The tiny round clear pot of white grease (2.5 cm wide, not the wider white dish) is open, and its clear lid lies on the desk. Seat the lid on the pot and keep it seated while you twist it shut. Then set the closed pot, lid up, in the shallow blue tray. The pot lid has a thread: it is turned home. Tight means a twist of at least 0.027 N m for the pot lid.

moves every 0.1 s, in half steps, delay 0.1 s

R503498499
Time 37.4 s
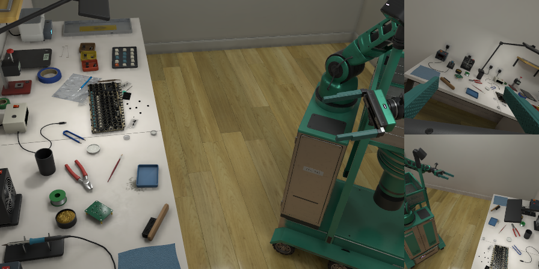C540 R602704508402515489485470594128e697643583

R505488496498498496500
R507474492492496493500
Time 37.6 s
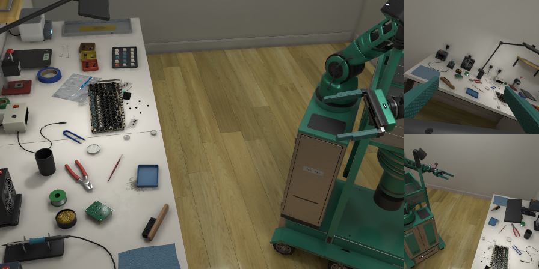C540 R602704508402516489485470594128e697643583

R512448486485490482500
R520422477478486471500
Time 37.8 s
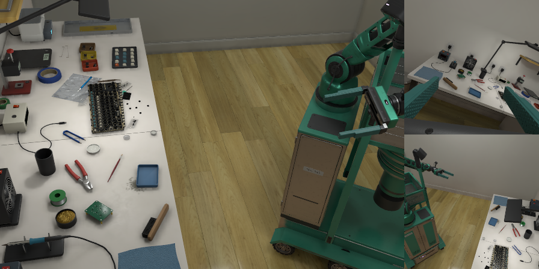C540 R603701507403519486482474595128e695641586

R526398476472484461500
R533386471470482455500
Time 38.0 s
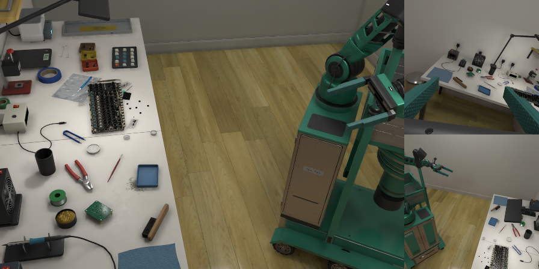C540 R605692505407529479474485595128e689634595

R535376476472484452500e387446611
R535374479476486449500
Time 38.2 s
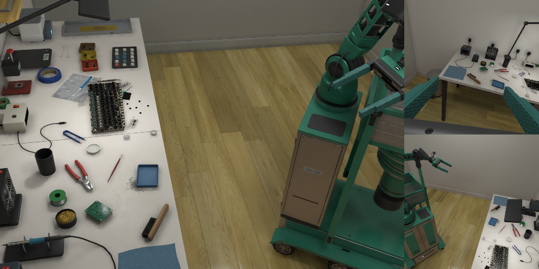C540 R609676502417546467466505594128e674626611

R528378488481490450500
R523384497485492450500
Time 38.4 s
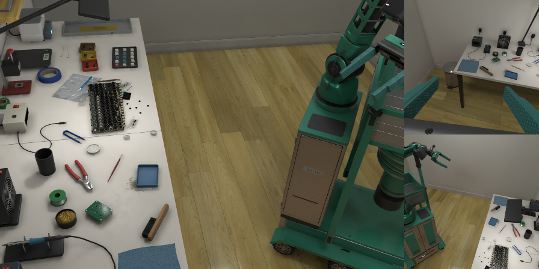C540 R612666500425555462464515592128e671624614

R503412511490496450500
R480446527496498451500
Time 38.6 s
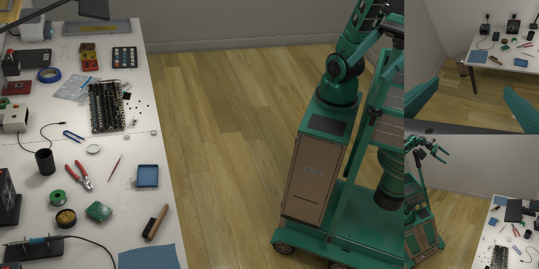C540 R613653501441568457467528590128e666623618

R447486543500498461500
R422520554501500470500
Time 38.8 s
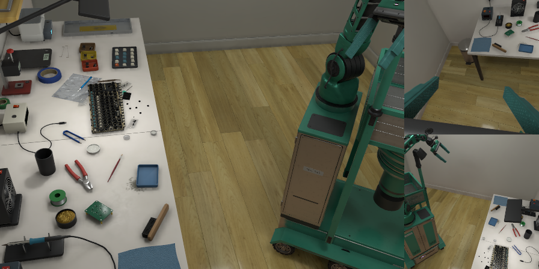C540 R608651506453577457471533590128e662622622

R406546559502502480500
R400558557
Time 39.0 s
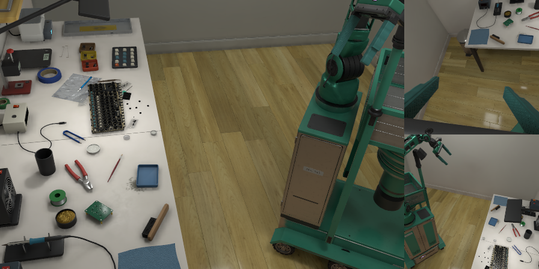C540 R600654510457580457474534590128e659622626

R398566556
R401568551e469500558
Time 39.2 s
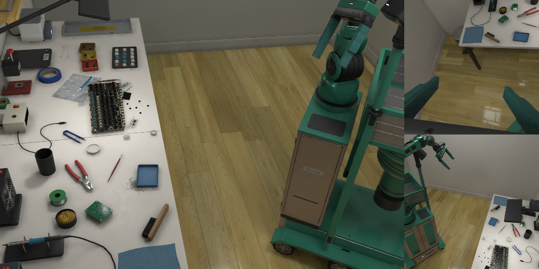C540 R586663518459581458475534591128e654621636

R399572548502500501500e473502538
R397574547505500503460e482502519
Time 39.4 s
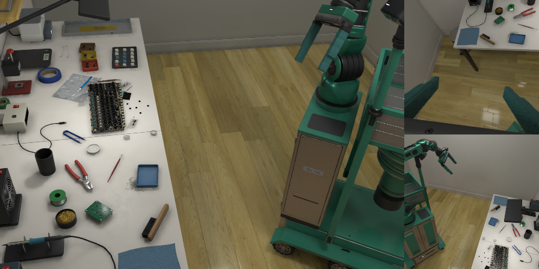C540 R578668522459581458475534591128e653621638

R397574547504500505460
R399572548504500505460
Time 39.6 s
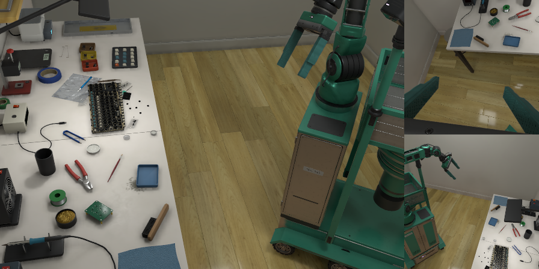C540 R564679528458581460474532591128e651621640

R399572548506500506500
R398574545508500507460
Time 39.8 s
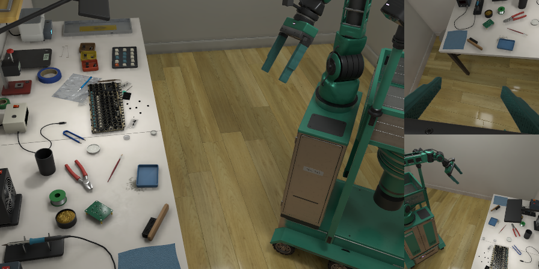C540 R553687533457582462474529592088e651621637

R398576545509502505462
R401574544509502505500
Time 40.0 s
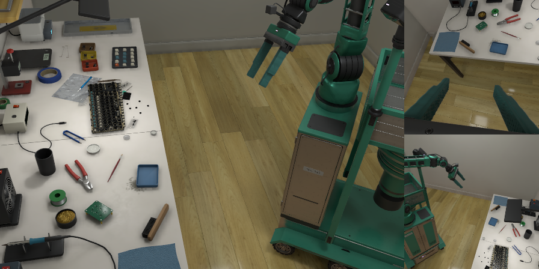C540 R541695538455582464474526593088e651621630

R399574543509500505500e476520378
R399574543509500505500
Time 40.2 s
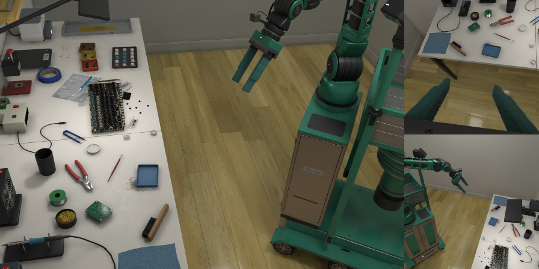C540 R530703543454582467474523594053e650623619

R397576542510502506500
R399576543509502505500
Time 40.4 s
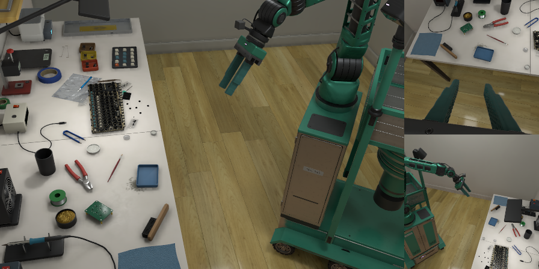C540 R518712547452583471474518595050e645626607

R400576541509500505500
R398578540509500505500
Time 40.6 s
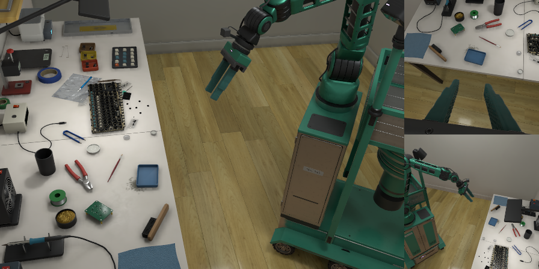C540 R510718551451583473474516595050e642628603

R396578539509500505500
R399574539510500503500e379572437
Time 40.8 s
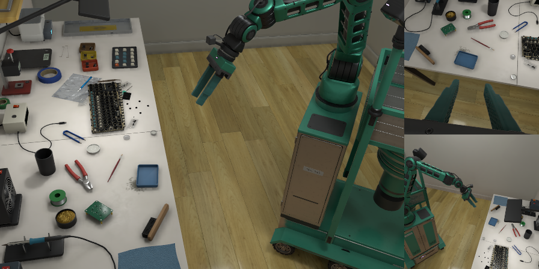C540 R499727555450583476474512596050e633633594

R396578539510500503500e374580446
R397580538510500503500
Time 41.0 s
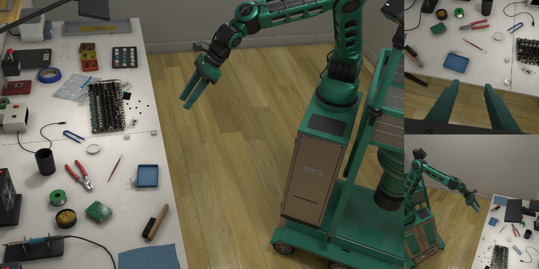C540 R484737560449584479474508596050e617643585

R400576537507502504500
R401578535505500503500
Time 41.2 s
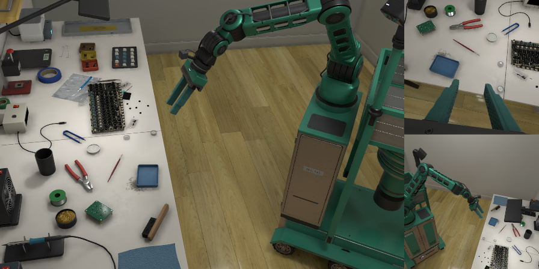C540 R474746564449584482474505596050e607650582

R398580536505500503500
R400578537505500503500
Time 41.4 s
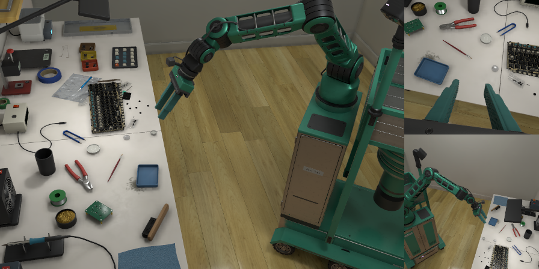C540 R465753568449584483474503596050e601654582

R402580533503500502500
R404584534
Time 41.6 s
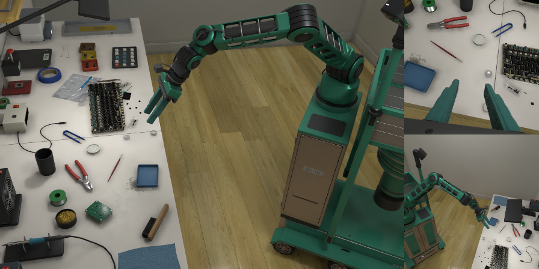C540 R454761571448584485474501597050e590663582

R413582531501500503500
R423580525
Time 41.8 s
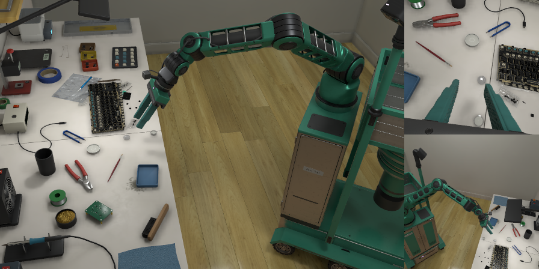C540 R444771575448584486474501597050e579673585

R448564514
R470548508
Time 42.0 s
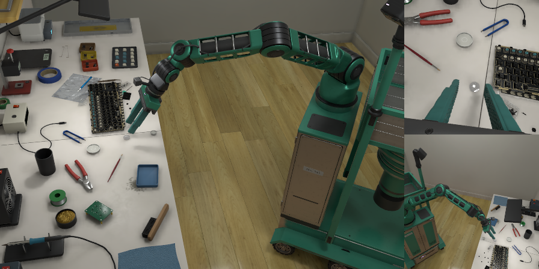C540 R436780578448584486474500597050e570682589

R489522498
R498508499
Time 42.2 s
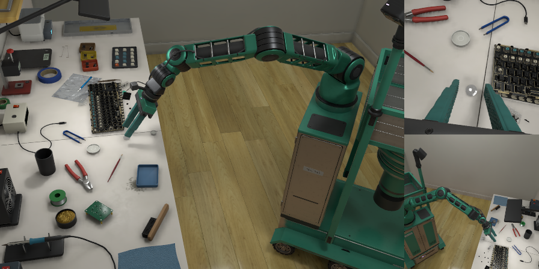C540 R434785579448584486474500597050e566687590

hold
hold
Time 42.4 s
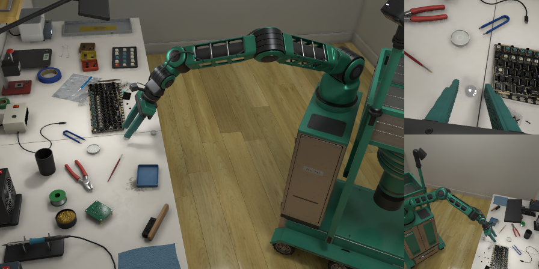C540 R433785579448584486474500597050e566688590

hold
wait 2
R505494499
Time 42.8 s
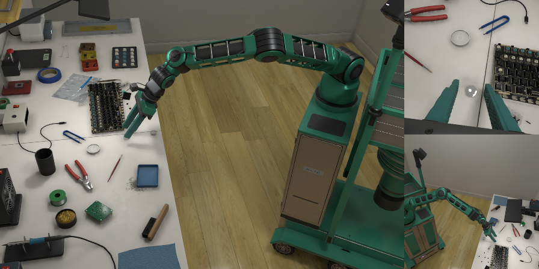C540 R433785579447584486474500597050e566688590

hold
hold
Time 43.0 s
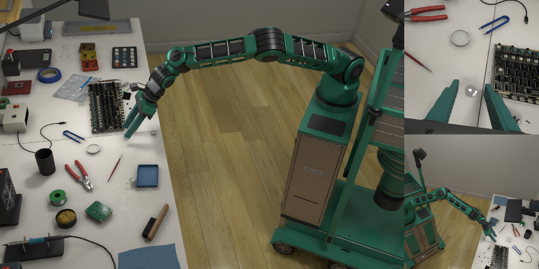C540 R434784578447584486474500597050e566688590

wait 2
R503500499500500500489
R501504498
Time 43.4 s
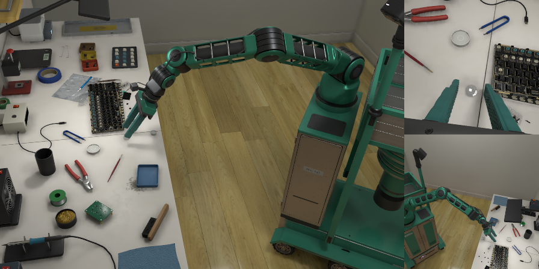C540 R434784579447584486474500597050e566688590

R501508498
R500508500
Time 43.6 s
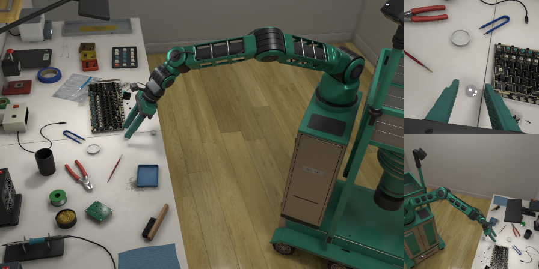C540 R433785578448584486474500597048e566688590

R498508499
R498508499
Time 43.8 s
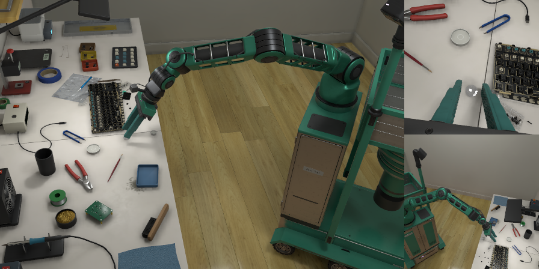C540 R433786579448584486474500597039e565689590

R501510498
R503508499
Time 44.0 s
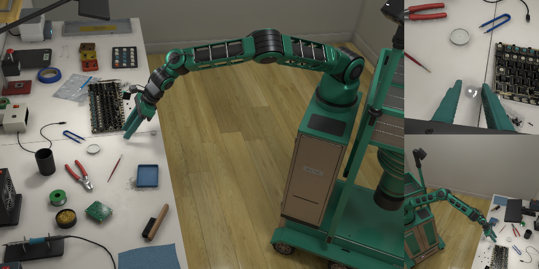C540 R433788579448584486474500597039e565690590

R503508499
R503508499
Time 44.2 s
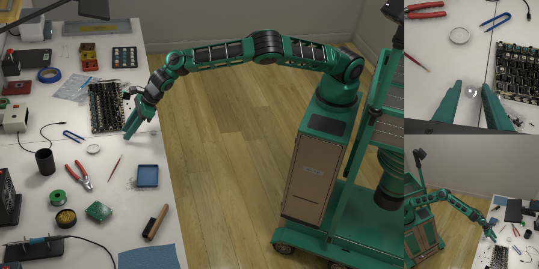C540 R433789579448584486474500597039e565691590

R503510499
R503510499
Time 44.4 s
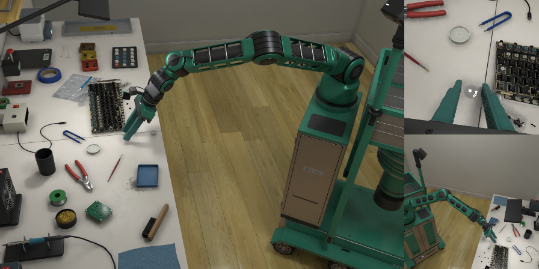C540 R432789579448584485474500597039e565691590

R503510499
R504510498
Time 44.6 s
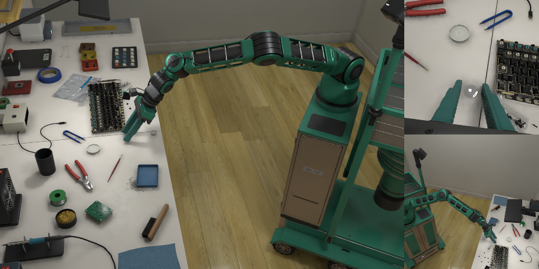C540 R432791579448584486474500597039e564692590

R504498500
hold
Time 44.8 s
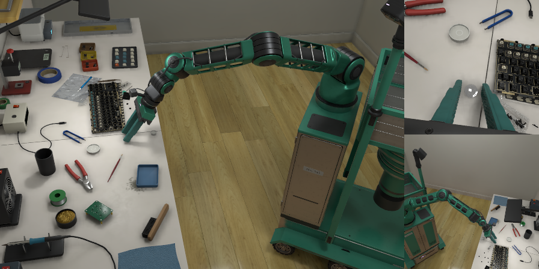C540 R432791579447584486474500597039e564692590

R503498499
hold
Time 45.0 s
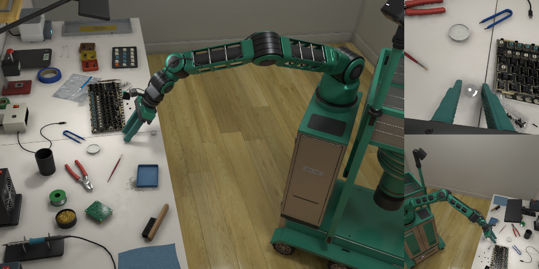C540 R433791579447584486474500597039e564692590

hold
hold
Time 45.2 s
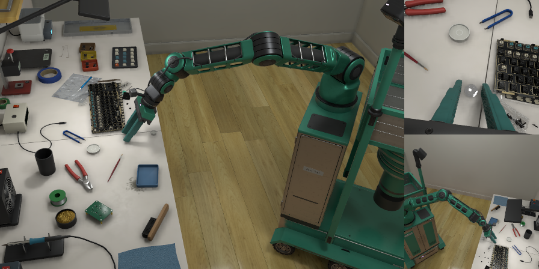C540 R432791579448584486474500597039e564692590

R504496498500500500494
R504496498500500500475
hold
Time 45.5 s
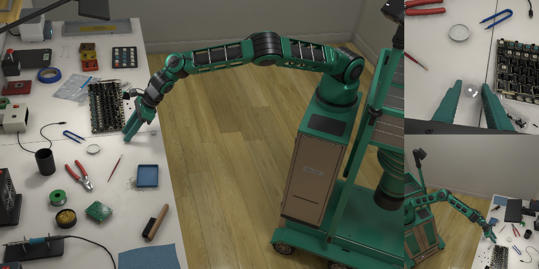C540 R433791578448584486474500597039e564692590

hold
hold
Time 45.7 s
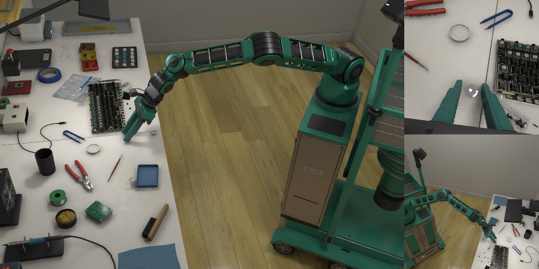C540 R433791578448584485474500597025e564692590

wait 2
R503494499
R503484499
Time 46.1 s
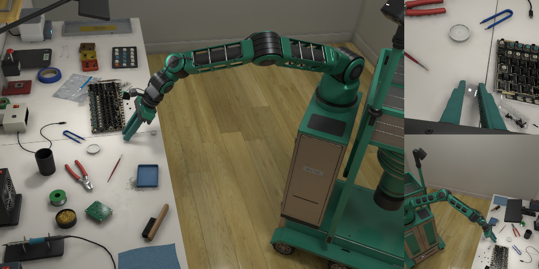C540 R433791578448584485474500597025e564692590

R505472499
R515468502
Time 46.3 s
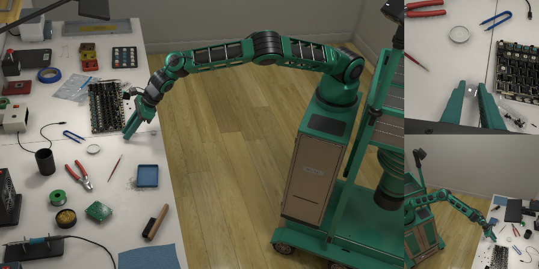C540 R433788578448584485474501597025e565690590

R528468504
R545478510
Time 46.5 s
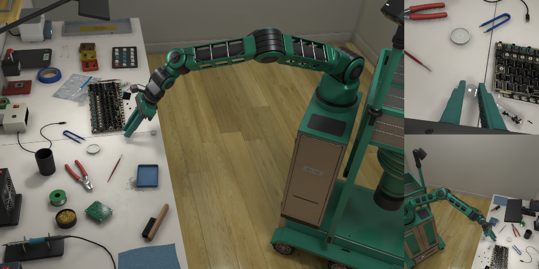C540 R435785579448584485474501597025e567687589

R560490516
R567500516
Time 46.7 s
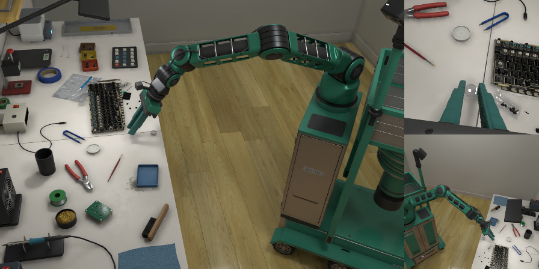C540 R439784580447584485474501597025e569684588

R567504516
R551506511
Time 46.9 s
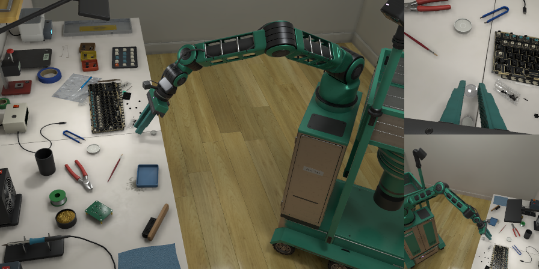C540 R448785582447584485474501597025e576678584

R531504506
R517500503
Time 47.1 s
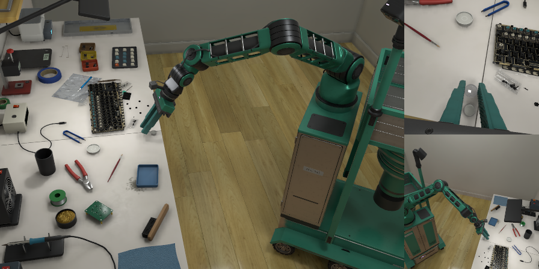C540 R451785583447584485474501597025e577676583

hold
hold
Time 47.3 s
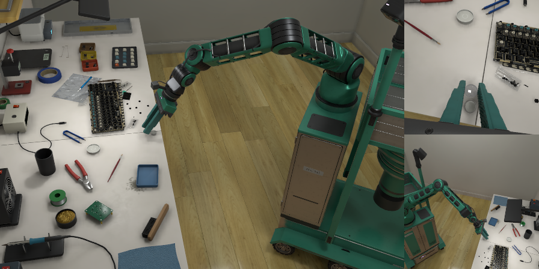C540 R452785583448584485474500597025e578676583

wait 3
R500500500
hold
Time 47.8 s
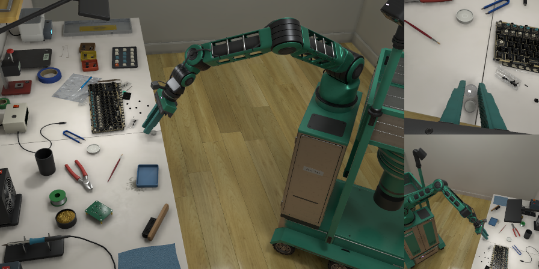C540 R452785583448584485474500597025e578676583

hold
hold
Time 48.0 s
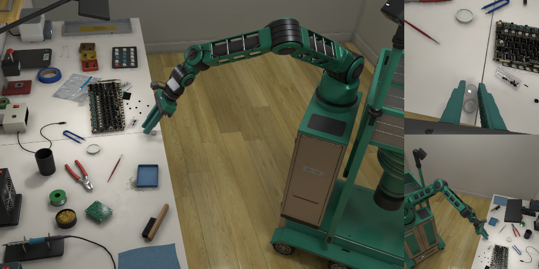C540 R452786584448584486474500597025e578676583

hold
R514496504
R527498506
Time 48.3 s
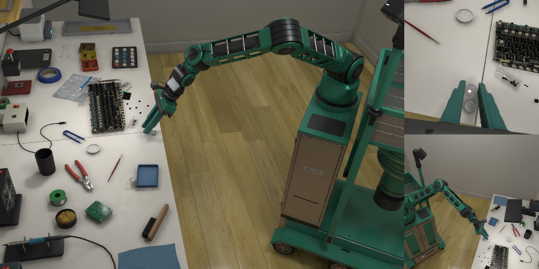C540 R452786584448584485474500597025e578676583

R533500507
R532504509
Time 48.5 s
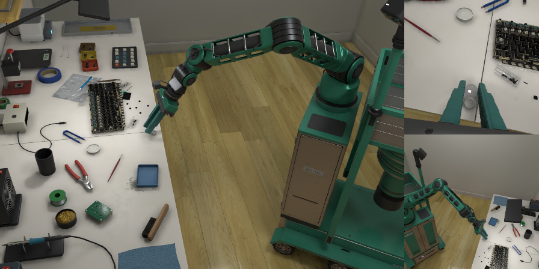C540 R454786584447584485474501597025e580674582

R524504507
R511508504
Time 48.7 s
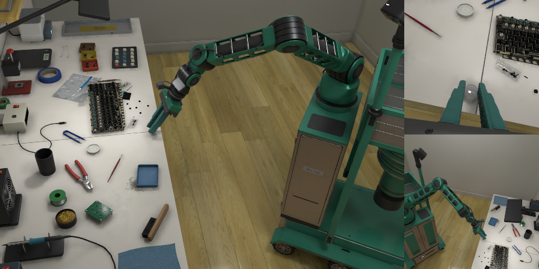C540 R458786585447584485474501597025e581673582

R504510500
R503508499
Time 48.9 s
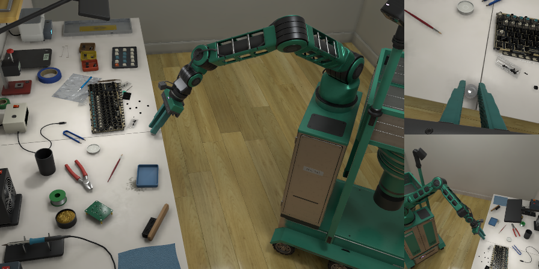C540 R459787586448584485474501597025e582673581

R501504498
hold
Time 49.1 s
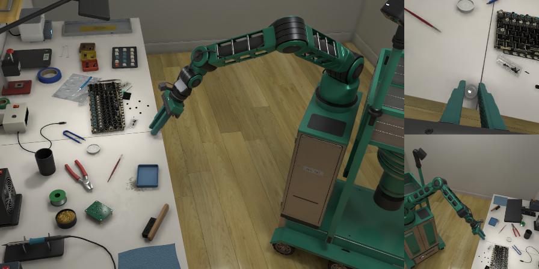C540 R459788586448584485474500597025e581673581

hold
hold
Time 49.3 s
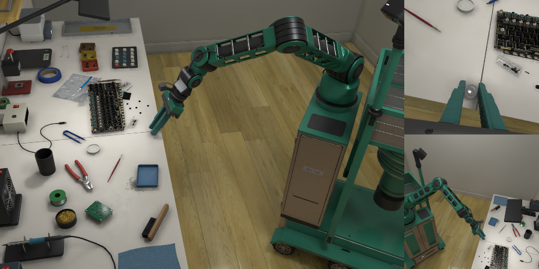C540 R459788586448584485474501597025e581673581

R503500499502500501515
hold
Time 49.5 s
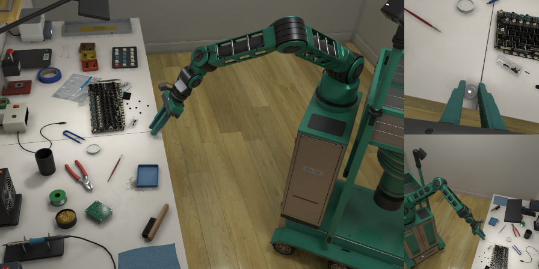C540 R459788586448584485474501597025e581673581

hold
hold
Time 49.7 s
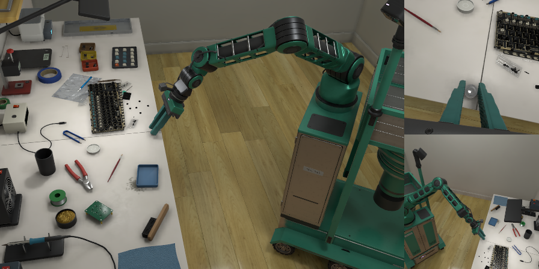C540 R459788586447584486474500597025e582673581

hold
hold
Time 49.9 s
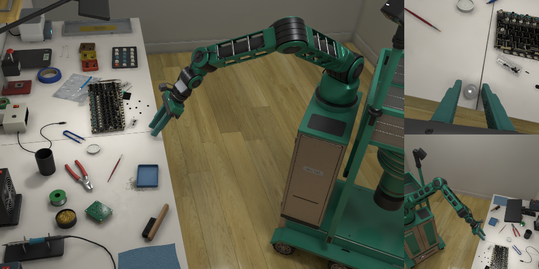C540 R459789586447584486474500597040e582674581

R501498498500500496500
R503498499503498488500
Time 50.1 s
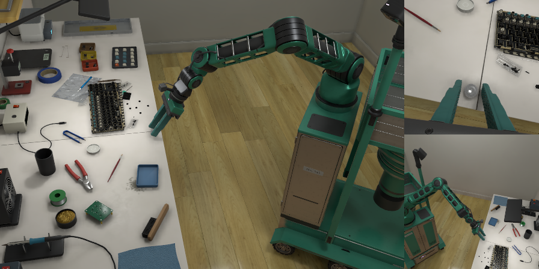C540 R459789586448584486474500597040e581674581

R503500499506494478500
R505502499508492470500
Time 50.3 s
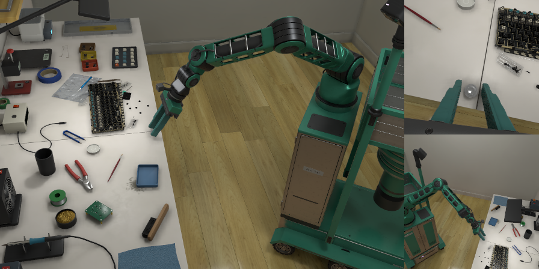C540 R459789586455588487472500596040e579675583

R505502499511490465500
R507502500512490463500
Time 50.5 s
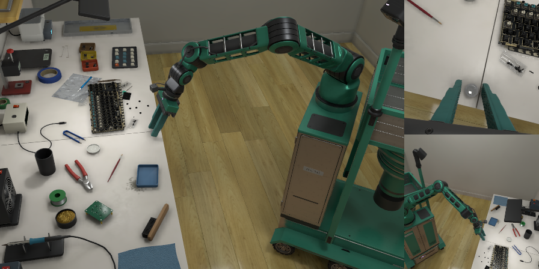C540 R459790586464592488470500595040e576676586

R507502500512490463500
R509502501513492466500
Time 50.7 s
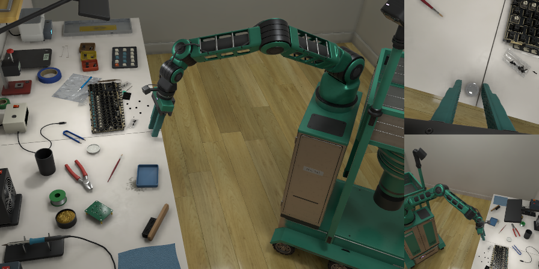C540 R460790585477597492466500594040e570680591

R511500502511492469500
R511500502510492475500
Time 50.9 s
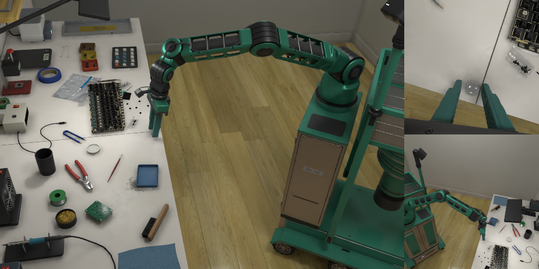C540 R460790585492600497463500593040e559691603

R508498507507496481500
hold
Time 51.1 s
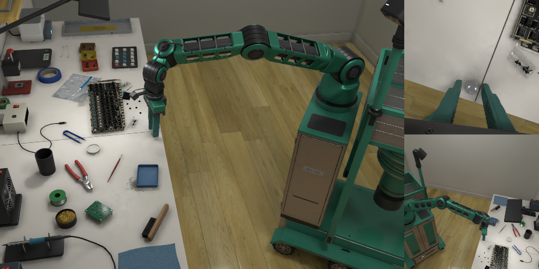C540 R460790586499600500461500592040e554699610

hold
R509500496
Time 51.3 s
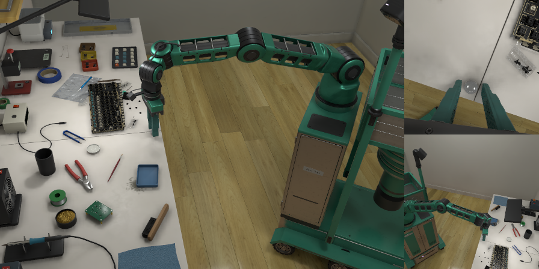C540 R460790586500600500461500592040e553700612

hold
hold
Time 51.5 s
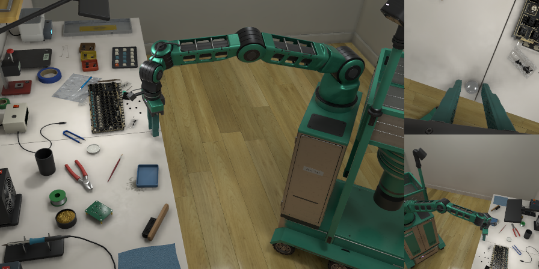C540 R460790586501600500461500592040e553700612

R508500498500500500493
hold
R506498501
hold
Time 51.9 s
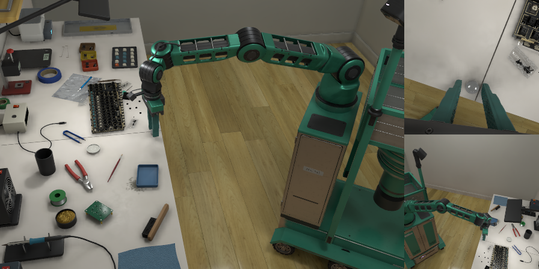C540 R460790586501600500461501592034e552700612

hold
R508500498502498501481
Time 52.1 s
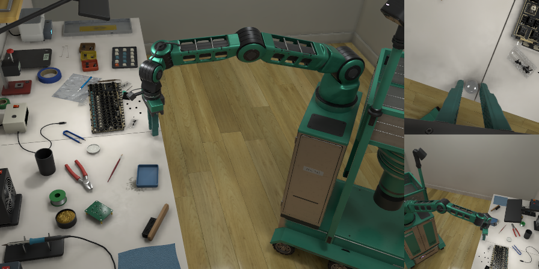C540 R460790586501600500461501592033e552700613

hold
hold
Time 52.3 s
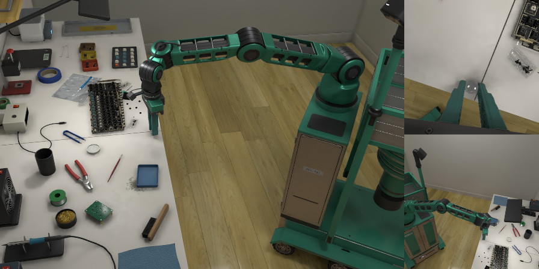C540 R460790586501600500461500592025e553700612

R506502501
R506504501
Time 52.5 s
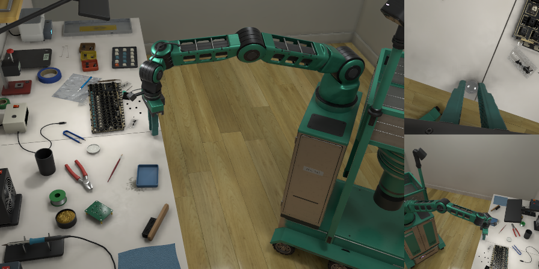C540 R460790586501600500461500592025e553700612

R507506500
hold
R507508500500516500500
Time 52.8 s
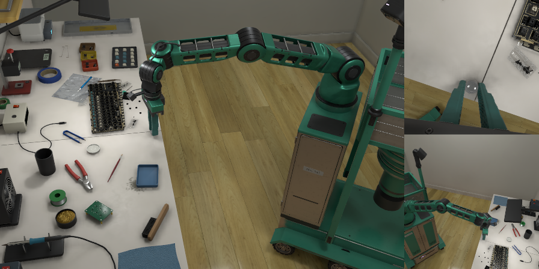C540 R460790586501600500461500592025e553701612

R507508500500540500500
R504508500502568501500
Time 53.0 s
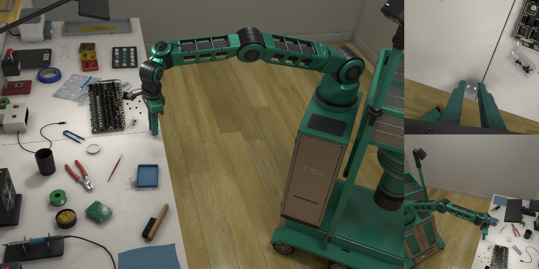C540 R460790586501600500465500594025e553700612

R504506500502590501500
R504506500502602501500
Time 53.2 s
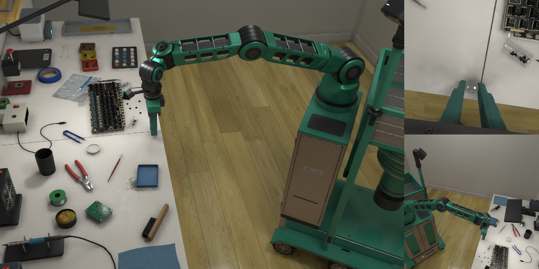C540 R460790586500600500496500600025e555696611

R504506500502606501500
R504506500500608500500
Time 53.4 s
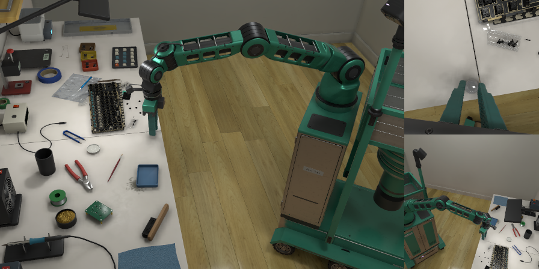C540 R460790586500600500524500597025e555694610

R505506499500606500500
R505506499500606500500
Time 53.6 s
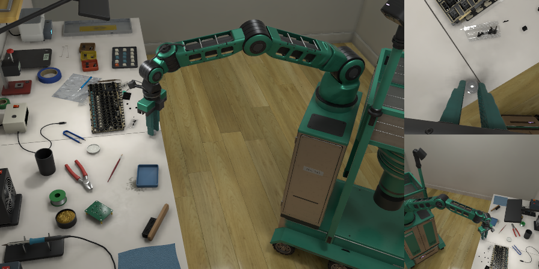C540 R460790586500600500559500581025e557691610

R505506499500608500500
R505506499501608498500
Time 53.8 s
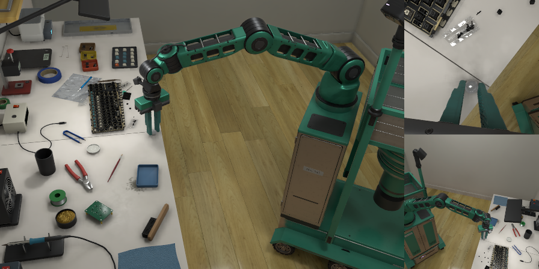C540 R460790586500600500585500553025e557690610

R505506499501606498500
R505506499500606500500
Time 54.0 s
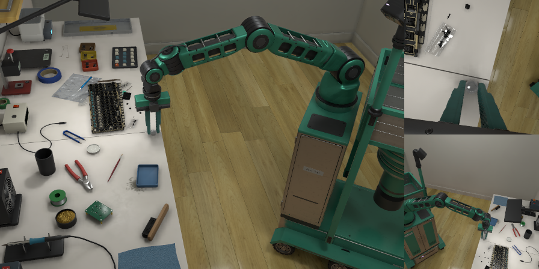C540 R460790586500600500599500516025e558689611

R505506499500606500500
R505506499500606500500
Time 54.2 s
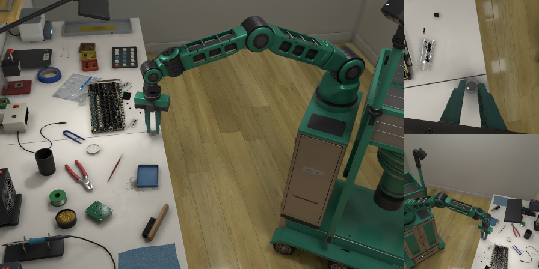C540 R460790586499600500595501469025e558688611

R505506499500608500500
R507506500498606499500
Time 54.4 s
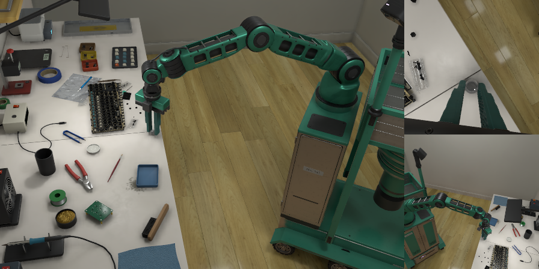C540 R460790586499600500576501435025e557689611

R507506500499606497500
R504506500501608498500e474570492
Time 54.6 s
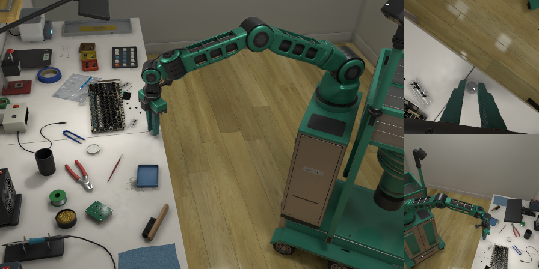C540 R460790586499600500546500411025e556691612

R505506499500608500500e476574486
R507506500500606500500e477572487
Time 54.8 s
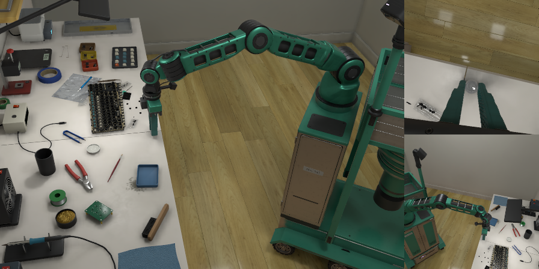C540 R460790586500600500518500402025e556692611

R508506502500608500500e479576481
R507506500501608498500e480582475
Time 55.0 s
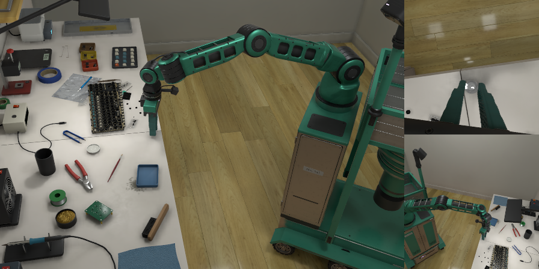C540 R460790586500600500470500404025e554698609

R507506500500606500500e482586471
R507506500500608500500
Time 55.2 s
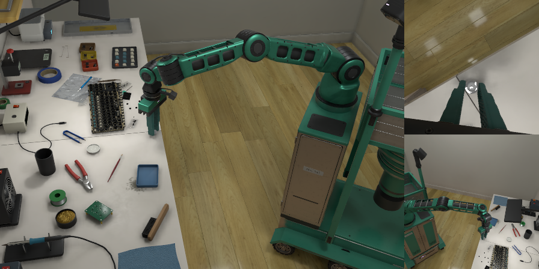C540 R460790587501600500437501422025e553703606

R507506500500608500500
R507506500500606500500
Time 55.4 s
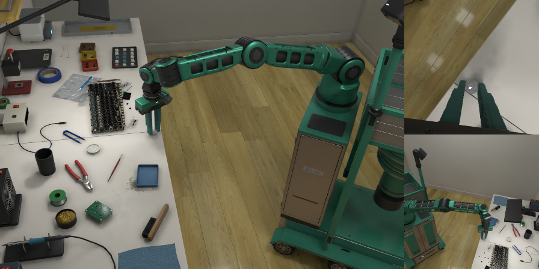C540 R460790587500600500417500444025e553706605

R507508500502606501500e491576483
R507508500502606501500e492570491
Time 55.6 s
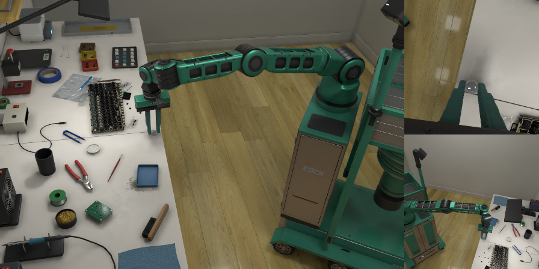C540 R460790586501600500402501480025e553712602

R507508500502606501500e492558498
R507508500500606500500e493544505
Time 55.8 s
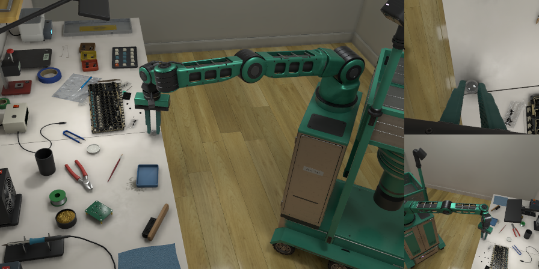C540 R460790586501600500404500528025e552718599

R509510501500604500500e492524509
R509510501502606501500
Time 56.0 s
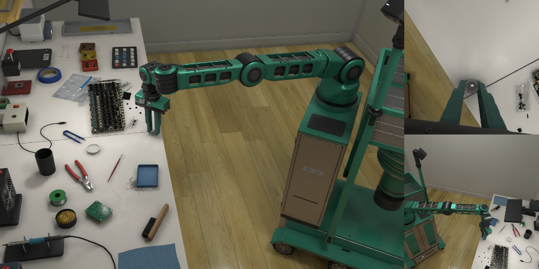C540 R460790586501600500416501554025e552719599

R509510501502604501500
R509510501500588500500e493516512
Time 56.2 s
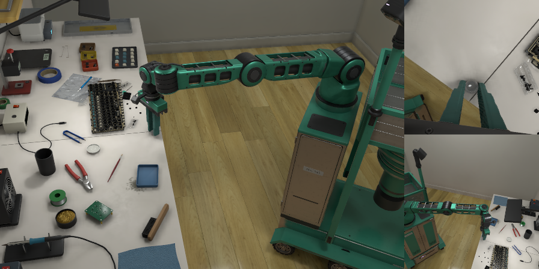C540 R460790586500600500443500582025e552719599

R509510501500566500500e494512515
R509510501500540500500
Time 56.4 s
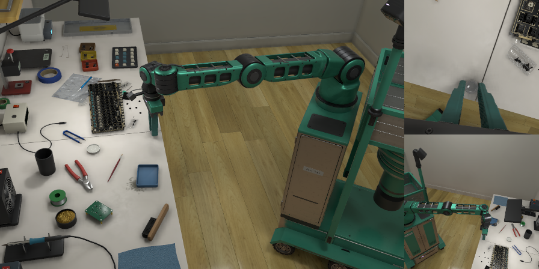C540 R460790586500600500472500596025e552719599

R509510501500516500500
hold
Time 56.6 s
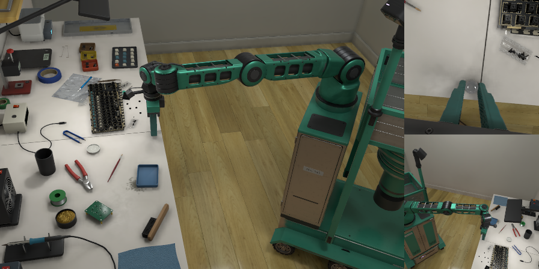C540 R460790586500600500489500599025e552719599

hold
R509504501
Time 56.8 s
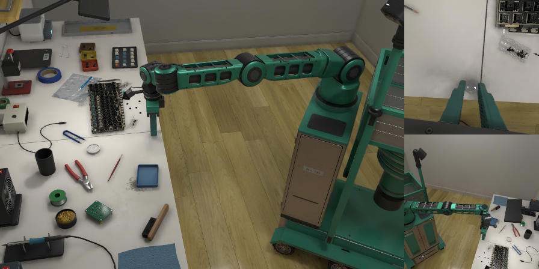C540 R460790586500600500490500599025e552719599

R509500501500500500519
R509498501
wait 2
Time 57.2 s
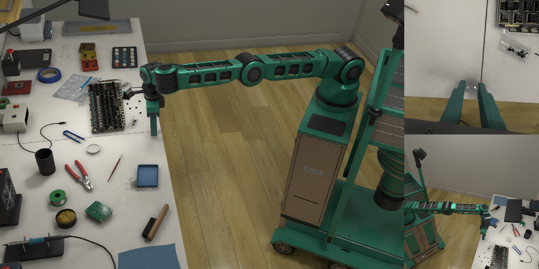C540 R461790586500600500489500599025e552719599

hold
hold
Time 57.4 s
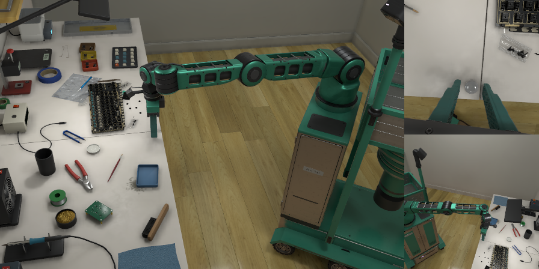C540 R461790586500600500490500599044e552719599

R506498501500498500500
R506498501500482500500
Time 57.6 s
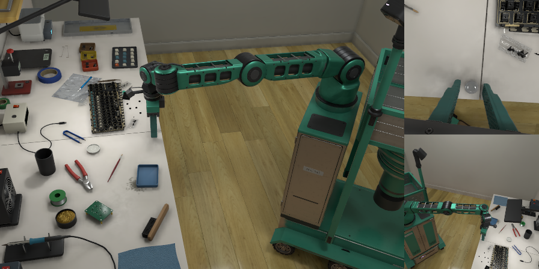C540 R461790586500600500489500599044e552719599

R508498502500462500500
R508498502499434502500
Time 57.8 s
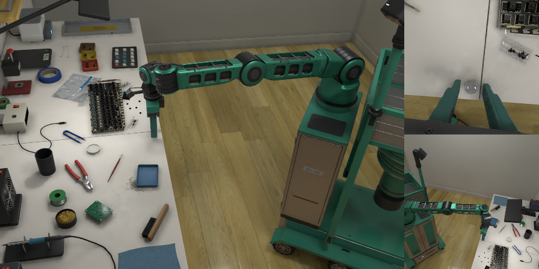C540 R461790586501600500480500598044e552717599

R506498501499408502500
R506498501500396500500
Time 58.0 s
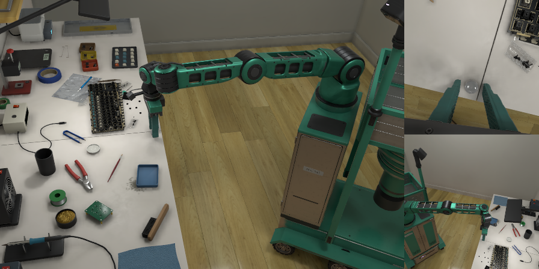C540 R461790586501600500462500593044e553716600

R507500500500394500500
R506498501499394502500
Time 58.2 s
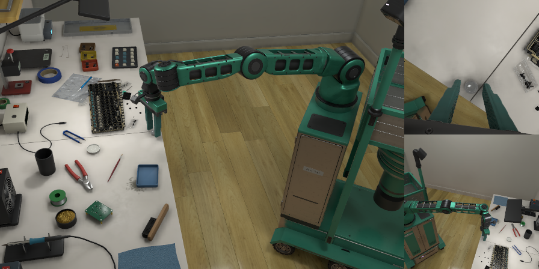C540 R460790586501600501430500572044e553711601

R505498503500392504500
R502498504505390512500
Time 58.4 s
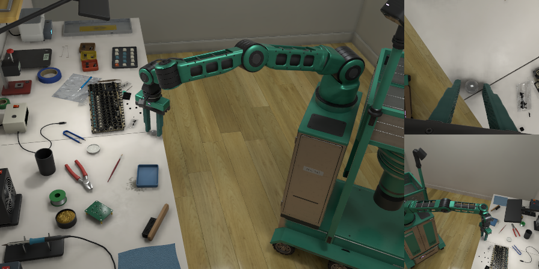C540 R460790586500600501408500540044e553705605

R502498504511392520500
R502496501519394527500
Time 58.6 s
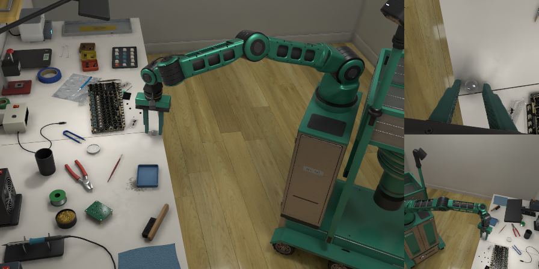C540 R460791587496600502400496500044e555696610

R503498499525396528500
R503498499531394527500
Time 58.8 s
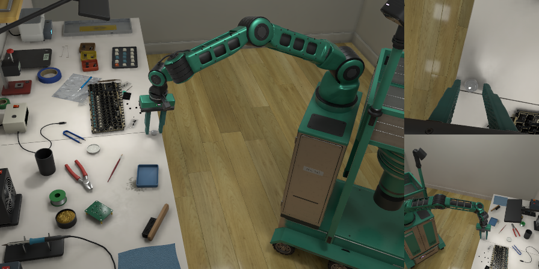C540 R460790587485599505409488461044e558686616

R501500498536402526500
R499498497538416527500
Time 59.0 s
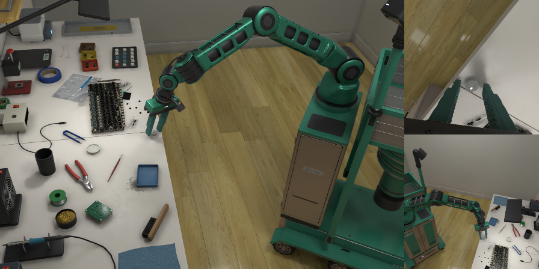C540 R460790587470595508439487421044e564674617

R499498497535434527500e514486483
R500498500524464523500e502500489
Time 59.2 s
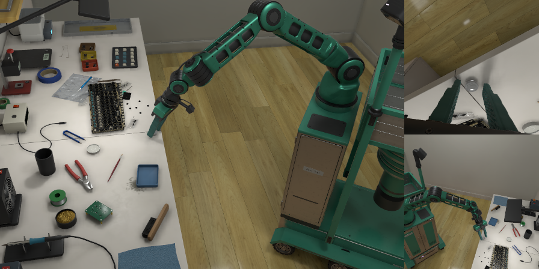C540 R459790586458590510466495406044e568670615

R502498501513486517500
R502498501506498510500
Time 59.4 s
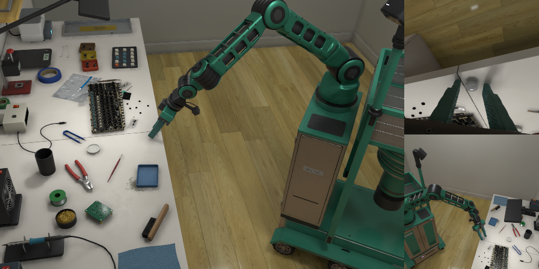C540 R459790586451586511476499403044e568669614

hold
R503498499
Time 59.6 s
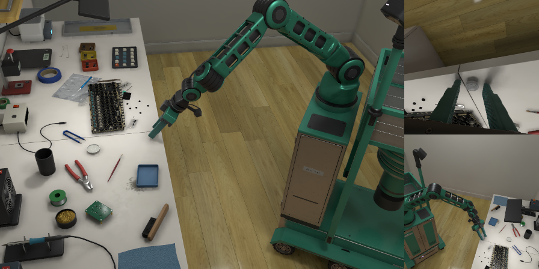C540 R459790586447584512478500403044e569668613

hold
R503498499500500500470
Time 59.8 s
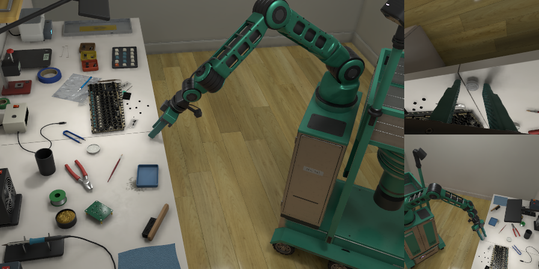C540 R459790587447584513477500403044e569668613

hold
hold
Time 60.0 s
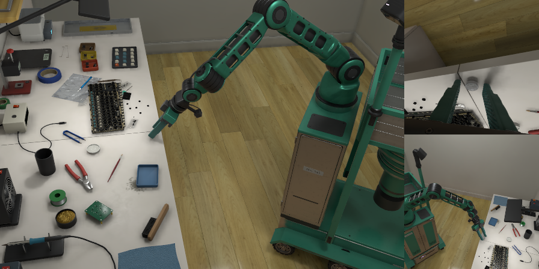C540 R459790586447584513477500403044e569668613

hold
R501496498
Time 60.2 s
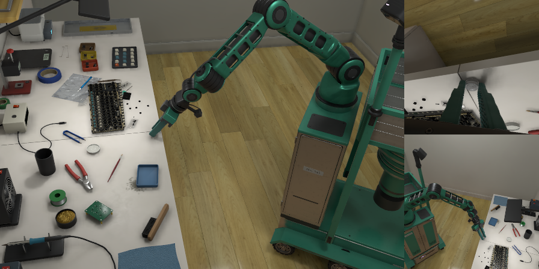C540 R459790587447584513477500403025e569668613

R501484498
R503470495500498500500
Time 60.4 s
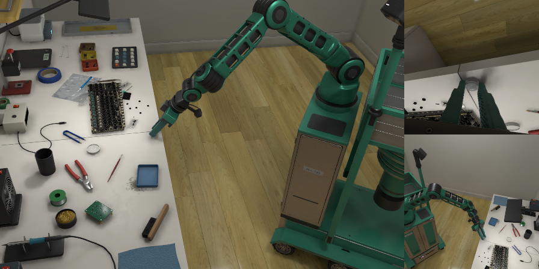C540 R459790586447584513477500403025e569668613

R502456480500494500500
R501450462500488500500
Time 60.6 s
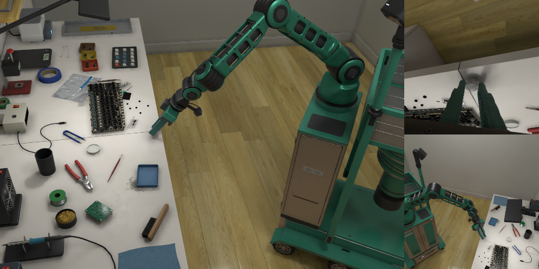C540 R459787586447584512478500402025e571666613

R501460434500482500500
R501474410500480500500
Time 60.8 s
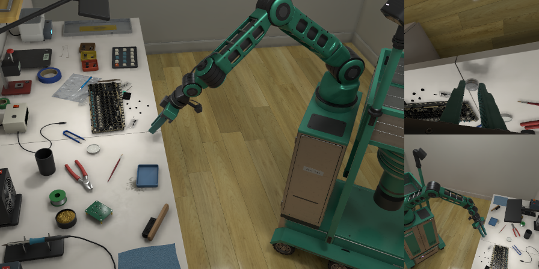C540 R459783582447584510482500402026e572665613

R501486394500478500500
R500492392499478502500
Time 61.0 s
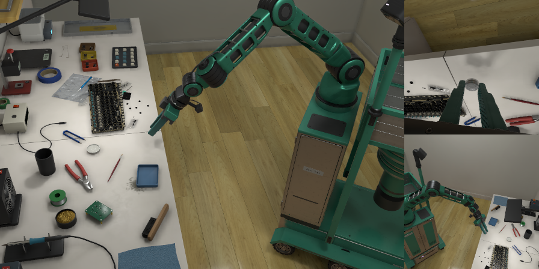C540 R459780573446584506489500401026e573665610

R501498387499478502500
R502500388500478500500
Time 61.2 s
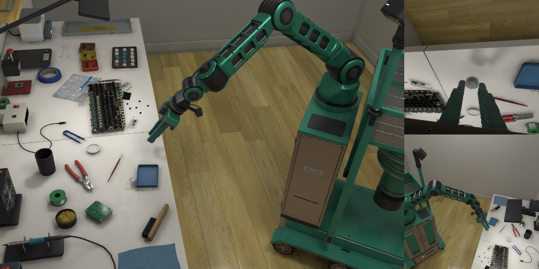C540 R459779562446584502497500400026e573667605

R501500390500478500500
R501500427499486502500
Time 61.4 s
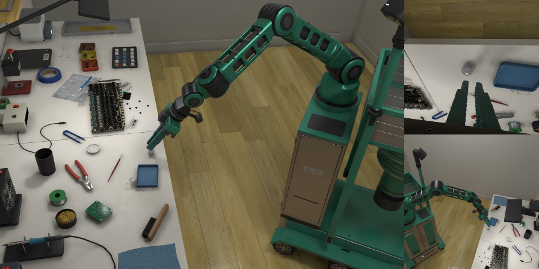C540 R459779547446584496507500400014e572672597

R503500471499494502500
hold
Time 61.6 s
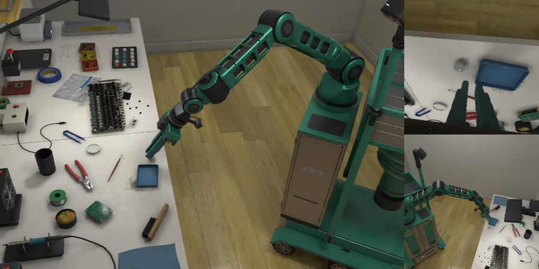C540 R459780540446584494511500401014e572673596

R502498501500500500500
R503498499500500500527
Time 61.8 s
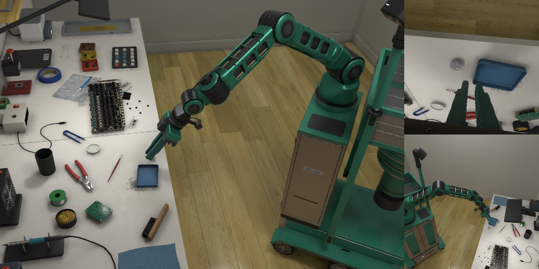C540 R459780540446584494512500401014e572673596

R503500506
R503502518
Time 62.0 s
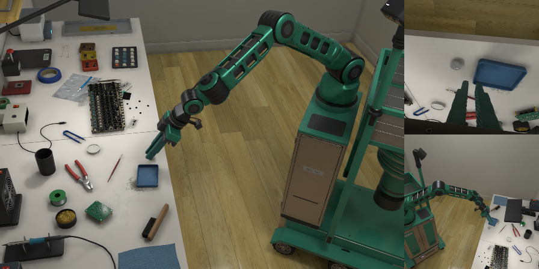C540 R459780540446584494512500401014e572673596

R503506532
R505512540
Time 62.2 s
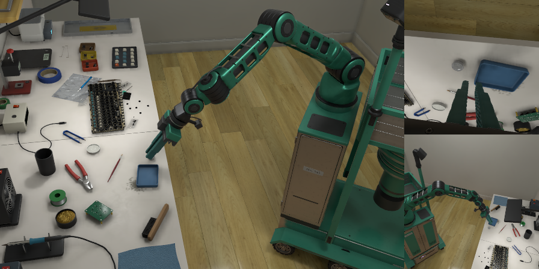C540 R459780542446584494512500401014e572673597

R503518539
R503524527
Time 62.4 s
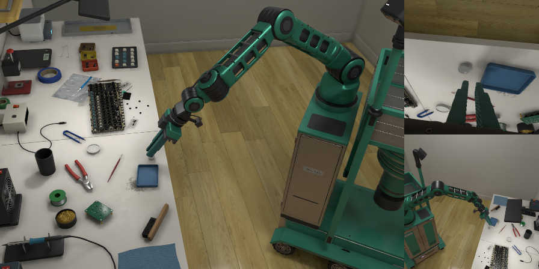C540 R459781546446584494512500401014e572671600

R503530515
R501532505
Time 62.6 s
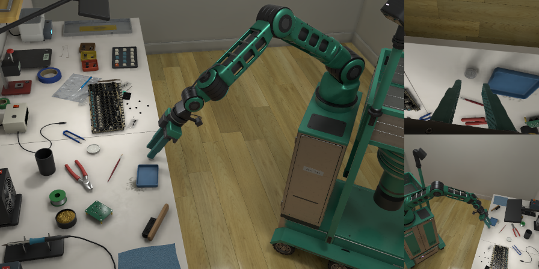C540 R460784549446584494512500401041e571671602

R503528499
R503518499
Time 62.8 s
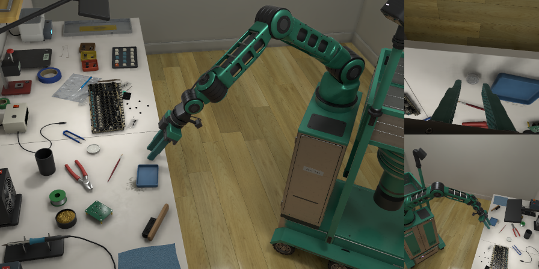C540 R459788550446584494512500401041e570673602

R503508499
hold
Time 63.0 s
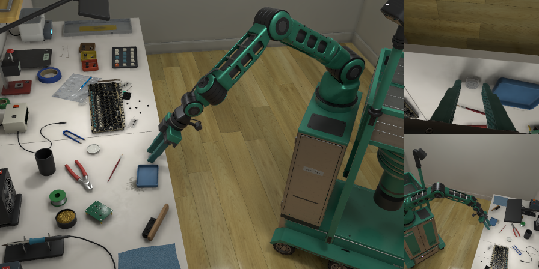C540 R459790550446584494512500401041e569674601

hold
R503498499500500500492
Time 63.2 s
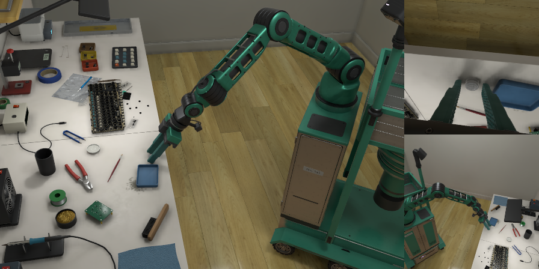C540 R459790550446584494512500401041e569674601

hold
R504498500500500500473
hold
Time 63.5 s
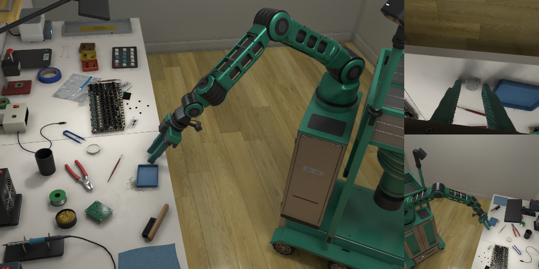C540 R460790550446584494512500401039e569674601

hold
hold
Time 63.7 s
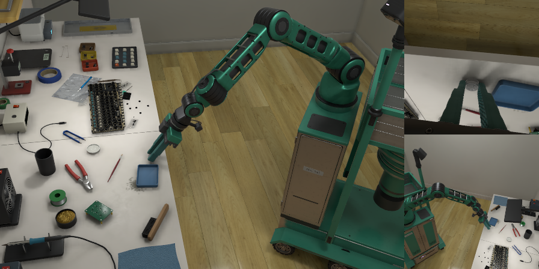C540 R460791550446584494512500401025e569674602

R503496499
R503484499
R502470497
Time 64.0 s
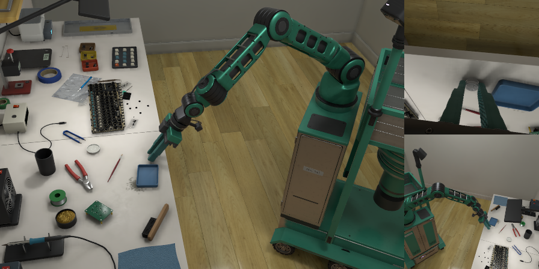C540 R460790550446584494512500401025e569674602

R501460487500498500500
R501458475500494500500
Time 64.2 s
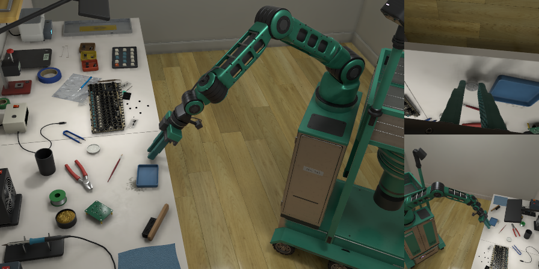C540 R460785549446584493513500401025e571672602

R500466456500494500500
R498476439499494502500
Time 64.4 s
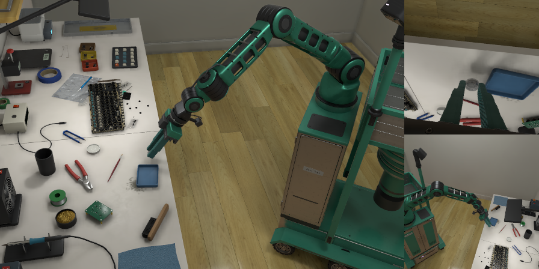C540 R460782547446584492515500401025e571671601

R500492424500494500500
R499502421500494500500
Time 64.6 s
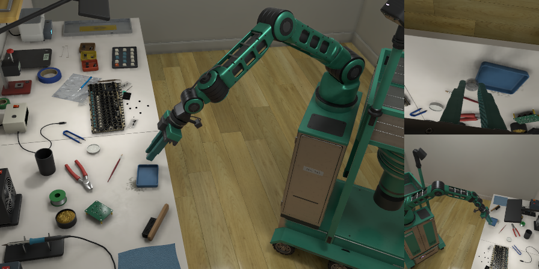C540 R459781537447584491517500402025e572674596

R500514433499494502500
R500524449499494502500
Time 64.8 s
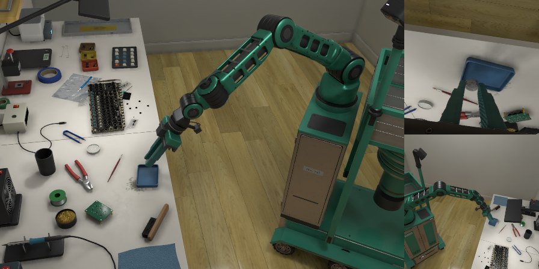C540 R459781531447584490519500402025e572676593

R501532470
R502536485
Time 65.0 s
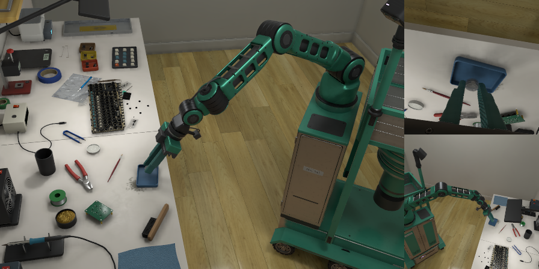C540 R459785527447584489521500402025e571680589

R503526495
R501514498
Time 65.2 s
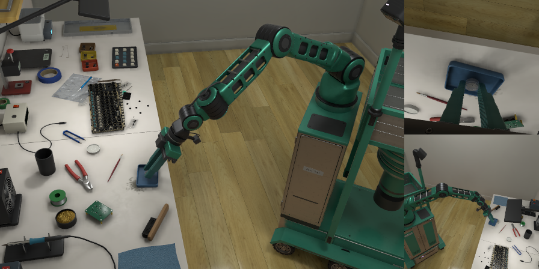C540 R459789526447584488521500402025e570683588

hold
hold
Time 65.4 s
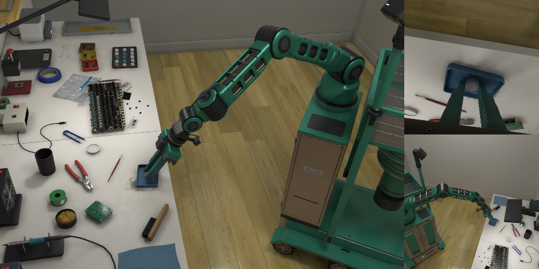C540 R459790525447584488521500402025e570684588

hold
hold
R502500501500500500514
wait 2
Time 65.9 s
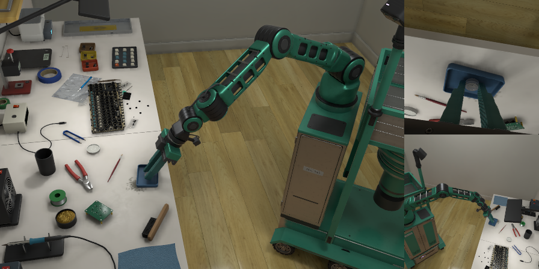C540 R459790526447584488521499402025e570684588

R503500499
hold
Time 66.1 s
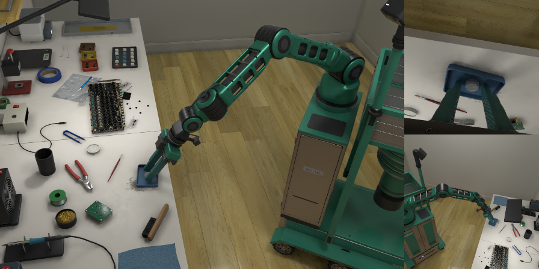C540 R459790526447584488521500402039e570684588

hold
R503496499
R503484499
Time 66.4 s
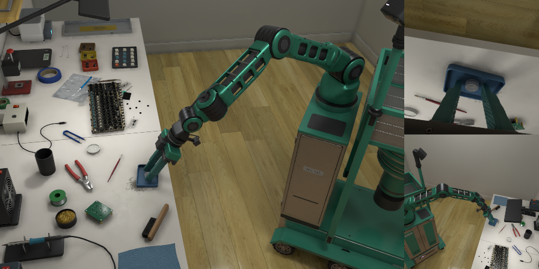C540 R459790526447584488521500402039e570684588

R503468499
R506450501
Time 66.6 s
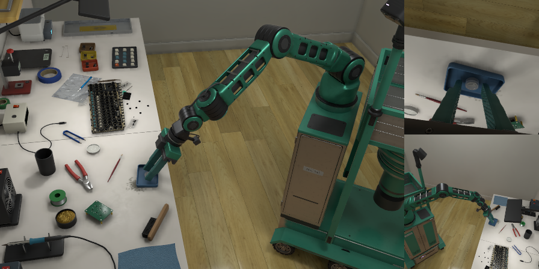C540 R459788526447584488521500402039e570683588

R511436504499500502500
R525428512498500503500
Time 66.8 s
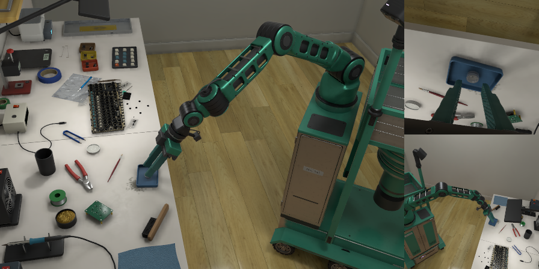C540 R460781526446583488521499402039e573678589

R536426521500500504500
R546430524500500504500
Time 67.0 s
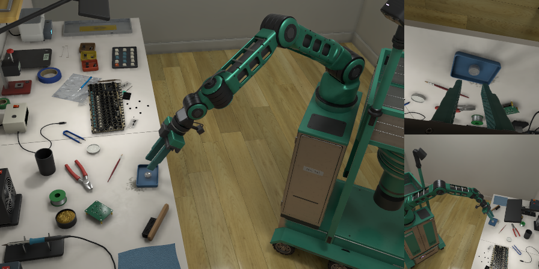C540 R463773528445582487521499402039e576670593

R548438525498500503500
R539454520
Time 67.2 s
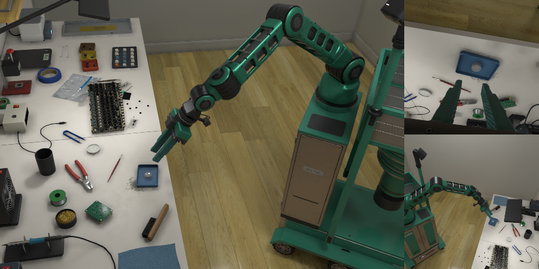C540 R467768530444582487521499402039e578666594

R527466513499500502500
R515484506
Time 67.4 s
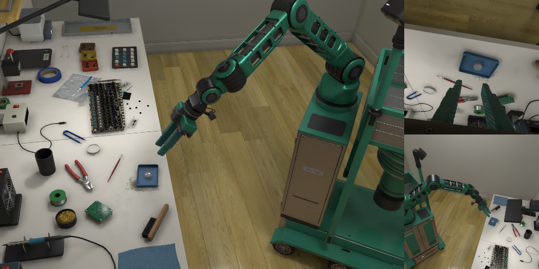C540 R471763532443581486521498402039e582660598

R505494503
hold
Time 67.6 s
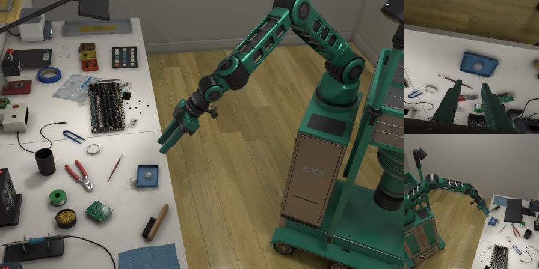C540 R472762533443581486521498402039e583658599

hold
hold
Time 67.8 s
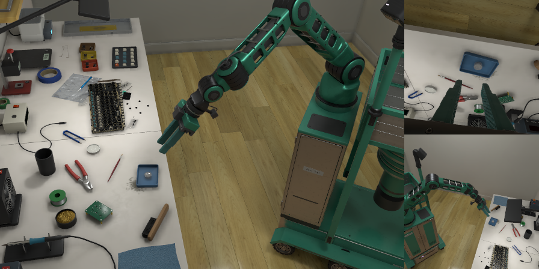C540 R472762533443581486521498402039e583658599

hold
hold
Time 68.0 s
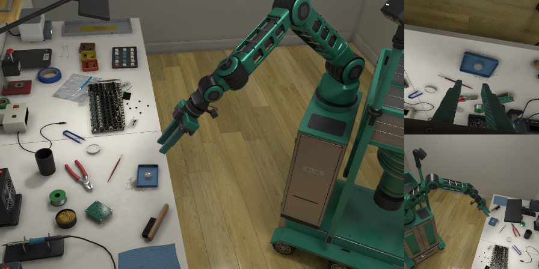C540 R472762533443581486521498402039e583658599

hold
R503498499
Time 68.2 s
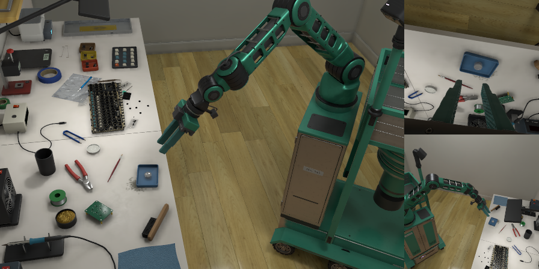C540 R472762533443581486521498402039e583658599

hold
hold
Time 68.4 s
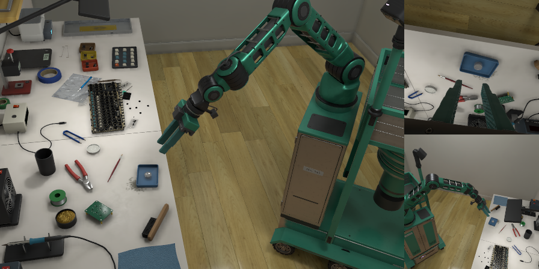C540 R472762533443581486521498402039e583658599

done
